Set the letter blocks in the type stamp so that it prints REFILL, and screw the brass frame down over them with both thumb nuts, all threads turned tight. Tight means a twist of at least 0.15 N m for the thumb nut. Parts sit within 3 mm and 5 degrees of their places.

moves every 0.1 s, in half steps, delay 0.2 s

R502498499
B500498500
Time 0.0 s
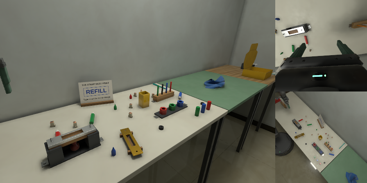C523 R397542340500600500413500450110e446461265

B501492501
B503484502
R504500502 B505476503
B507469503
B508462504
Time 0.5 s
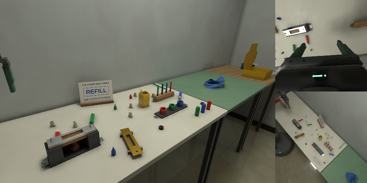C523 R400542343500600500414500450110e448461267

B509455505
B509449506
B511444507
B512440507
B513436507
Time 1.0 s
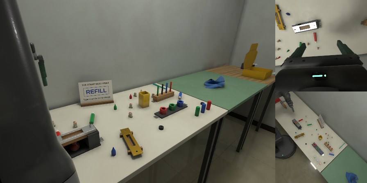C523 R416542357500600500414500448110e464461281

B513433508
B514431508
B514431508
B514431508
B513431508
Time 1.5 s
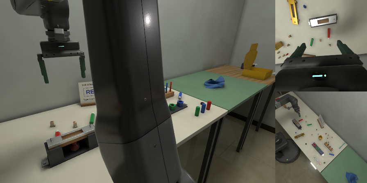C523 R440542380500600500416500446110e490461305

B513432508
B513435508
B512439507
B511443506
B510448506
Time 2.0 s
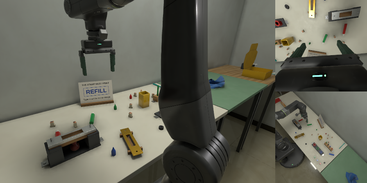C523 R464542404500600500418500443110e516461330

B509454506
B508460505
B507467504
B505474503
B503482502
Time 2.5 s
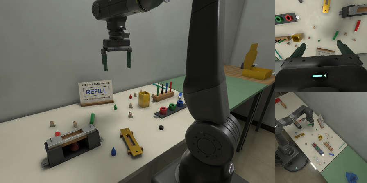C523 R480542421500600500419500441110e535461350

B502490501
hold
hold
hold
hold
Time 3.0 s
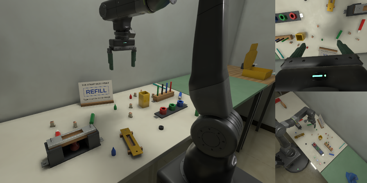C523 R484542426500600500419500441110e540461356

hold
R486508493500500500496
R468518488500502500488
R445532482
R424542476500502500477
R404554469500504500500
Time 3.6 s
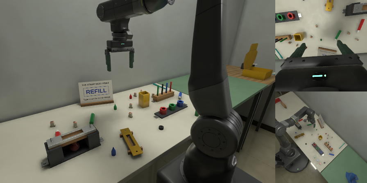C523 R481544424500600500419500442109e538461356

R393560465501508502488
R388564465501508502500
R388564465498510501489
R388564465498510501500
R388562465500512503488
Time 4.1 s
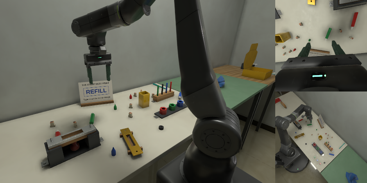C523 R455559416501600500416501446074e521467361

R389562463501514502500
R392562464501514502490
R396564465500512503500
R406562470500512503495
R425554477500512503500
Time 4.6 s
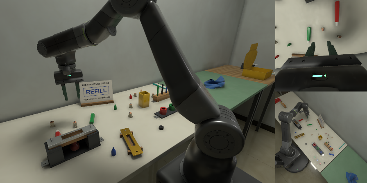C523 R424577407501600500410501456041e496481362

R446544483500508503497
R461540489500506503500
R468542491500506500500
R479542494500504500500
R492538497
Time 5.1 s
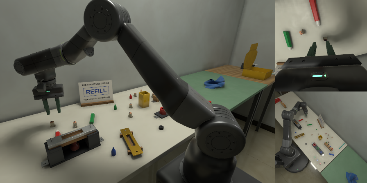C523 R405592401500600500407500464033e481496362

R499520498
hold
hold
hold
R503498500
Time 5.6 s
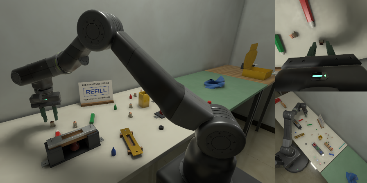C523 R401600399500600500406500466033e476501362

hold
R504496499
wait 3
R503482500
R503460500
R503432500
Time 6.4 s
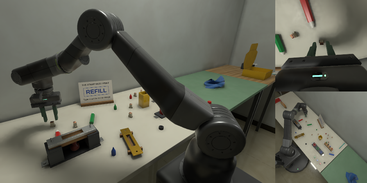C523 R402599399500600500406500466033e477500362

R503410500
R499388511500502500500
R495382522500504500500
R490394538500506500500
R485416544500506500500
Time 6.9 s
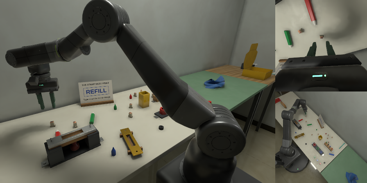C523 R401580400500600500406500466033e481495361

R486444541500506500500
R491466532500504500500
R497484518500502500500
hold
hold
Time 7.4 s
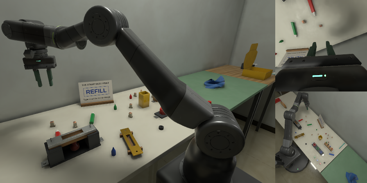C523 R398560411500600500404500471033e479499366

hold
R505514493
R507534486
R510556475
R512574468500498500500
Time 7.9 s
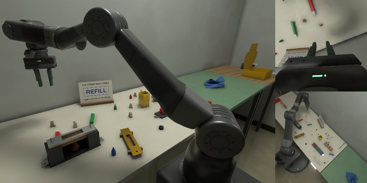C523 R398562411500600500404500471033e479499366

R511584467
R511586470500498500500
R510574475
R510560481
R508552485
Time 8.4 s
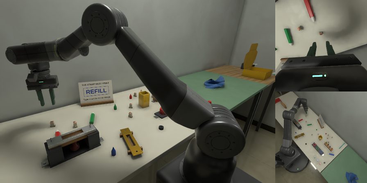C523 R400583403501600500405501470033e480497363

R506550489
R505546493
R505538496
R503520497501498502500
hold
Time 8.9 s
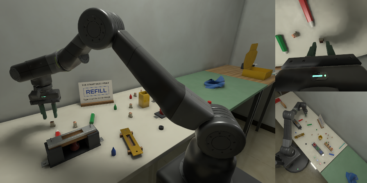C523 R401597400500600500405500470033e477500362

hold
R503498500
R503500500
R503510500
R503520500497500500500
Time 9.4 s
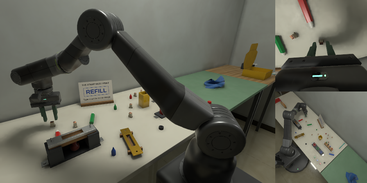C523 R401599399500600501405500469033e477500362

R503526500
R500524500
R502514499
hold
hold
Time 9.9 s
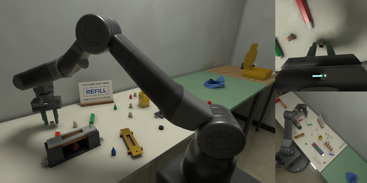C523 R401605400500600499405500469033e475503363

R503498500500498500467
hold
hold
hold
hold
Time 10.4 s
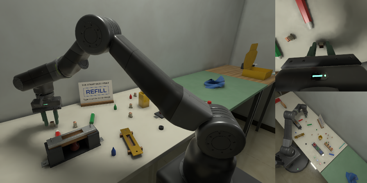C523 R401605400500600499405500468030e475503363

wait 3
R502478499
R504458499501504502500
R516436488501514502500
R534424476500526500500
R559420455500544500500
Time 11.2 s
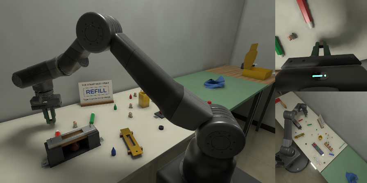C523 R401601399500600500405500469014e476501362

R581426438499562498500
R595436429499574498500
R599446425499578498500
R599456425500576500500
R593466430500572500500
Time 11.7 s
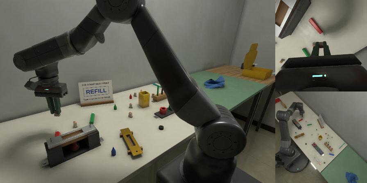C523 R418582387500600500401500515014e494481354

R578478441499560498500
R562488452499548498500
R550498463499538498500
R541506470500530500500
R528522481500520500500
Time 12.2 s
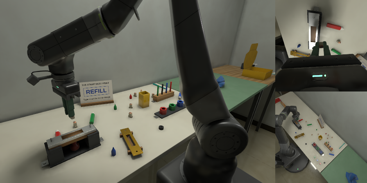C523 R440574370500600500428500569014e516467345

R518536490500510500500
R509542495
R503536497500502500500
R501522502
hold
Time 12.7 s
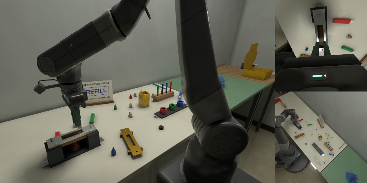C523 R447581365500600500440500580014e518466343

hold
hold
hold
R503500503
R503504503498498501500
R504508502
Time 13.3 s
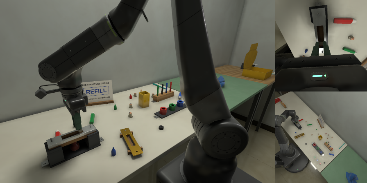C523 R447584365500600500440500580014e516467343

R503508500
R503508500
R504506502
R505504503
R505504503
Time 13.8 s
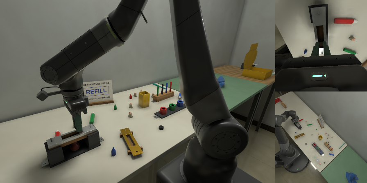C523 R447586365500600499440500580014e515468343

R504504502
hold
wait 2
R503498500500500500512
hold
hold
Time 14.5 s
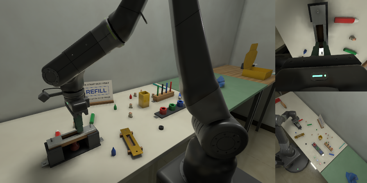C523 R448587366500600499440500580014e514468344

hold
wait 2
R503482500
R503464503
R510458521
R519462544500498500500
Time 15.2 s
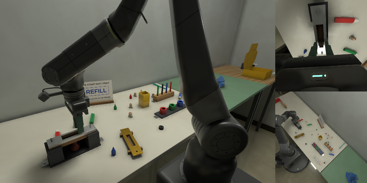C523 R448586366500600499440500580026e515468344

R534474576500496500500
R545488601500494500500
R552500619500494500500
R553506623500494500503
R554510625502494499500
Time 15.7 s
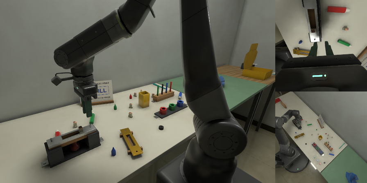C523 R454578381500600499437500578026e522465349

R556512626503492500500
R554512627503492500500
R553512626502492499500
R554514625502490499500
R554514625502490499500
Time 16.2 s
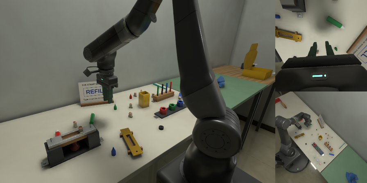C523 R468581415499600499432500574029e522467363

R554512625502488499500
R552512624501486502503
R552512624501484502500
R553512623502484499500
R553514620502484499500
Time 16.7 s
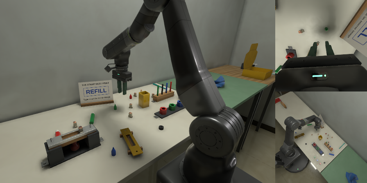C523 R482584449499600499425500566029e521475382

R550518613502484499500
R541520594503486500500
R531522573501488502500
R524526556500490500500
R519530544502492499500
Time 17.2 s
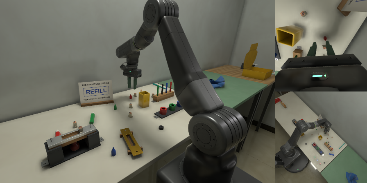C523 R495589480500600499416500554032e522487403

R512534526503494500500
R506534513
R503522503
hold
hold
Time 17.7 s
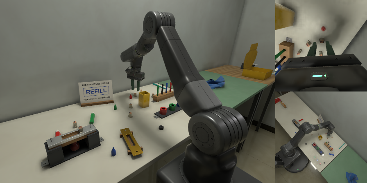C523 R500598491499600499413500549032e522495412

hold
R499498498
hold
R497498497
R497498497
R497498497
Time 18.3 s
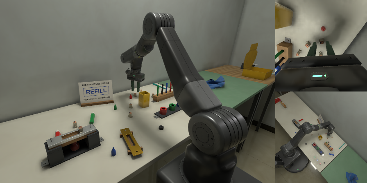C523 R500599491499600500413500549032e522496413

hold
hold
hold
R504510505
R505522509
R504528507
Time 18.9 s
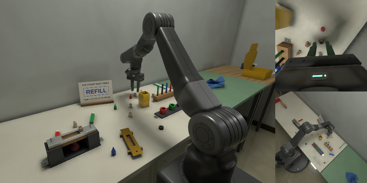C523 R499599491499600500413500549032e522496412

R501526502
R500514500
R500504497
hold
R500498497500500500468
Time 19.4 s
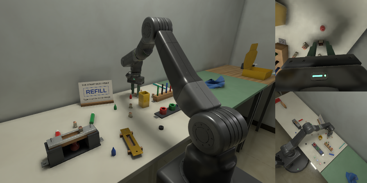C523 R500605493499600500413500549032e521499415

hold
hold
hold
hold
hold
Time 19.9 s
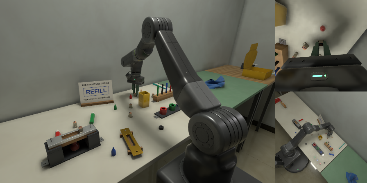C523 R500605493499600500413500549014e521499415

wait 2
R500480500
R499462496500498500500
R493442480500490500500
R485430461502480499500
R471432430502464499500
R459444403499450498500
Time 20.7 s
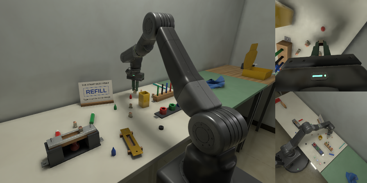C523 R499596490499600500410500544014e522496412

R450458387499442498500
R448470381498436501500
R449478380498432501500
R449480380499432498500
R448482378499430498500
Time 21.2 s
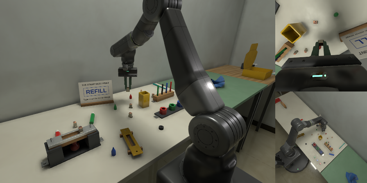C523 R487584463500600500400500494014e521480392

R448482378498430501500
R449480380498428501500
R449480380500428500500
R448482378500426500500
R448482378498424501500
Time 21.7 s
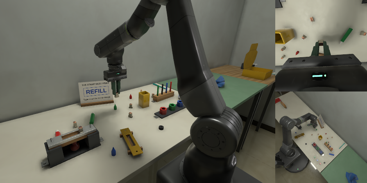C523 R473579430501600500426501433014e521470372

R449480380497424500500
R449480380497424500500
R449482380498424501500
R451482381498424501500
R453486390500428500500
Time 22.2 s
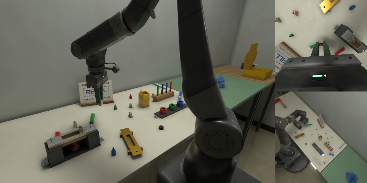C523 R459574397501600500488500401014e523466355

R456492400500436500500
R465498419498450501500
R473504438498460501500
R478510453498468501500
R483518462498476501500
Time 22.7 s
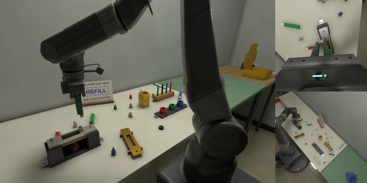C523 R447572370500600501545500411014e522465345

R491530474500484500500
R495538485500490500500
R498540494
R502536499
R503520500
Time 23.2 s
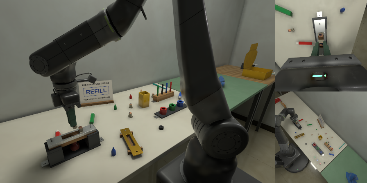C523 R444580363500600501561500420014e517467342

hold
hold
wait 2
R504500502
R505500503
hold
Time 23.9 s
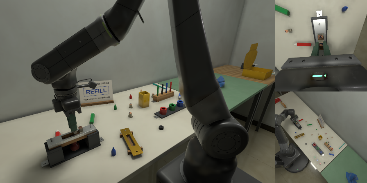C523 R444584363500600500560500420014e514468342

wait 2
R504500502
R508500503
R510502505
R507506505
R504510502
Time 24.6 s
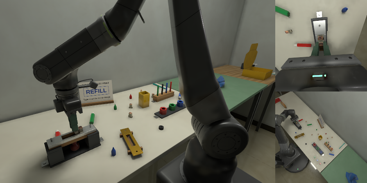C523 R445584363500600500560500420014e514468342

R503510500
R503506500
R504504502
R505502503
R504502502
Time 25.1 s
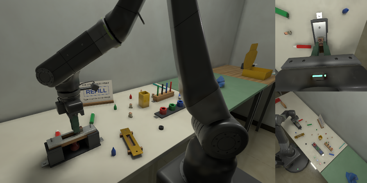C523 R445587364500600500560500420014e513468343

R503502500
hold
hold
R503498500500500500512
hold
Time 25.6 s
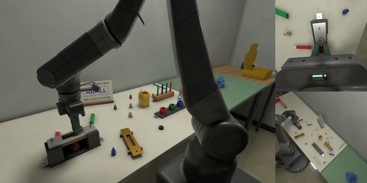C523 R446588364500600500560500420014e513469343

hold
hold
hold
hold
R501482502
R504466505
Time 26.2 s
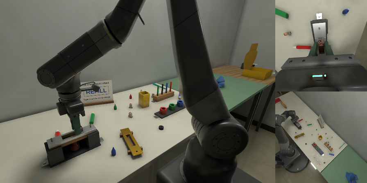C523 R446587364500600500560500420026e513469343

R513458518500502500500
R524460537500506500500
R540466568500512500500
R555478592500516500500
R563490607500518500500
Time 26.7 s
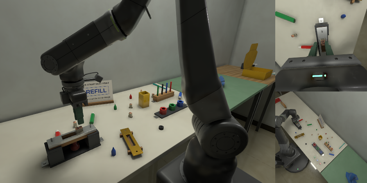C523 R449579370500600500558500418026e519466344

R565496613500520500503
R567500614500520500500
R567502614500522500500
R568502616502522499500
R568502616502520499500
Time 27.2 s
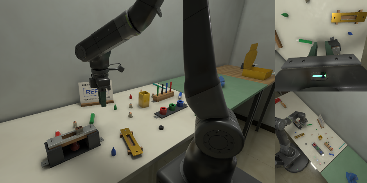C523 R466577399500600499542499409029e526464353

R567502614502520499500
R568504616502520499500
R568504616502520499500
R567502614503518500500
R567502614503516500500
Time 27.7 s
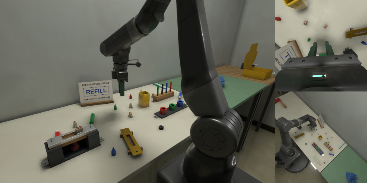C523 R484578431500600499524499403029e528466367

R567502614502516499500
R567504614502514499500
R565508613500512500503
R563516607500510500500
R557524596502508499500
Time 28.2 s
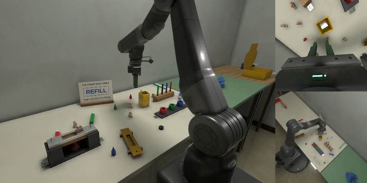C523 R501579462500600500510500400029e529473385

R545534577503506500500
R534542555503504500500
R524554537
R515560527502502499500
R506556513
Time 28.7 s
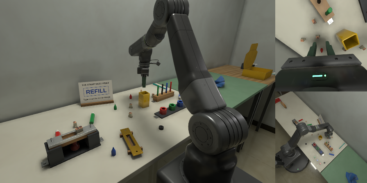C523 R514588484500600500504500400032e531483403

R501542502
R500522497
R500506497
hold
hold
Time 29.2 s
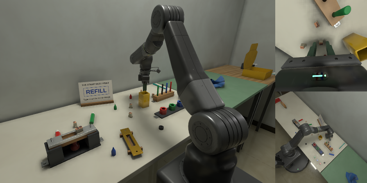C523 R515599486500600500503500400032e530490410

hold
hold
hold
R499498496
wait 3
R497508500500506500500
R497520503500512500500
R498526501
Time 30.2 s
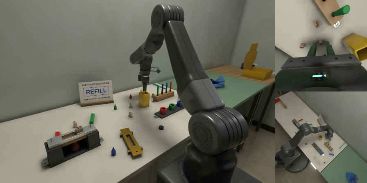C523 R515599486500600500503500400032e530489410

R500524500501504502500
R500516497
hold
hold
R500496497500500500468
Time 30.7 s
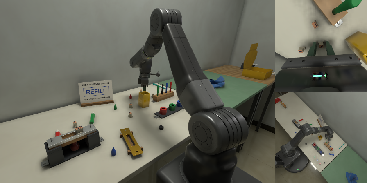C523 R515605487500600500497500400032e529492412

hold
hold
hold
hold
hold
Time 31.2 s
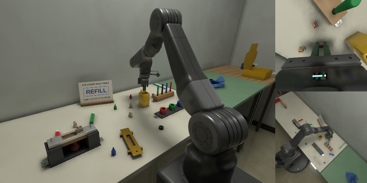C523 R515605487500600500497500400014e529492412

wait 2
R499480498
R499460496
R493434485500508500500
R484418469500518500500
R466418439500536500500
R450430414500554500500
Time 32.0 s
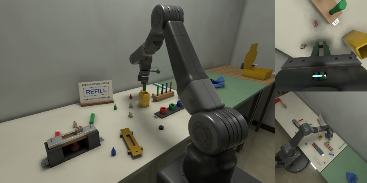C523 R514597486500600500494500400014e530488408

R438450395499564498500
R433468386497568500500
R434478383498570501500
R432482381498570501500
R432486381498568501500
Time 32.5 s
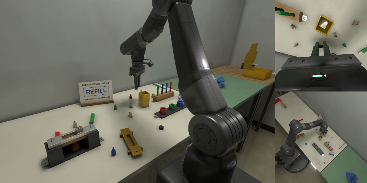C523 R500581463501600500448501415014e528475388

R432488381498568501500
R432486381500566500500
R431486383500564500500
R431486383498564501500
R431486383498564501500
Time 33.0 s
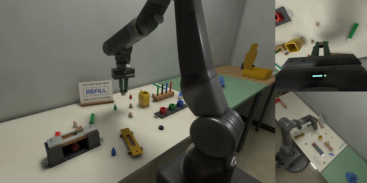C523 R482577431501600500407501463014e527467368

R432486381498562501500
R432486381500562503500
R431486383500562503500
R432486384498562501500
R435490390498560501500
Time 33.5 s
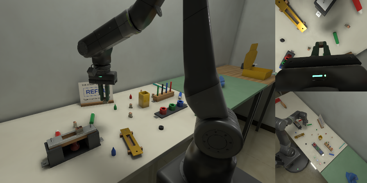C523 R464573399500600501402500521014e527464353

R440496399498556501500
R451502418498546501500
R461506436498536501500
R471512451498528501500
R479520460498522501500
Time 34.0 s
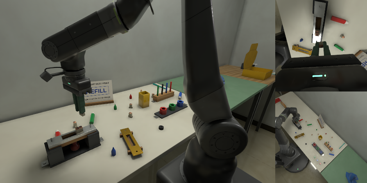C523 R447572371500600501426500567014e522465344

R485530473500516500500
R493540485500510500500
R498542494
R500536500
R503522500
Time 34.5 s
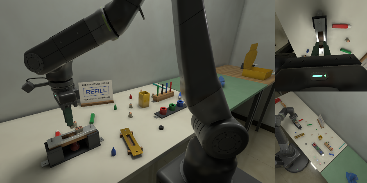C523 R442579361501600500440500580014e515467341

R503506500
hold
hold
hold
hold
hold
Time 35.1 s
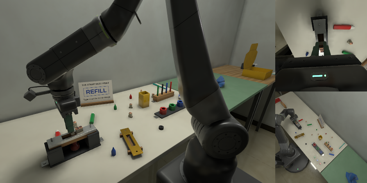C523 R441584361500600500440500580014e512469342

R503498503
hold
R504500502
hold
R503498500
R504498502
R508502503
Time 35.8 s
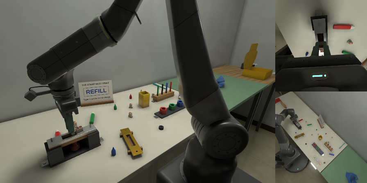C523 R442584361500600500440500580014e512469342

R510504505
R505506503
R504508502
R503508500
R504508502
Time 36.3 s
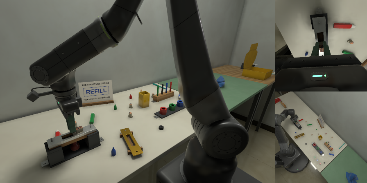C523 R443585362500600500440500580014e512469342

R504506502
R505502503
R504502502
hold
hold
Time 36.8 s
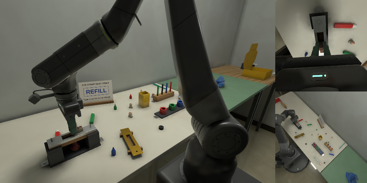C523 R443587362500600500440500580014e512469342

hold
R503500500500500500512
hold
hold
hold
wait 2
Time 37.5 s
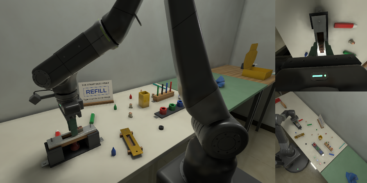C523 R443588362500600500440500580026e511469342

R503482500
R504466505
R511458519500502500500
R520460538500506500500
R533472566500514500500
R544484591500518500500
R551496609500522500500
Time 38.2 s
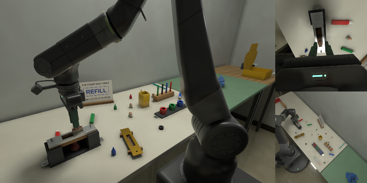C523 R445580366500600500442500581026e517467343

R555502616500524500503
R558508619500524500500
R556510621501524502500
R555510619503524500500
R556510618502524499500
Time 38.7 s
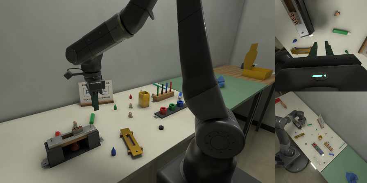C523 R459579395500600499459501591026e521466354

R556510618502522499500
R555510619502522499500
R556510618502522499500
R556510618503520500500
R556510618503518500500
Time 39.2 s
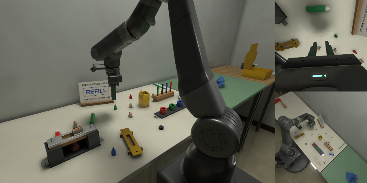C523 R473582427500600499480501598029e521470369

R556510618500518500500
R556510618500516500500
R556510618502514499500
R555510616502514499500
R554510615503512500503
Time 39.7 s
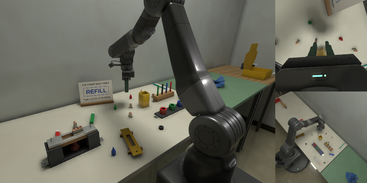C523 R488585460500600499498501600029e522478389

R553512610503510500500
R551516602500510500500
R540520584500508500500
R530520566503506500500
R523522549
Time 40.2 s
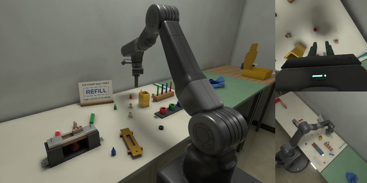C523 R502589491500600499509501600029e525491410

R520528538502502499500
R511534525
R505534512
R503520503
hold
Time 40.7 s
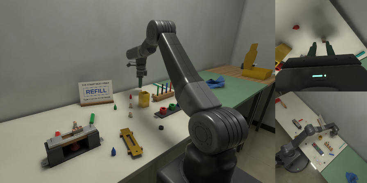C523 R509596504500600500512500599032e526502420

hold
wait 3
R499498496
hold
hold
hold
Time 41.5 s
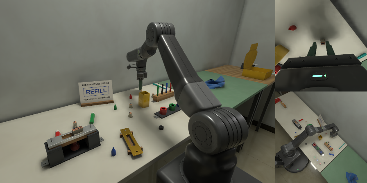C523 R509599505500600500512500599032e526504421

R501508504
R502518509500498500500
R502526509
R501526502
R502514499
R500504497
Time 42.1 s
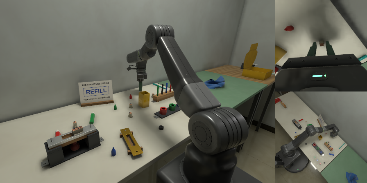C523 R509603506500600500511500599032e525507423

hold
R499498498500500500468
R500498497
R500498497
hold
hold
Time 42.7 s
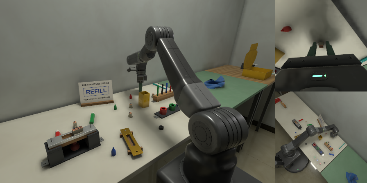C523 R509605507500600500511500599032e525508424

hold
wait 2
R500480497
R498460494
R490440479500498500500
R480430459
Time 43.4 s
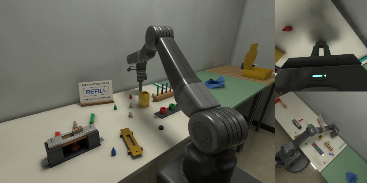C523 R509602506500600500511500599014e525507423

R467432425500496500500
R452444399500492500500
R445460384500490500500
R443474378498490501500
R443480378498488501500
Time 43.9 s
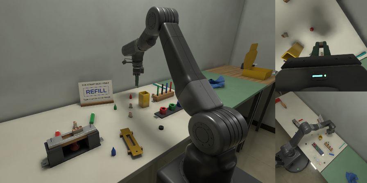C523 R501587489500600500506500600014e525491409

R443482378500488500500
R443484378500486500500
R444482377498484501500
R443482378497484500500
R443482378499482498500
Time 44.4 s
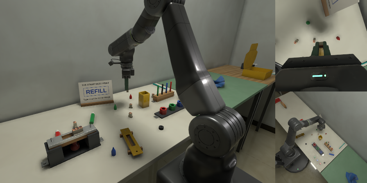C523 R485582456500600501494499600014e522476387

R443484378500480500500
R443482378498480501500
R443482378498478501500
R443482378498478501500
R444482377498478501500
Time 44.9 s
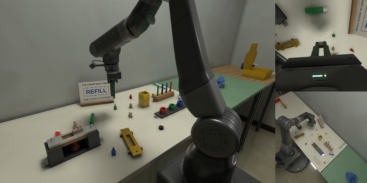C523 R469577422500600500477500597014e522469367

R444482379498476501500
R444484379498476501500
R444484379497476500500
R445488384499478498500
R449492391500480500500
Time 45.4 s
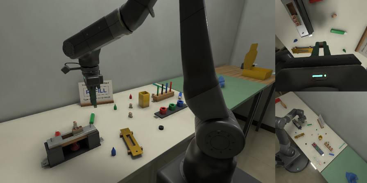C523 R454573389500600500456500590014e523465352

R458498412498484501500
R468504432498488501500
R475512450498492501500
R480518459498492501500
R488530474
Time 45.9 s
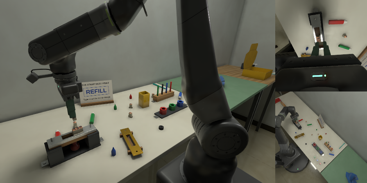C523 R442573365500600500443500582014e519466343

R493540485500498500500
R498540494
R502536499
R503520500
R503506500
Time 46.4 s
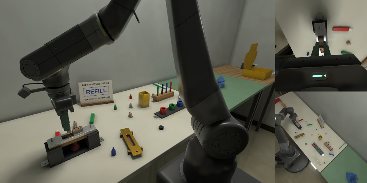C523 R439582359500600500440500580014e513469341

hold
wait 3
R503498503
hold
R504500502
hold
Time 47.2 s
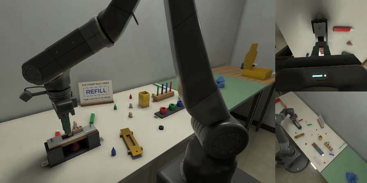C523 R439584360500600500440500580014e511469341

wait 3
R504500502
R504504502
R504508502
R503510500
R503508500
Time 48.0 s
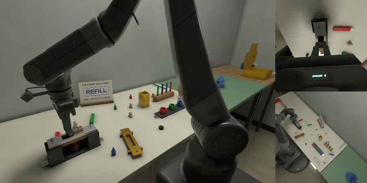C523 R440585360500600500440500580014e511469341

R504506502
R505504503
R505502503
R504502502
hold
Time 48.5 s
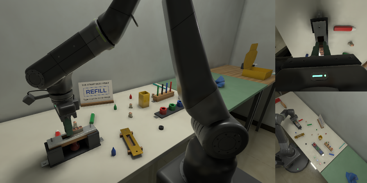C523 R441587360500600500440500580014e510470341

hold
hold
R501498502500498500512
hold
hold
R503500500
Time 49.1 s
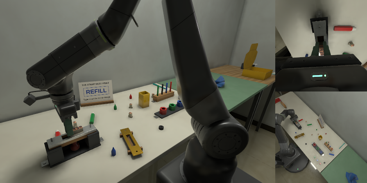C523 R441587360500600500440500580014e510470341

hold
hold
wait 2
R503480500
R503462503
R513446515500496500500
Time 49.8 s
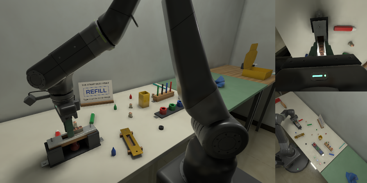C523 R441588361500600500440500580026e510470341

R525442532500490500500
R545450562500482500500
R562468587500476500500
R572486602500472500500
R576498606500472500503
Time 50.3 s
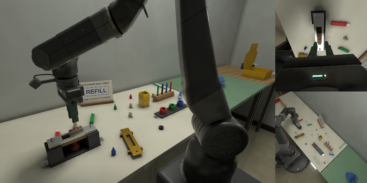C523 R446575368500600500434500575026e520466344

R578506609500472500500
R578510609502472499500
R578510609502474499500
R578512609502474499500
R578512609502474499500
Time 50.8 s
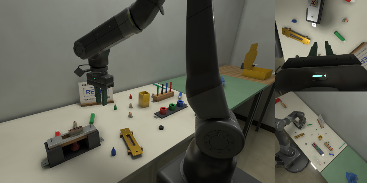C523 R466574396500600499417500555026e528463353

R578510609502474499500
R578510609502472499500
R578512609502472499500
R578512609502472499500
R578512609501470502500
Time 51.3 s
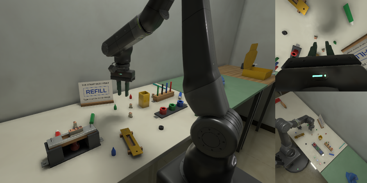C523 R486577426500600499406500533029e531465365

R578512609500468500500
R578510609502468499500
R575510609502466499500
R576512606502466499503
R573518603503466500500
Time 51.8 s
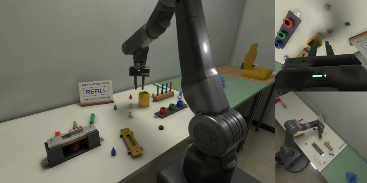C523 R507580456500600499400500505029e533471383

R567524593503468500500
R555528576502472499500
R542534558502478499500
R531540542502484499500
R523546530502488499500
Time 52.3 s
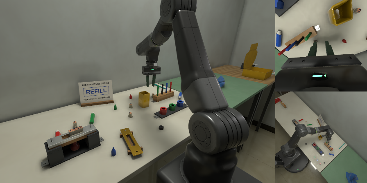C523 R525586482500600499403500475029e537481403

R512546516502492499500
R505540506
R502522499
R502506499501500502500
hold
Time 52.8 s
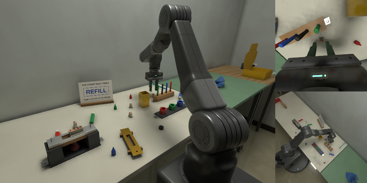C523 R531598490501600499406500465032e537489412

R500498497500500500500
R497500497
R496510498500496500500
R494520500500494500500
R497524500500494500500
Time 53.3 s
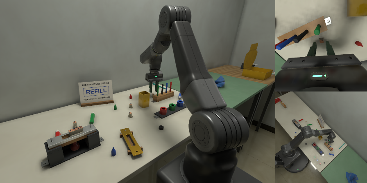C523 R531599490500600500406500465032e537490413

R499522498
R500514497
hold
hold
R500498497500500500468
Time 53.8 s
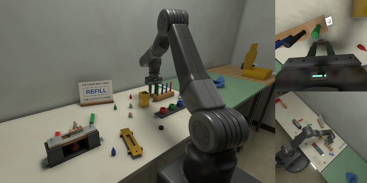C523 R530605490500600499408500462032e536492415

hold
hold
hold
hold
hold
hold
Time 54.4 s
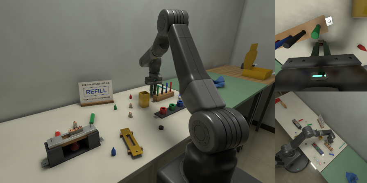C523 R530605490500600499408500462014e536492415

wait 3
R497498497
hold
R499498496
hold
hold
R499480498
R499460498
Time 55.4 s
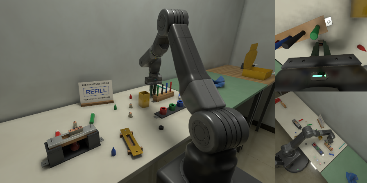C523 R530605490500600499408500462014e536492415

R498434494
R494414487500498500500
R480408467500490500500
R460418445500482500500
R441436419500474500500
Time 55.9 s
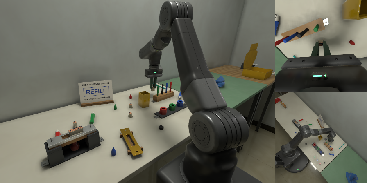C523 R529589488500600500408500460014e537486409

R431456401500468500500
R426474392500466500500
R425484391500464500500
R425490391500460500500
R425490391498458501500
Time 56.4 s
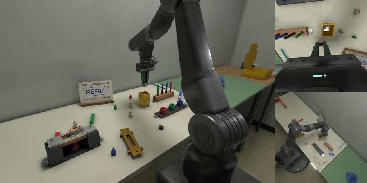C523 R512577464500600500422501437014e535473389

R425490391498458501500
R423492392498458501500
R423492392500456500500
R425492391500454500500
R425490391498454501500
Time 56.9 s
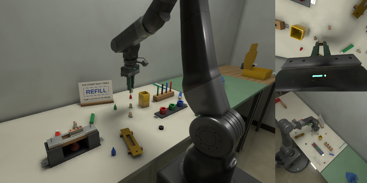C523 R491575435500600500453501412014e532466370

R425490391498452501500
R425492391498452501500
R423492392498452501500
R423492392497454500500
R423492392497454500500
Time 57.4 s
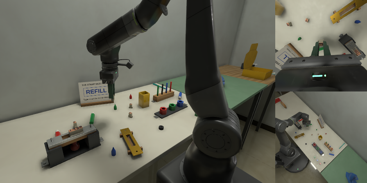C523 R470572405500600501496501400014e530463356

R423492392498454501500
R424492394498456501500
R428496401498460501500
R436502413498464501500
R450506430500472500500
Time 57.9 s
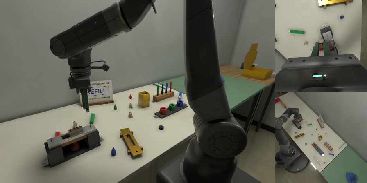C523 R450571376501600500538500407014e524464347

R462510446500478500500
R470514459498484501500
R477520467498488501500
R483532477498492501500
R491540487
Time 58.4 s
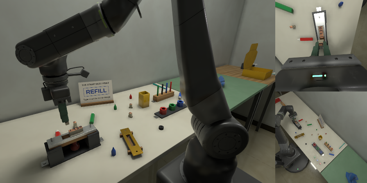C523 R438574360501600500557500418014e516467341

R499542496500498500500
R503534500
R503520500
hold
hold
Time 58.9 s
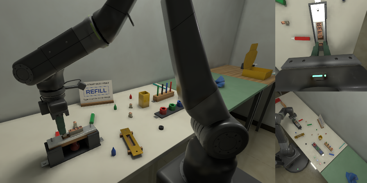C523 R436584357501600500560500420014e509470340

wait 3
R503500503
hold
hold
R503498500
hold
hold
R505500503
R510500505
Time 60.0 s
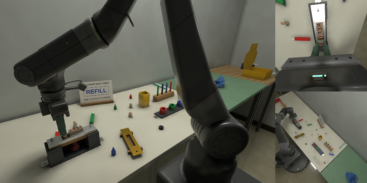C523 R436584357501600500560500420014e509470340

R512502508
R511502506
R507504505
R504506502500500503500
R503508500
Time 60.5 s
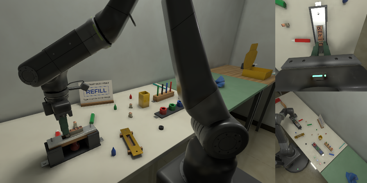C523 R438585359501600500560500420014e510470341

R503508500500500500500
R504508502
R505504503
R507502502
R507502502
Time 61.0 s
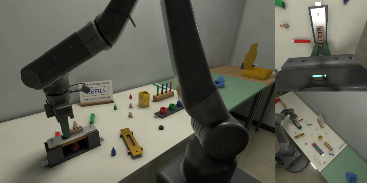C523 R438587359500600500560500420014e509470341

hold
R505502503
hold
hold
R503498500500500500500
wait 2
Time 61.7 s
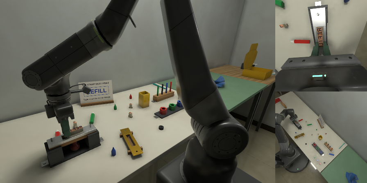C523 R439587359499600500560500420014e509470341

hold
R503498500500500500500
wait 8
R503498500500500500512
hold
hold
hold
hold
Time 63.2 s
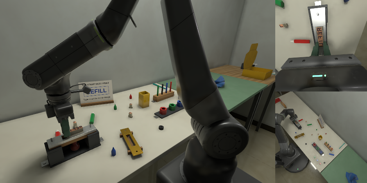C523 R439587359499600499560500420015e509470341

hold
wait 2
R504484502502500499500
R502468506
R500462521
R494468542500500500503
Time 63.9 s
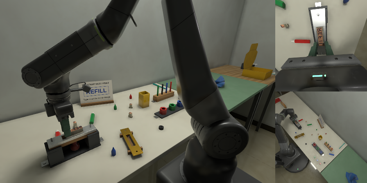C523 R439585359500600500560500420026e510470341

R485488571500498500500
R477508596500498500504
R475526612500496500500
R474534614500494500506
R480538599
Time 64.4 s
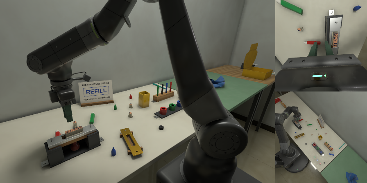C523 R435582377500600500561500421028e508471347

R484538577501496502500
R489538554
R493540538503496500500
R498540523
R499536511
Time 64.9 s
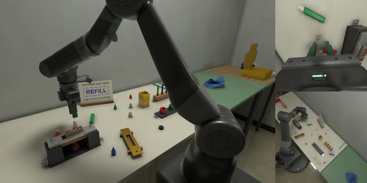C523 R429592399500600500564500423032e496481360

R501522504
hold
hold
hold
R503510500498502501500
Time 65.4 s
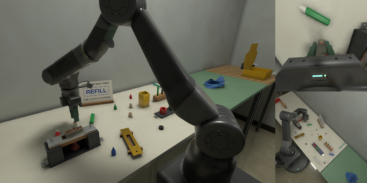C523 R429599401500600501565500424032e492485362

R503522500498504501500
R503526500
R502522499
R502512499
R503504500
hold
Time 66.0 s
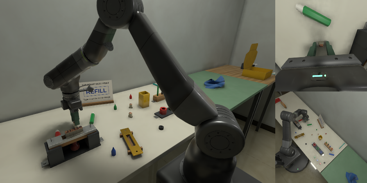C523 R429604401500600500564500423032e490487363

R503498500500500500468
hold
hold
hold
hold
hold
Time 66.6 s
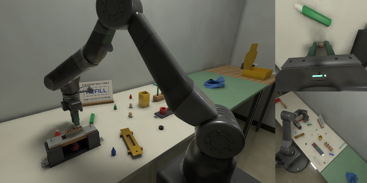C523 R429605401500600500564500423022e490487363

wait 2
R502482499
R503462497500504500500
R504442489500522500500
R505432478500546500500
R507434465500570500500
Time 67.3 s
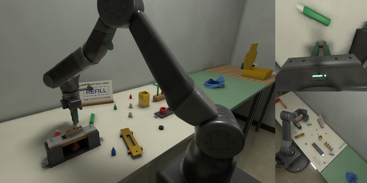C523 R429601401500600500563500422014e491485363

R509444455500588500500
R509456452500596500500
R508464451500598500500
R508470451500598500500
R508472451498598501500
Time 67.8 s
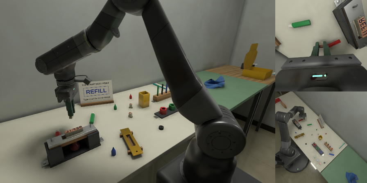C523 R430586391500600501501501400014e500477355

R508474454498598501500
R509476452500600500500
R509478452500600500500
R509478452498598501500
R508480451498598501500
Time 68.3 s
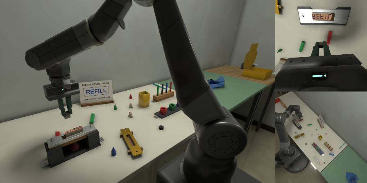C523 R432579378500600501420501439014e506473349

R509484452500598500500
R508488451500598500500
R508490451498598501500
R509498455498594501500
R507508459500584500500
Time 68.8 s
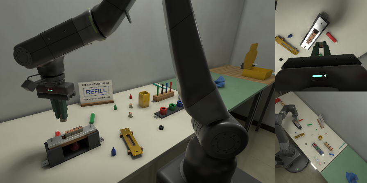C523 R433574365500600501404500527014e511470343

R505524472500560500500
R504536486498532501500
R503540495498512501500
R503534497500504500500
R503520500
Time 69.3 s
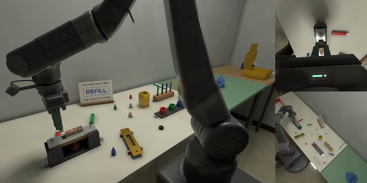C523 R435579356500600500439500579014e511470340

hold
hold
hold
hold
hold
hold
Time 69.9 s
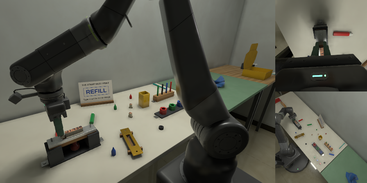C523 R435584356500600500440500580014e508471340

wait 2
R503500500
R505502503
R508504506
R508504506
R505504503
R503506500
R503508500
R503510500
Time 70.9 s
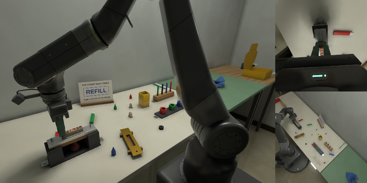C523 R436585357500600500440500580014e508471340

R501510502
R500506500
hold
R503500500
hold
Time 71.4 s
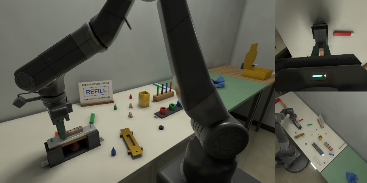C523 R436587357500600500440500580014e507472340

R503500500500500500512
hold
hold
hold
hold
hold
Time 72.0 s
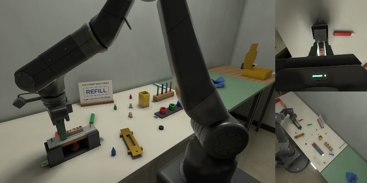C523 R436588357500600500440500580026e507472340

R503482500
R504464502500498500500
R515450503500490500503
R532448507500478500508
R561460516500460500500
R588478522500444500516
R607496526500430500500
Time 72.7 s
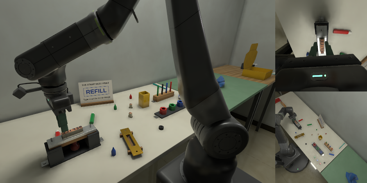C523 R439578358500600500433500575026e514468340

R620510529500422500507
R621522530500420500500
R618528530500424500506
R607534526500432497500
R595538524500442497503
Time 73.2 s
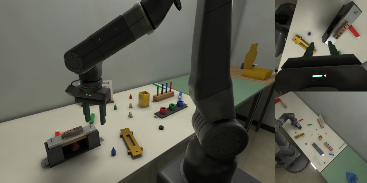C523 R467578365499600500402499519049e535461342

R574538518502456499500
R557540514500466500500
R543546510500474500500
R533550508502482499500
R520546504502490499500
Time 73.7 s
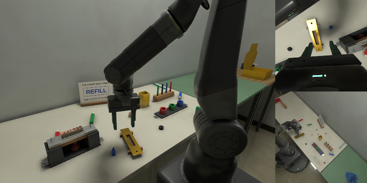C523 R490589371500600500405500470058e543459343

R508538503500496500503
R503522503
hold
R502500499
R502498499500500500503
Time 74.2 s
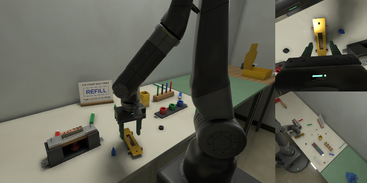C523 R495599372500600500408500461058e534461346

hold
hold
R500500500
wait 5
R500502500
hold
hold
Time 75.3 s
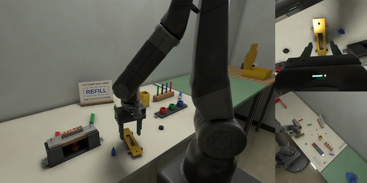C523 R495599372500600500408500462061e534461346

hold
R501510504
R504522507500502500500
R502526506
R501524502
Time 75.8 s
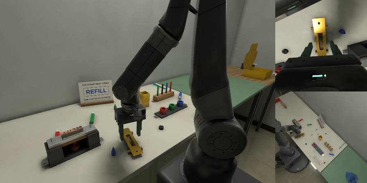C523 R495601372500600500408500462061e533462346

R500514500
hold
hold
R502498499500500500460
R502500499500500500460
R501500502500500500460
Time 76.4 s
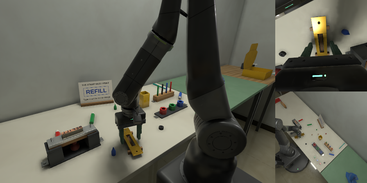C523 R495605373500600500407500462061e527463348

R501500502500500500460
R500498500500500500461
hold
hold
hold
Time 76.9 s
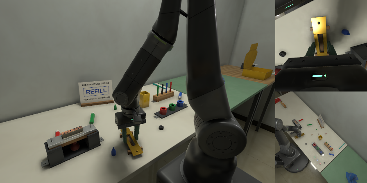C523 R495606373500600500407500462039e527463348

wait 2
R503482500
R497462500500502500500
R480442496500514500500
R458428491500528500500
R427424486500548500500
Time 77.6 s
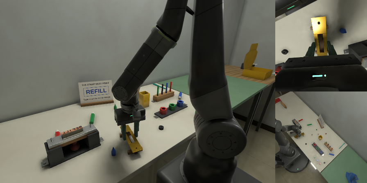C523 R494600373501600500407501464039e531462347

R404428480498566501500
R388434477498576501500
R385440477500582500500
R388452477500582500500
R397462478501578502500
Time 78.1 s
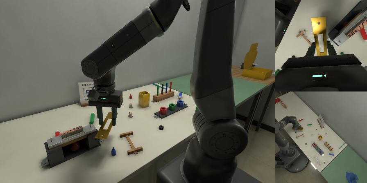C523 R471581368501600500402501519039e536461343

R413478482500566503500
R431494488500552503500
R450514491500540500500
R464530492500530500500
R480538496500518503500
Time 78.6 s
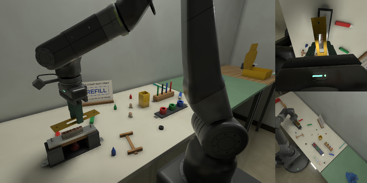C523 R447575363500600500431500572039e522465342

R494536500500508503500
R501522502
hold
hold
hold
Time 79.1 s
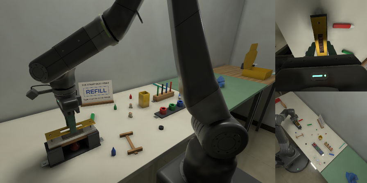C523 R442584362500600500440500580039e513468342

hold
hold
R503496500
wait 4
R504502499
hold
R502502499
R502504499
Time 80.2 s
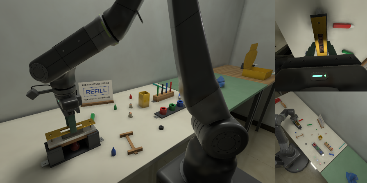C523 R443584362500600500440500580039e513468342

R503506500
R504508502
R503508500
R500508500
R501510502
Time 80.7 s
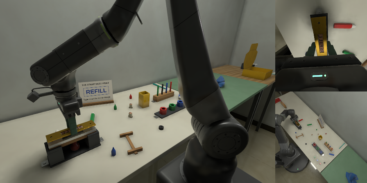C523 R443586362500600500440500580039e512469342

R503510500
R503508500
R502504499
hold
R503498500
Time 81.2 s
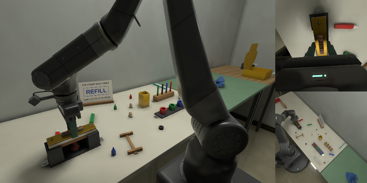C523 R443589362500600500440500580039e511470342

hold
hold
R503498500500500500516
hold
hold
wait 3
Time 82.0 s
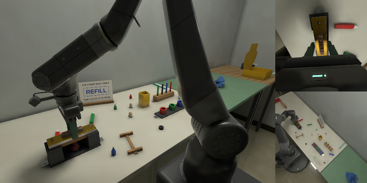C523 R443589362500600500440500580055e510470342

R500500500
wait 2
R503498500
hold
R503488500
R503472500
R514462507500496500500
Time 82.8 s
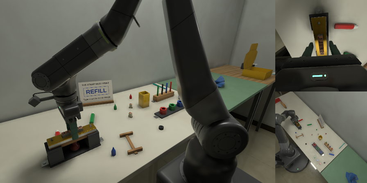C523 R443589362500600500440500580055e510470342

R531460518500490500500
R557466535500484500497
R586478550500478500500
R604490563500474500500
R614500568502472499500
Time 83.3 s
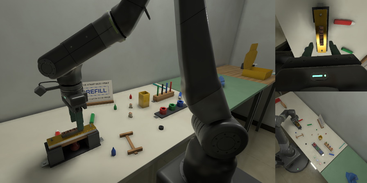C523 R449581366500600500435500576055e519466343

R615506570502474499500
R618510570502478499500
R619510571502480499500
R619510571502482499500
R617510571502486499497
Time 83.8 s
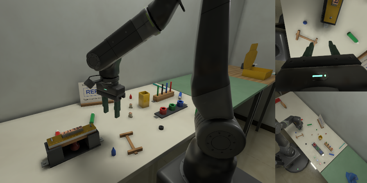C523 R479581384499600500419500558052e538461347

R617512571500488497500
R618510573500492497495
R618510573502494499500
R618510573502494499500
R618512573502494499500
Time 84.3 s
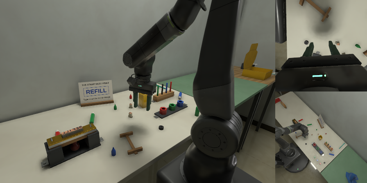C523 R511584403500600499412500547052e547459350

R618512573502494499500
R618510573500494497500
R618510573502492496497
R618510573503490497500
R618510573502486499500
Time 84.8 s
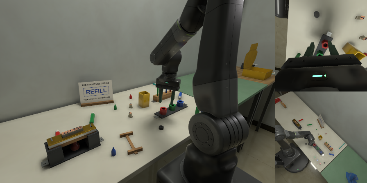C523 R542586422499600499409499542047e551460360

R618512573500484497500
R618512573500482497500
R618510573502478499500
R615512570502476499497
R612516569500474497500
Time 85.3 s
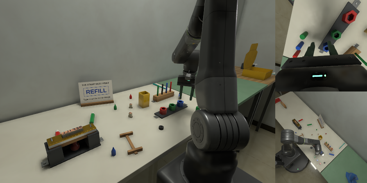C523 R574589442499600500404499529044e559465378

R600518561500476497500
R580520550502480499500
R560524536502484499500
R546530529502486499500
R534534521502490499500
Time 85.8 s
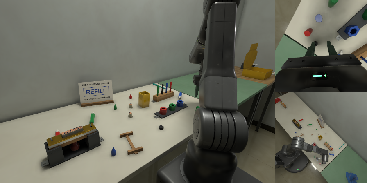C523 R601594459499600500400499508041e571474395

R520538511
R507530505
hold
R499500498
R500498497500498500500
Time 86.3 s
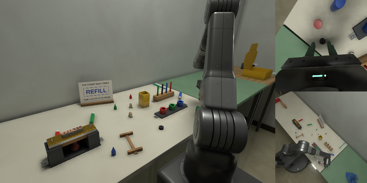C523 R609603464500600500400500500041e577481404

hold
hold
R493508498
R489518496
R492524497
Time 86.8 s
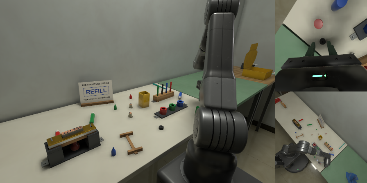C523 R609603464500600500400500500041e577481404

R496522498
R499514498
hold
hold
R499496498502502499460
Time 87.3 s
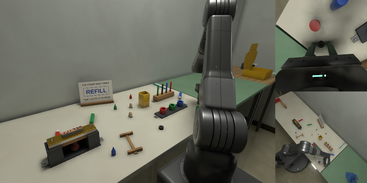C523 R608609464500600500400500500041e577483407

R499498498
R499498498500500500500
hold
hold
hold
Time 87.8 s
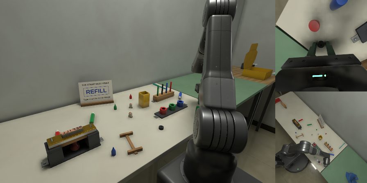C523 R608609464500600500400500500023e577483407

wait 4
R497498497
hold
hold
hold
R500480497
R496460495500498500500
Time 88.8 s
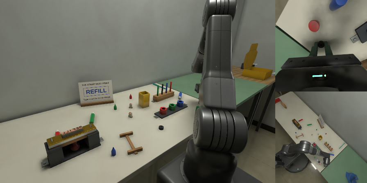C523 R608609463500600500400500500022e576483407

R481442487500488500500
R461432476500474500500
R432436455500456500500
R407450441500438500500
R393464431500426500500
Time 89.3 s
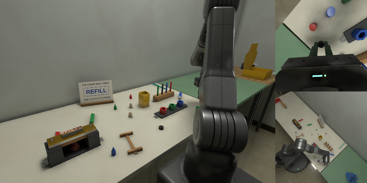C523 R602596460500600500401500486022e573477399

R388474428498422501500
R385482428498418501500
R383484429500414500500
R383484429500410500500
R385484428498408501500
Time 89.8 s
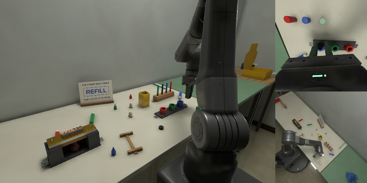C523 R572588441500600500434501424022e559465378

R385486428498406501500
R385486428498402501500
R382484427498400501500
R383484429498398501500
R386486429498398501500
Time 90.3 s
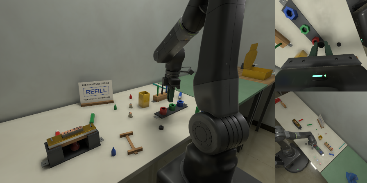C523 R541584422501600500517500402022e552460359

R386486429498398501500
R383484429498398501500
R383484429498398501500
R382484430498400501500
R383486429497402503500
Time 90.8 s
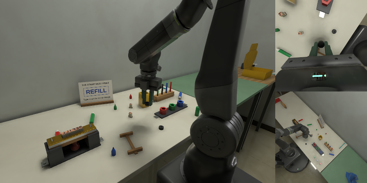C523 R511579403501600501591499457022e551459347

R383486429497404503500
R383486429498408501500
R389490432498416501500
R398494440498426501500
R416500451498440501500
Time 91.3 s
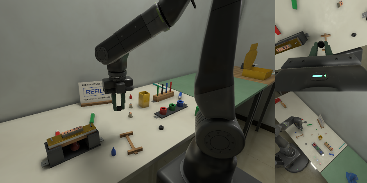C523 R480576383501600501590499544022e543459345

R432506461498454501500
R447516469498464501500
R459524474498472501500
R476530484498482501500
R488530492501490502500
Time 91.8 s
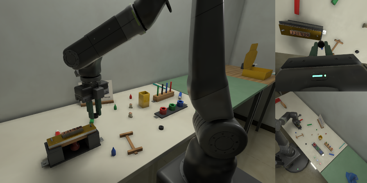C523 R461578372501600500560500580022e530462344

R496520498
hold
R503500500
hold
hold
hold
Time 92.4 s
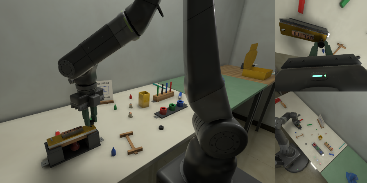C523 R458583370500600500554500584022e524464344

R503500503
hold
R504500502
hold
hold
hold
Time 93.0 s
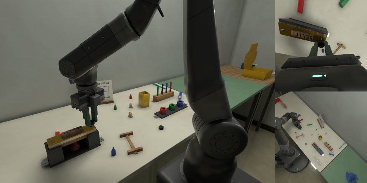C523 R458583370500600500554500584022e524464345

R500498503
R497500505
R494502508
R494502508
R494502505
R495504504
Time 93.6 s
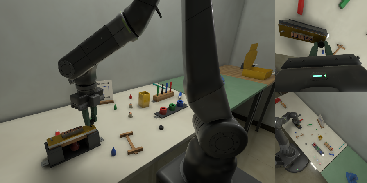C523 R457584372500600500554500584022e523465345

R498506501
R500506500
R503506500
R503508500
R503510500
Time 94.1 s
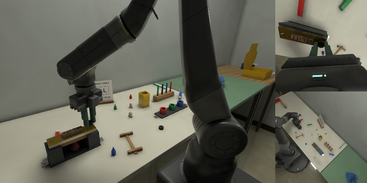C523 R456585372500600500554500584022e521465346

R503500500
hold
hold
hold
hold
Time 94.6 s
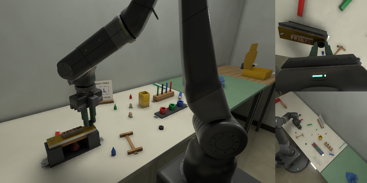C523 R456585372500600500554500584022e521465346

hold
R504494499
R507490499497500500500
R513490494
R518492490
R513494491
R506496498
hold
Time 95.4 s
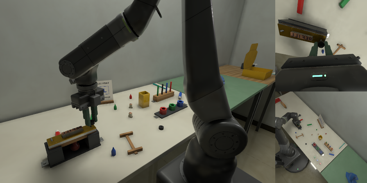C523 R458583371500600499554501584022e523464345

hold
R500500503
R495500504
R494500505
R492502507
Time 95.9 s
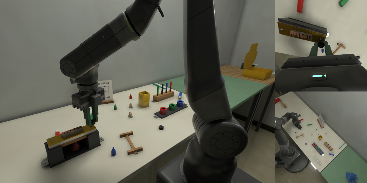C523 R459583371500600499554501584022e524464345

R492502507501500502500
R494504505
R498504501
R500506500
R503506500
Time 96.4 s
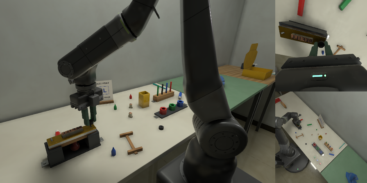C523 R456584372500600500554501584022e522465346

R503508500
R503508500
R503510500
R501508502
hold
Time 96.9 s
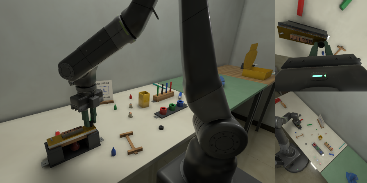C523 R456586372499600499554501584022e521465346

hold
R501498502500550500500
R501498502500598500500
R501498502500616500500
R501498502500616500500
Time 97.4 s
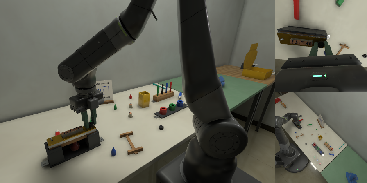C523 R456587372500600500573500568023e520466346

R501498502500616500500
R501498502500618500500
R503498503500618500500
R504498502501618502500
R504498502501618502500
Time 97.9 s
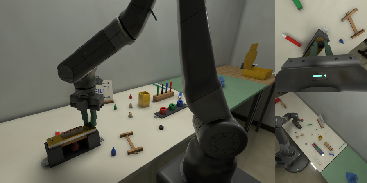C523 R456587372500600500594500467023e519466346

R504498502500616500500
R504498502500616500500
R504498502500618500500
R504498502500618500500
R504498502500618500500
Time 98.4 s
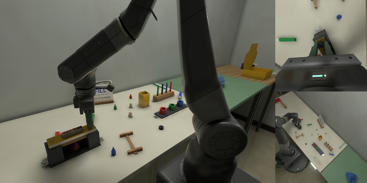C523 R456587372500600500515501401023e520466346

R503498500500618500500
R503498500500618500500
R503498500500616500500
R503498500500616500500
R503498500500616500500
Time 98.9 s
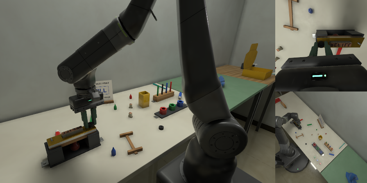C523 R456587372500600500419501442023e519466346

R503498500500616500500
R503498500500616500500
R503498500500618500500
R503498500500618500500
R503498500500608500510
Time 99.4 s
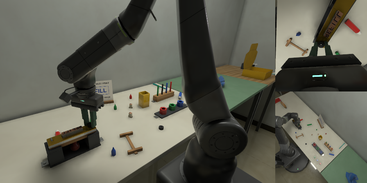C523 R456587372501600500411501545023e519466346

R503498500500568500509
hold
hold
hold
hold
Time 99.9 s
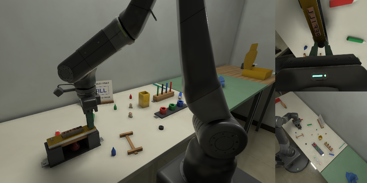C523 R456587372500600500455501589032e519466346

R500498500501492502500
R500498500501452502500
R503500500500408500500
R503500500500388500500
R503500500500384500500
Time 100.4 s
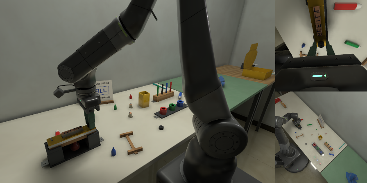C523 R456587372500600500434500575032e519466346

R501498502500384500500
R501498502500384500500
R502498499500384500500
R502500499500384500500
R503500500500384500500
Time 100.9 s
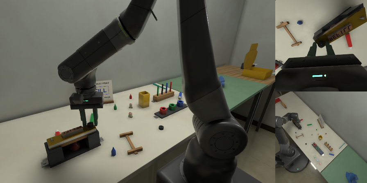C523 R456587372500600500403500477032e519466346

R501498502500384500500
R501498502500384500500
R503498500500384500500
R502500499500384500500
R502498499500384500500
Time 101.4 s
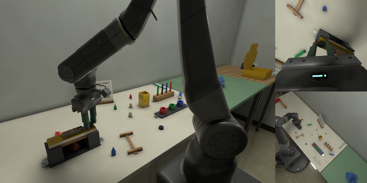C523 R456587372500600500475500403032e519466346

R501498502500384500500
R501498502501384502500
R503500500501384502500
R502500499500382500500
R502498499500382500500
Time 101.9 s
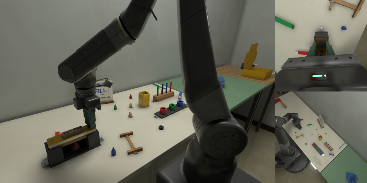C523 R456587372500600500574500433032e520466346

R503498500500384500500
R503498500500384500500
R501500502500384500500
R501500502501384502500
R503498500501392502469
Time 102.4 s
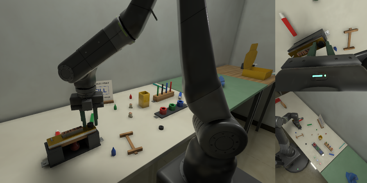C523 R456587372500600500593500536032e520466346

R502498499500432500500
hold
R501500502500496500500
hold
hold
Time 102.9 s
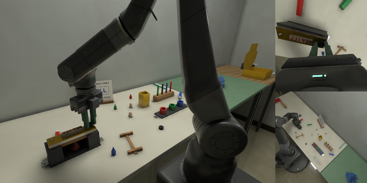C523 R456587372500600500555500584023e519466346

R503500500500510500500
R503500500500550500500
R503500500500592500500
R503500500500612500500
R503500500500616500500
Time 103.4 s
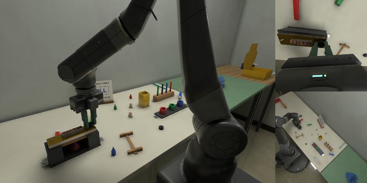C523 R456587372500600500574500568023e519466346

R503500500500616500500
R503500500500616500500
R503500500500616500500
R503500500500616500500
R503500500500616500500
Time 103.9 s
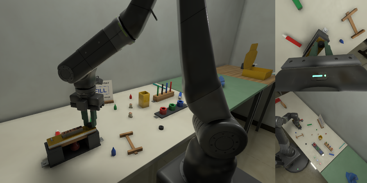C523 R456587372500600500594500467023e519466346

R503500500500616500500
R503500500500616500500
R503500500500618500500
R503500500500618500500
R503500500500616500500
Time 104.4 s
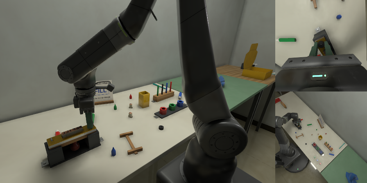C523 R456587372500600500514500401023e519466346

R503500500500616500500
R503500500500616500500
R503500500500616500500
R503500500500616500500
R503500500500616500500
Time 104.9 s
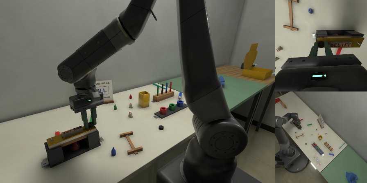C523 R456587372500600500419500442023e519466346

R503500500500616500500
R503500500500616500500
R503500500500616500500
R503500500500618500500
R503500500500610500510
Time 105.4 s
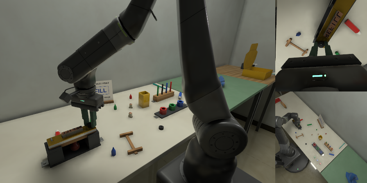C523 R456587372500600500411500545023e519466346

R503500500500568500509
R503500500500524500500
hold
hold
hold
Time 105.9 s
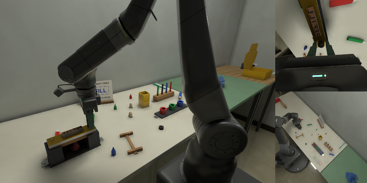C523 R456587372500600500455500589032e519466346

R501498502500452500500
R501498502500402500500
R503498500500384500500
R502498499500384500500
R502498499500384500500
R501500502500384500500
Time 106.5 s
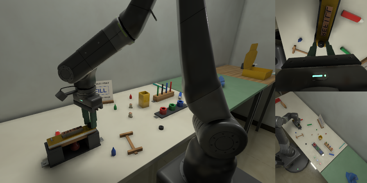C523 R456587372500600500414500551032e519466346

R501500502500384500500
R503500500500384500500
R502498499500384500500
R502498499500384500500
R501498502500384500500
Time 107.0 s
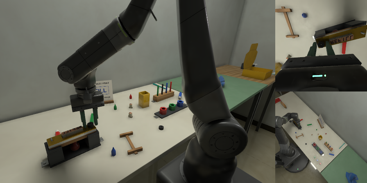C523 R456587372500600500415500447032e519466346

R501498502500384500500
R501498502500384500500
R503500500500384500500
R503500500500384500500
R502500499500384500500
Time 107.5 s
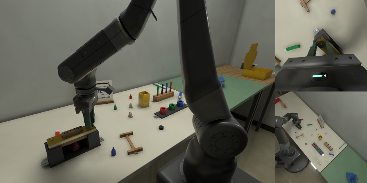C523 R456587372500600500508500400032e519466346

R502498499500384500500
R503498500500382500500
R501498502500382500500
R501500502500384500500
R502500499500384500500
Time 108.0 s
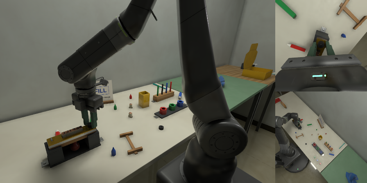C523 R456587372500600500592500461032e519466346

R502498499501384502500
R503498500501384502500
R503498500500392500469
R501500502500432500500
hold
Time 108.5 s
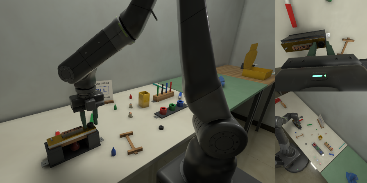C523 R456587372500600500577500564032e520466346

hold
R503498500500500500500
R503498500
R503498500500508500500
R503498500500548500500
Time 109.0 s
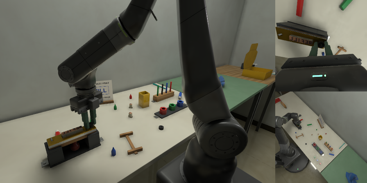C523 R456587372500600500555500584023e519466346

R503498500500592500500
R503498500500612500500
R503498500498616501500
R503498500498616501500
R503498500500616500500
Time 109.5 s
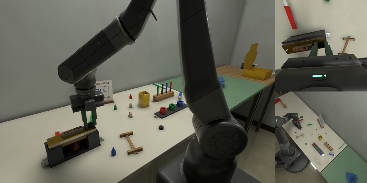C523 R456587372500600500591500541022e519466346

R503498500500616500500
R503498500500616500500
R503498500500616500500
R503498500500618500500
R503498500500618500500
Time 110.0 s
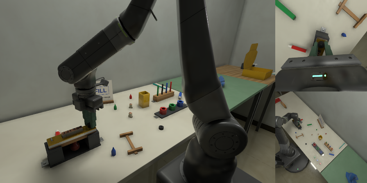C523 R456587372500600500579500438022e519466346

R501498502500616500500
R501498502500616500500
R501498502500616500500
R503498500500616500500
R503498500501616502500
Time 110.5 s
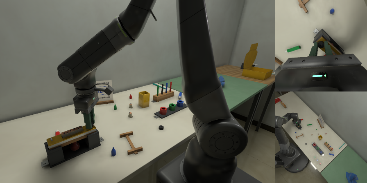C523 R456587372500600500481500402022e519466346

R503498500500616500500
R503498500500616500500
R503498500500616500500
R503498500500616500500
R504498502500618500500
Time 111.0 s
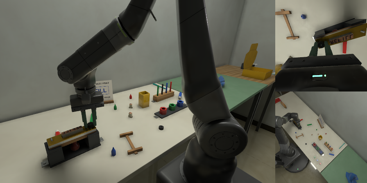C523 R456587372500600500404500471022e519466346

R504498502500618500500
R504498502500616500500
R504498502500608500510
R504498502500568500509
R504498502500524500500
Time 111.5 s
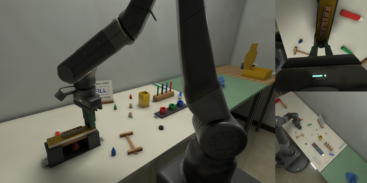C523 R456587372500600500430500571022e519466346

hold
R503498500500500500500
hold
R502500499500492500500
R502498499500450500500
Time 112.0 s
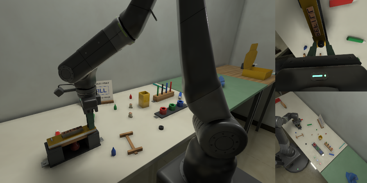C523 R456587372500600500455500589031e519466346

R501498502500408500500
R501498502500388500500
R503500500500384500500
R502500499500384500500
R502498499500384500500
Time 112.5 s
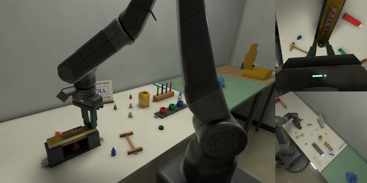C523 R456587372501600500409501541031e519466346

R503498500500384500500
R503498500500384500500
R501500502500384500500
R501500502500384500500
R501498502500384500500
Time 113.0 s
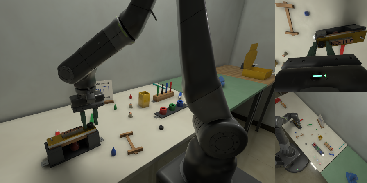C523 R456587372500600500421501438031e519466346

R502498499500384500500
R502498499500384500500
R503500500500382500500
R501500502500382500500
R501498502500384500500
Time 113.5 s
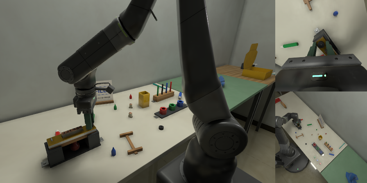C523 R456587372500600500519500402031e519466346

R503498500500384500500
R503498500500384500500
R502500499500384500500
R502500499500384500500
R502498499500384500500
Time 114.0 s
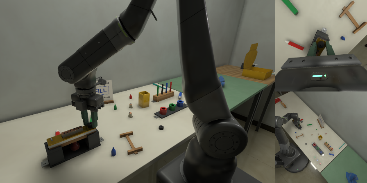C523 R456587372500600500596500471031e519466346

R501498502500384500500
R501498502500384500500
R503500500500392500469
R503500500498432501500
R503498500498476501500
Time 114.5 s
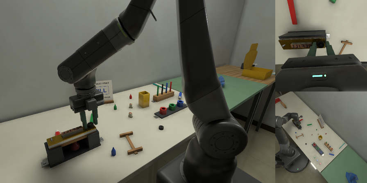C523 R456587372500600500570500571031e519466346

hold
hold
hold
R501498502501548502500
R501498502500596500500
R501498502500616500500
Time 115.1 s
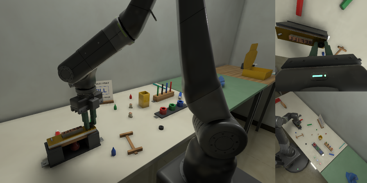C523 R456587372500600500558500581022e519466346

R503498500500616500500
R503498500501616502500
R503498500500616500500
R503498500500616500500
R504498502500616500500
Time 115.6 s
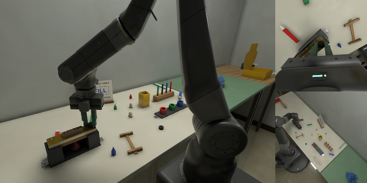C523 R456587372500600500599500488022e519466346

R504498502500616500500
R504498502500618500500
R504498502500618500500
R504498502500616500500
R503498500500616500500
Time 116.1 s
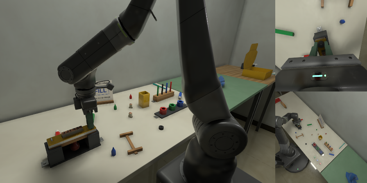C523 R456587372500600500535500406022e519466346

R503498500500616500500
R503498500500616500500
R503498500500616500500
R503498500500616500500
R503498500500616500500
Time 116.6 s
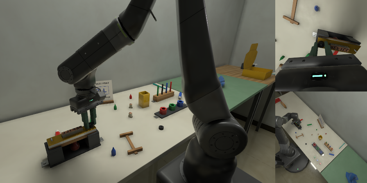C523 R456587372500600500433500425022e519466346

R503498500500616500500
R503498500500618500500
R503498500500618500500
R503498500500616500500
R503498500500616500500
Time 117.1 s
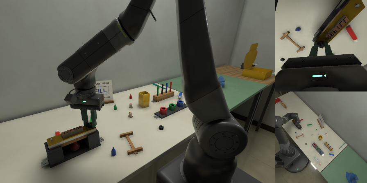C523 R456587372500600500403500525022e519466346

R503498500500608500510
R503498500500568500509
R503498500500524500500
hold
R502498499500492500500
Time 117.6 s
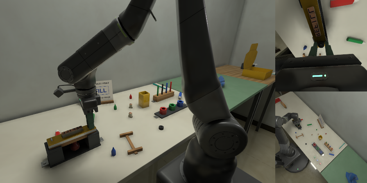C523 R456587372500600500454500589033e519466346

R502498499500452500500
R501500502500408500500
R501500502500388500500
R503498500500384500500
R502498499500384500500
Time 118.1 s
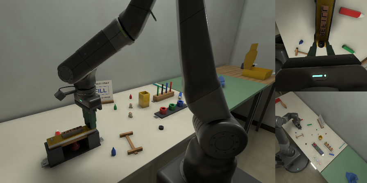C523 R456587372501600500420501560031e519466346

R502500499500384500500
R501500502500384500500
R503498500500384500500
R503498500500384500500
R503498500500382500500
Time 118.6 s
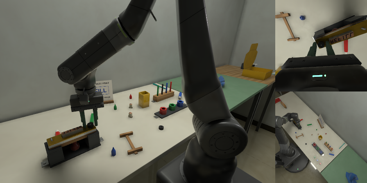C523 R456587372500600500410501457031e519466346

R501498502500382500500
R501500502500384500500
R502500499500384500500
R502498499500384500500
R503498500500384500500
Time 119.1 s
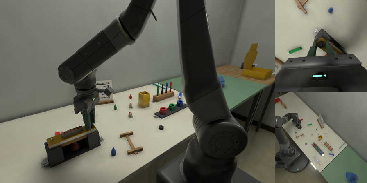C523 R456588372500600500497500400031e519466346

R501498502500384500500
R501500502500384500500
R502500499500384500500
R502498499500384500500
R503498500500384500500
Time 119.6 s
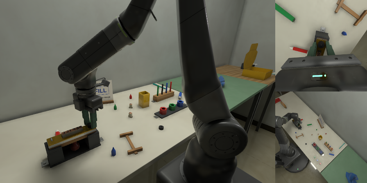C523 R456587372500600500587500451031e519466346

R501498502501384502500
R503500500501384502500
R502500499500384500500
R503498500500392500469
R501498502500432500500
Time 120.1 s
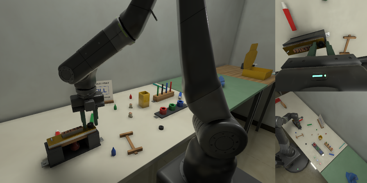C523 R456587372500600500584500555031e519466346

R503498500500476500500
R502500499500496500500
hold
hold
R501498502500508500500
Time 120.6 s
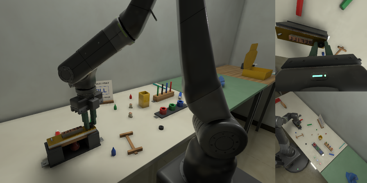C523 R456587372500600500554500584023e519466346

R501498502500550500500
R501498502500594500500
R501500502500614500500
R503500500500618500500
R503500500500618500500
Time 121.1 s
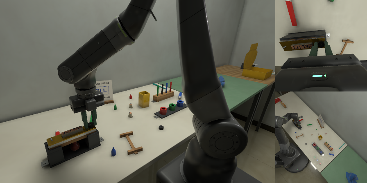C523 R456587372500600500587500550023e519466346

R503498500500618500500
R504498502500618500500
R504500502500618500500
R504498502500618500500
R504498502500620500500
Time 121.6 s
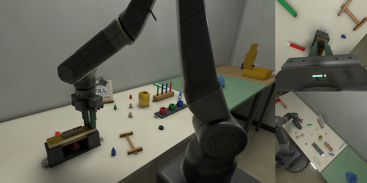C523 R456587372500600500584500445023e519466346

R504498502500620500500
R504500502500618500500
R504500502500618500500
R506500500500618500500
R504500499500618500500
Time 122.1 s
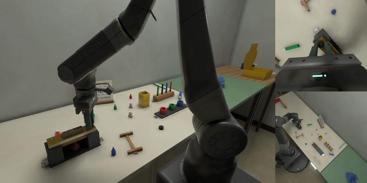C523 R456587372500600500488500401023e519466346

R504498499500618500500
R504500499500618500500
R503500500500616500500
R503500500499604498500
R503498500500590500500
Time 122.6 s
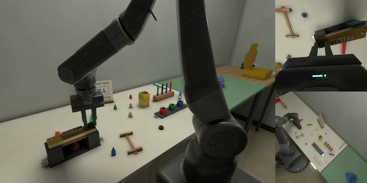C523 R456588372500600501406500466023e519466346

R503498500500584500500
R503498500500582500500
R501498502500582500500
R500498500500584500500
R500500500498584501500
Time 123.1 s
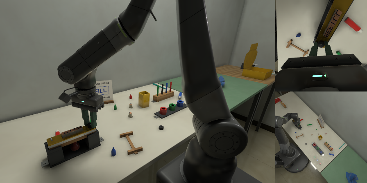C523 R456588372501600500411501546023e519466346

R500500500500576503500
R501500502501550502500
hold
hold
hold
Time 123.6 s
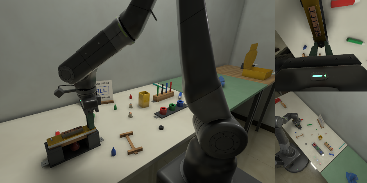C523 R456588372500600500453500588023e519466346

R500498500500500500517
hold
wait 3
R503500500
hold
hold
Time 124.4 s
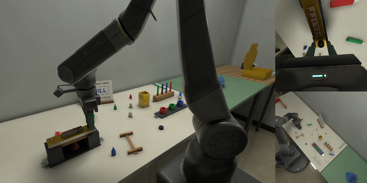C523 R456588372500600500453500588040e519466346

hold
R503482500
R504466502
R518462506500490500500
R537468513500476500500
R565480520500458500500
R587494531500444500500
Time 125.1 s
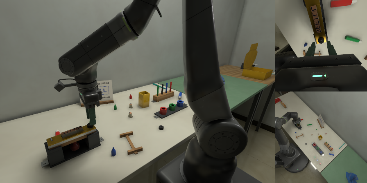C523 R459581373500600500448500585040e523464345

R606508538500434500500
R619518540500428500500
R622522540500426500500
R622524540502430499500
R620526542502434499500
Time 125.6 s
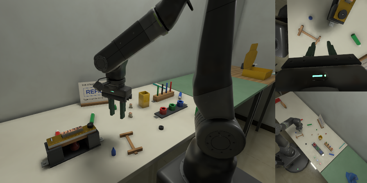C523 R485582382500600499410500543040e539460346

R620528542502438499500
R612530538502444499500
R601532535502454499500
R580532529502464499500
R562530523500474497500
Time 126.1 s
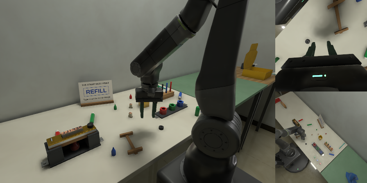C523 R516590393499600500401499487040e550459346

R548532519500480497500
R539536514502486499500
R525538508502490499500
R514536504
R504522502
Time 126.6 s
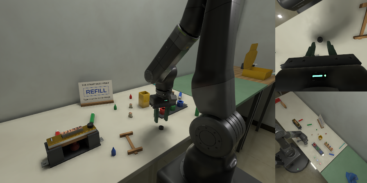C523 R531599398500600500405500467040e547460354

hold
R500500500
hold
R500502500
R499510498
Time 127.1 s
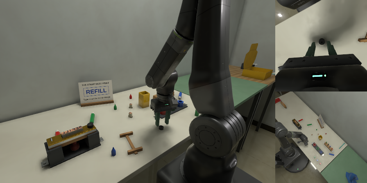C523 R532603398500600500406500466040e543461360

R497518497
R497524497
R499522498
R500514500
hold
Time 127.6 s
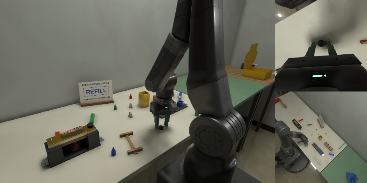C523 R531607398500600500406500466040e539463363

hold
R502498499500500500460
hold
hold
hold
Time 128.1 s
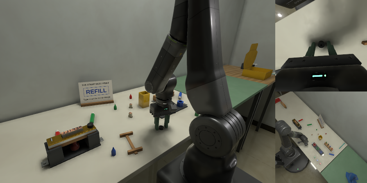C523 R531609398500600500406500466040e537464366

hold
hold
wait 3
R499500498
hold
R499500498
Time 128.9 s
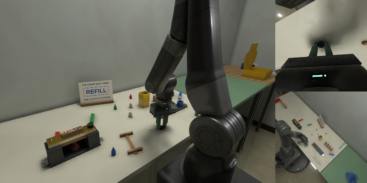C523 R531609398500600500406500466023e537464366

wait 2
R500484500
R497464497500496500500
R485444492501478502500
R469434485500456500500
R449438475500430500500
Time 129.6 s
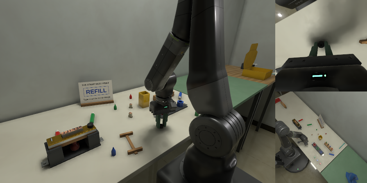C523 R531605398500600500406500465023e541462361

R433452468500410500500
R425464465500402500500
R423472463497400500500
R422478464497400500500
R421482463498400501500
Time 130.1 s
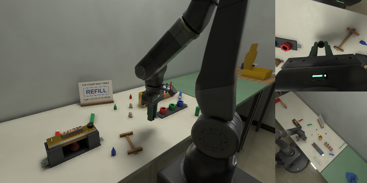C523 R516590391501600501449501414023e551459346

R419484461498400501500
R416484461498400501500
R414486461498400501500
R415484460500400500500
R414484458500400500500
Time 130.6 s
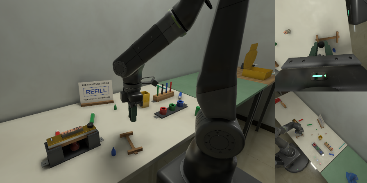C523 R495585381500600500540500408023e546459344

R411482458498402501500
R409482459498402501500
R408482458498400501500
R408482455498400501500
R408482455498400501500
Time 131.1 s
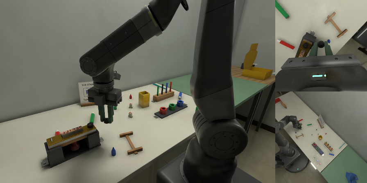C523 R471580369501600500597500478023e535461343

R408486458498402501500
R411490458498408501500
R423494463500420503500
R437500470500434503500
R451510476500448500500
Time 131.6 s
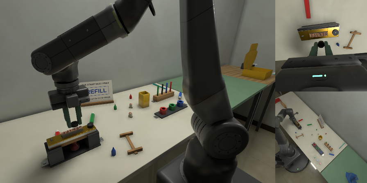C523 R445577357501600500577500564023e519466340

R460520481500458500500
R474528488498472501500
R489530494498486501500
R499520498
hold
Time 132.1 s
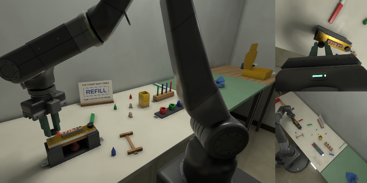C523 R432581351500600500540500592023e508471338

hold
hold
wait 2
R504498502
hold
R503498500
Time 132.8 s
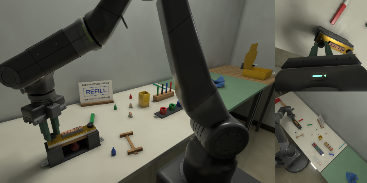C523 R431583351500600499538500592023e507472337

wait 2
R500498500
R495498504
R493500504
R491502505
R493502504
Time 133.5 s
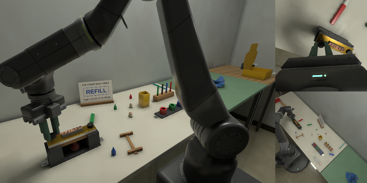C523 R431583351500600500538500592023e506472338

R493504504
R497504503
R500504500
R503506500501500502500
R503508500
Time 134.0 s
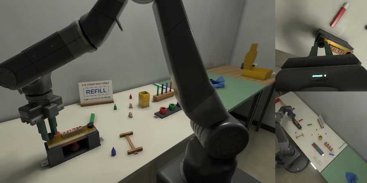C523 R429584352500600499538500592023e504473338

R503506500
R500506500
R500504500
hold
hold
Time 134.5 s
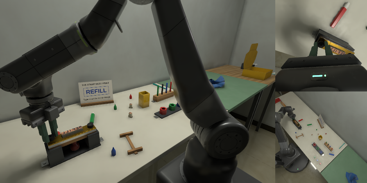C523 R429586352500600500538500592023e503474338

R503498500500548500500
R503498500500596500500
R503498500500614500500
R503498500500616500500
R503498500500616500500
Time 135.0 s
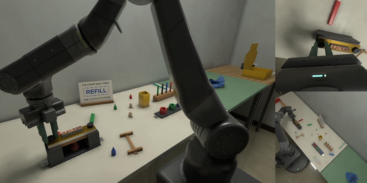C523 R429587352500600500568500574023e503474338

R503498500500616500500
R503498500500616500500
R502498499500616500500
R502498499500616500500
R503498500500616500500
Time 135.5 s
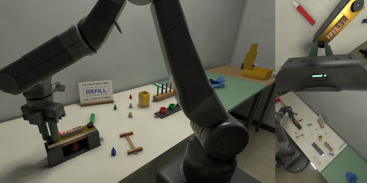C523 R429587352500600500597500475023e503474338

R503498500500616500500
R503498500500618500500
R503498500500618500500
R501498502500616500500
R501498502500616500500
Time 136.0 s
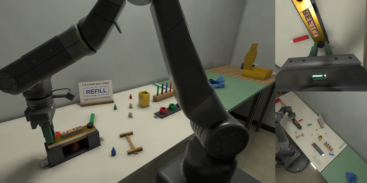C523 R429587352501600500522500402023e503474338

R503498500501616502500
R503498500501616502500
R501498502500616500500
R501498502500616500500
R500498500500616500500
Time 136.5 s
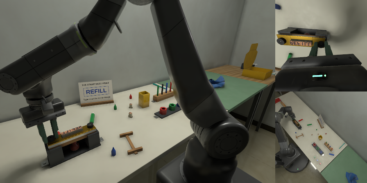C523 R429587352500600500424500435023e503474338

R501498502500616500500
R503498500500616500500
R503498500501616502500
R503498500501610502510
R503498500500570500508
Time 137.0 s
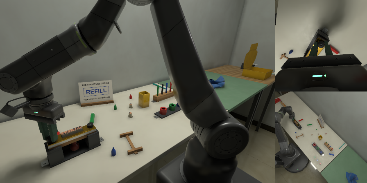C523 R429587352500600499407500538023e503474338

hold
R501498502500504500500
hold
hold
R502498499500490500500
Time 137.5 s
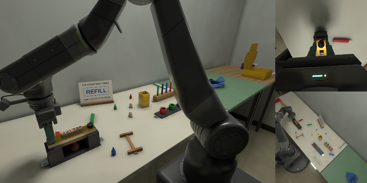C523 R429587352500600500439500579031e503474338

R502498499500450500500
R503498500500408500500
R503500500500388500500
R503500500500384500500
R503498500500384500500
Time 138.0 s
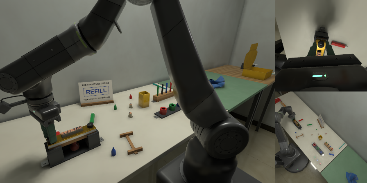C523 R429587352500600500415500553031e503474338

R503498500500384500500
R503498500500384500500
R500498500500384500500
R500498500500384500500
R503500500500384500500
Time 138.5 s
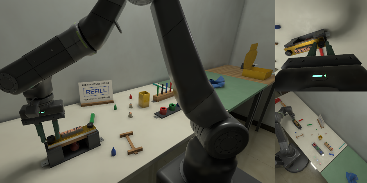C523 R429587352500600500414500449031e503474338

R503500500500384500500
R503498500500384500500
R503498500500384500500
R503498500500384500500
R500498500500384500500
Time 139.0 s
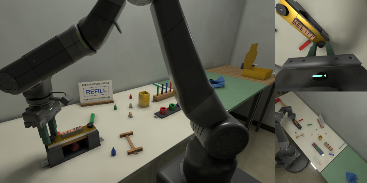C523 R429587352500600500505500400031e503474338

R500498500500384500500
R503500500500384500500
R503500500500384500500
R503498500500384500500
R503498500500384500500
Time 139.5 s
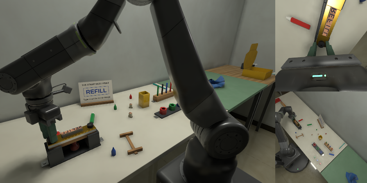C523 R429587352501600500591500458031e503474338

R503498500500382500500
R501498502498382501500
R500498500498384501500
R503498500500392500469
R503498500501432502500
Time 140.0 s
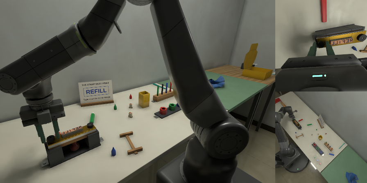C523 R429587352500600500579500562031e503474338

hold
R502498499500496500500
hold
hold
R503498500500510500500
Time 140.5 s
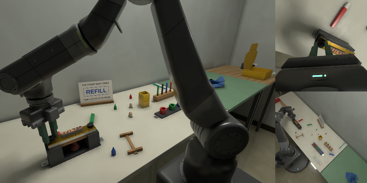C523 R429587352500600500538500593023e503474338

R503498500500550500500
R503498500500592500500
R503498500500612500500
R503500500500616500500
R503498500500616500500
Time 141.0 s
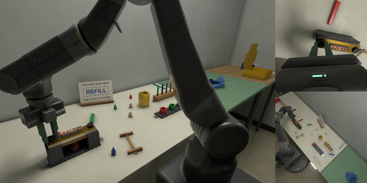C523 R429587352500600500568500574023e503474338

R503498500500616500500
R503498500500616500500
R500500500500616500500
R500498500500616500500
R503498500500616500500
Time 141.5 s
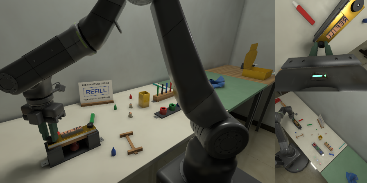C523 R429587352500600500597500474023e503474338

R503498500500616500500
R503500500500616500500
R503500500500618500500
R503500500500618500500
R501500502500616500500
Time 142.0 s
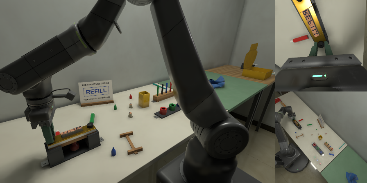C523 R429587352500600500522500402023e503474338

R501498502500616500500
R501500502500616500500
R501500502500616500500
R501500502500616500500
R503500500500616500500
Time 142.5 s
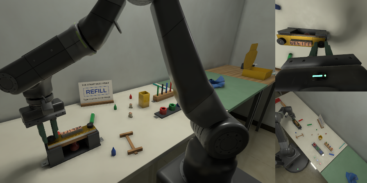C523 R429587352500600500424500436023e503474338

R503500500500616500500
R503500500500616500500
R503498500500616500500
R503498500500610500510
R503498500500568500508
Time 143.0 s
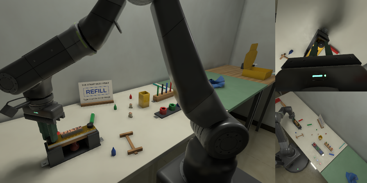C523 R429587352500600500407500538023e503474338

R501498502500524500500
hold
hold
hold
hold
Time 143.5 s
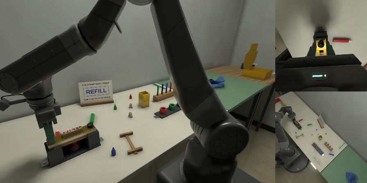C523 R429587352500600500439500579031e503474338

hold
R503500500500452500500
R503500500500404500500
R503498500500386500500
R502498499500384500500
R502498499500384500500
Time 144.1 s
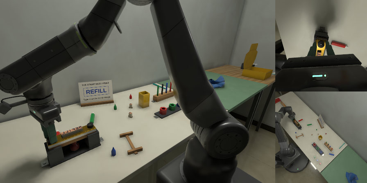C523 R429587352500600500415500553031e503474338

R503498500500384500500
R503498500500384500500
R503500500500384500500
R501500502500382500500
R501498502500382500500
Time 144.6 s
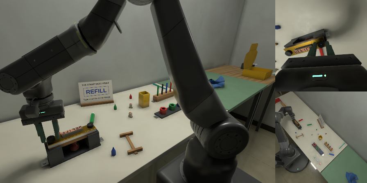C523 R429587352500600500413500450031e503474338

R503498500500384500500
R502498499500384500500
R502498499500384500500
R503498500500384500500
R503500500500384500500
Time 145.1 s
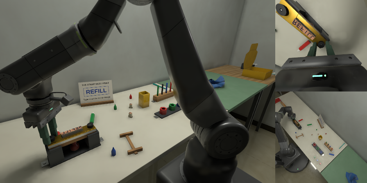C523 R429587352500600500505500400031e503474338

R501498502500384500500
R501498502500384500500
R503498500500384500500
R503500500500384500500
R502500499500384500500
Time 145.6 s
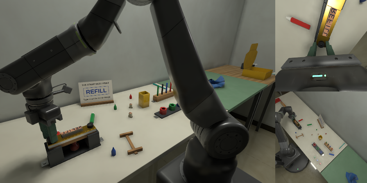C523 R429587352500600500591500458031e502474338

R503498500500384500500
R503498500498384501500
R501498502498384501500
R500498500501392502469
R502498499501432502500
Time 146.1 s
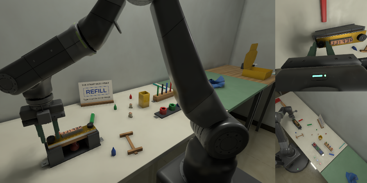C523 R429587352500600500579500561031e503474338

R503498500500476500500
R503498500500496500500
hold
hold
R501500502500508500500
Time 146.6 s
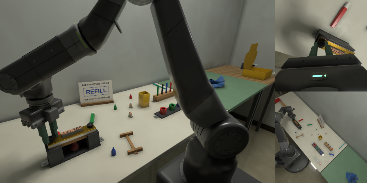C523 R429587352500600500538500593023e503474338

R501500502500548500500
R503500500500592500500
R503500500500612500500
R503500500500616500500
R503500500500616500500
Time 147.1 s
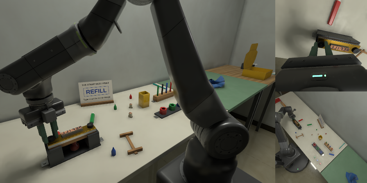C523 R429587352500600500567500574023e503474338

R503500500500616500500
R503500500500618500500
R503500500500618500500
R503500500500616500500
R503500500500616500500
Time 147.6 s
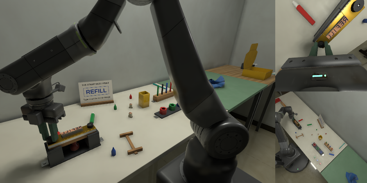C523 R429587352500600500597500474023e503474338

R503500500500616500500
R501500502500616500500
R501500502500616500500
R501500502500616500500
R503500500500616500500
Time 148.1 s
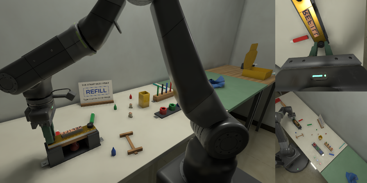C523 R429587352500600500522500402023e503474338

R503500500500616500500
R503500500500616500500
R501500502500618500500
R501500502500618500500
R501500502500616500500
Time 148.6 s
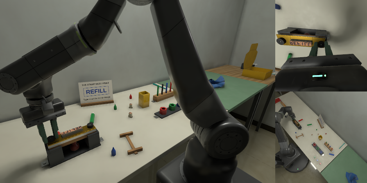C523 R429587352500600500424500435023e503474338

R501500502500616500500
R503500500500616500500
R503500500500616500500
R503500500500608500510
R503500500500568500508
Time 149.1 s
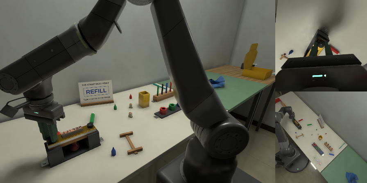C523 R429587352500600500408500538023e503474338

R503500500500524500500
R503500500500504500500
R500498500500492500500
R500498500500452500500
R503498500500408500500
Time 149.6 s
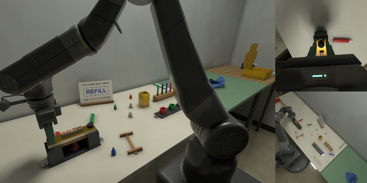C523 R429587352500600500439500579031e503474338

R503498500500388500500
R503498500500384500500
R501498502500384500500
R501498502500384500500
R502498499500384500500
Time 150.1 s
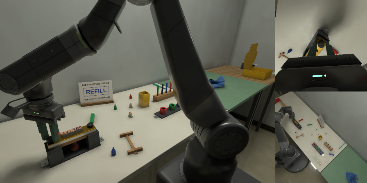C523 R429587352500600500401500513031e503474338

R502500499500384500500
R503500500500382500500
R503498500500382500500
R503498500500384500500
R501498502500384500500
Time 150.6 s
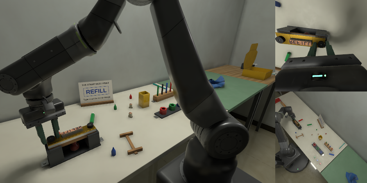C523 R429587352500600500443500418031e502474338

R501498502500384500500
R502498499500384500500
R502500499500384500500
R503500500500384500500
R503498500500384500500
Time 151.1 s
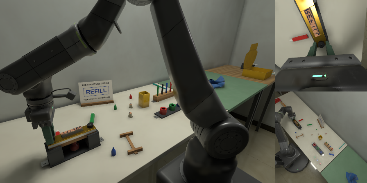C523 R429587352500600500547500412031e503474338

R503498500500384500500
R501498502500384500500
R501498502500384500500
R503498500500384500500
R502500499498384501500
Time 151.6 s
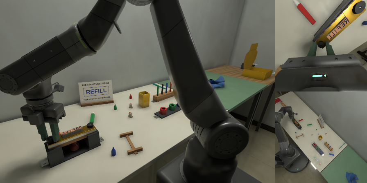C523 R429587352501600500600499501031e502474338

R502500499498384501500
R501498502501392502469
R503498500501432502500
R503498500500476500500
hold
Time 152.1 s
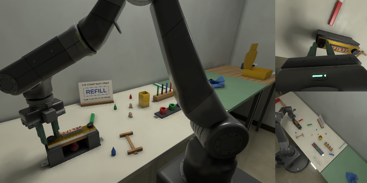C523 R429587352500600500548500588031e503474338

R503498500500500500500
hold
hold
R501498502500548500500
R501498502500598500500
R503498500500616500500
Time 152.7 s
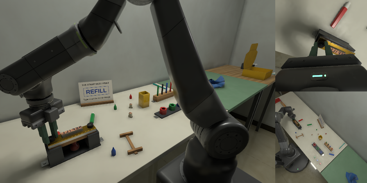C523 R429587352500600500542500591023e503474338

R503498500500616500500
R503498500500616500500
R503498500500616500500
R502498499500616500500
R502498499500616500500
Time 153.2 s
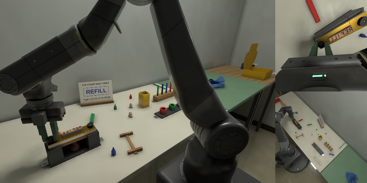C523 R429587352500600500600500506023e503474338

R502498499500616500500
R501498502500616500500
R501498502500616500500
R503498500501616502500
R503498500501616502500
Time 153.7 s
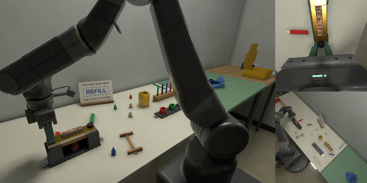C523 R429587352501600500552499415023e502474338

R501498502500616500500
R501498502500618500500
R501498502500618500500
R501498502500616500500
R501498502500616500500
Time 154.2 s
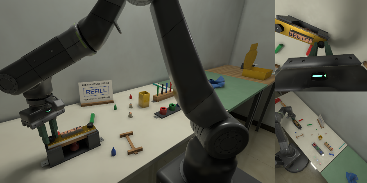C523 R429587352500600500448500415023e502474338

R503498500501616502500
R503498500500616500500
R501498502500616500500
R501498502500616500500
R503498500500616500500
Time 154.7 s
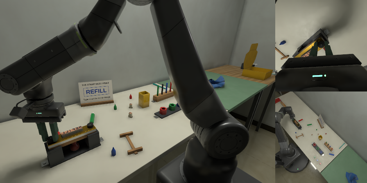C523 R429587352500600500400500506023e503474338

R503498500500608500510
R503498500500568500508
R503498500500526500500
hold
R500500500500492500500
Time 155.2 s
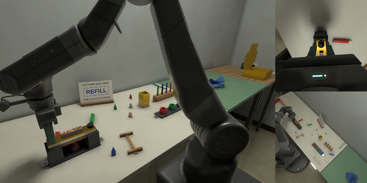C523 R429587352500600500439500579033e503474338

R500500500500450500500
R503498500500408500500
R503498500500388500500
R503498500500384500500
R503498500500384500500
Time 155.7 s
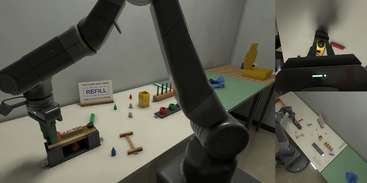C523 R429587352500600500410500544031e502474338

R503498500500384500500
R502500499500384500500
R500500500500382500500
R501498502500382500500
R503498500500384500500
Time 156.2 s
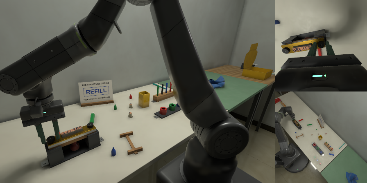C523 R429587352500600500420500441031e502474338

R503498500500384500500
R503498500500384500500
R503498500500384500500
R503498500500384500500
R502498499500384500500
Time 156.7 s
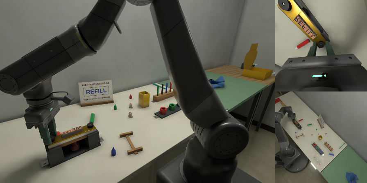C523 R429587352500600500516500401031e502474338

R500500500500384500500
R501500502500384500500
R503498500500384500500
R503498500500384500500
R503498500500384500500
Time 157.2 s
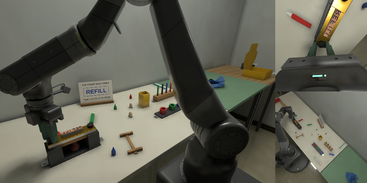C523 R429587352500600500595500468031e502474338

R501498502500384500500
R503498500500384500500
R502500499498384501500
R502500499498392501469
R501498502500432500500
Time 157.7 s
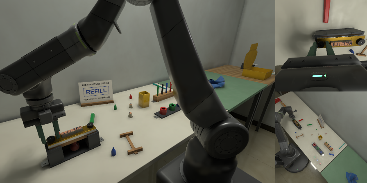C523 R429587352501600500572499569031e502474338

R503498500500474500500
hold
hold
hold
R501498502501510502500
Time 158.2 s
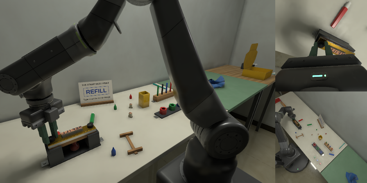C523 R429587352500600500537500593023e502474338

R501498502501550502500
R503498500500594500500
R503498500500614500500
R503498500500618500500
R503498500500618500500
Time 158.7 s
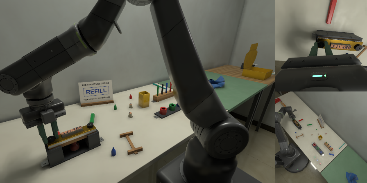C523 R429587352500600500576500565023e502474338

R503498500500618500500
R503498500500618500500
R502498499500618500500
R500498500500618500500
R500498500500618500500
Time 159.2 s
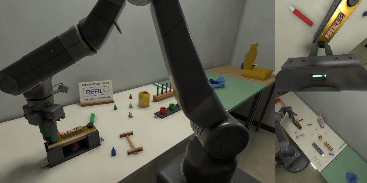C523 R429587352500600500592500462023e503474338

R503498500500620500500
R503498500500620500500
R501498502500618500500
R501498502500618500500
R501498502500618500500
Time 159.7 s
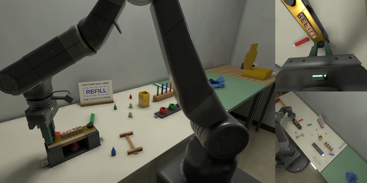C523 R429587352500600500506500400023e502474338

R501498502500618500500
R501498502500618500500
R501498502500616500500
R501498502500604500500
R501498502500590500500
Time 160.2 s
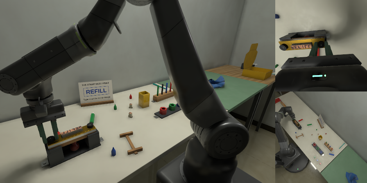C523 R429587352500600500414500449023e502474338

R503498500501582502500
R503498500501582502500
R503498500500582500500
R503498500500582500500
R503498500500584500500
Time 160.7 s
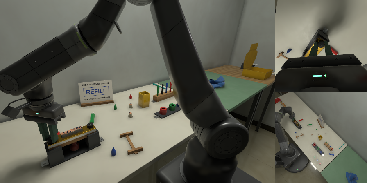C523 R429587352500600500404500529023e503474338

R503498500500578500500
R503498500500550500500
hold
hold
hold
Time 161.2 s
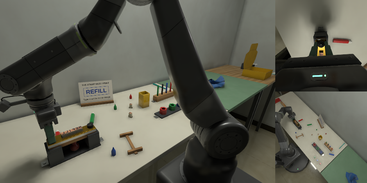C523 R429587352500600500437500578023e502474338

R500498500500520500500
R500498500500536500500
R501498502500528500500
hold
hold
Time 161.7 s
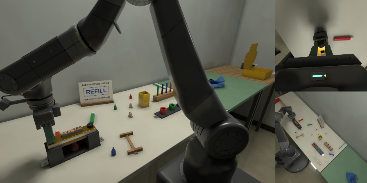C523 R429587352500600500450500586023e502474338

R503498500501502502518
hold
hold
hold
hold
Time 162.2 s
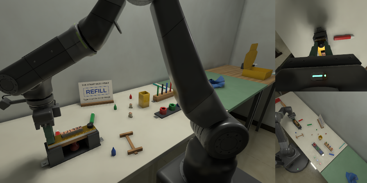C523 R429587352500600500451500587022e503474338

hold
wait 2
R500484500
R502464499498500501503
R506438495
R514420488500498500514
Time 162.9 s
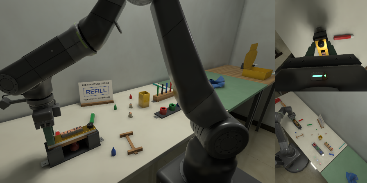C523 R429586352500600501452500588040e503474338

R525408471500492500500
R536406453500488500511
R544420444500486500500
R544440447499486498505
R533460459499490498500
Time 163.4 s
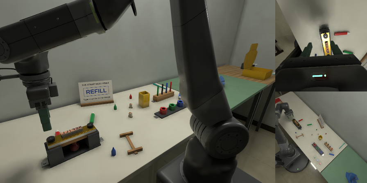C523 R433565345499600500448500585065e517467336

R522472473500492500500
R512486487
hold
hold
hold
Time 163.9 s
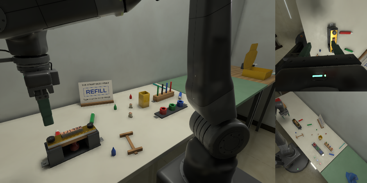C523 R441555336499600500440499580070e528463334

hold
hold
hold
hold
hold
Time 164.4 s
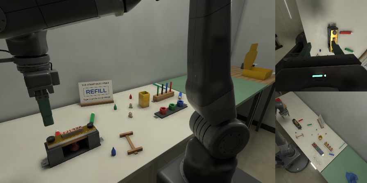C523 R441555336500600500440500580070e527463334

hold
hold
hold
hold
hold
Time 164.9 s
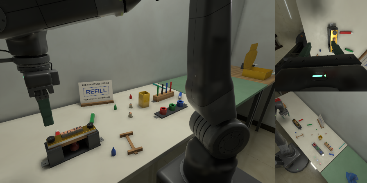C523 R441555336500600500440500580070e527463334

done
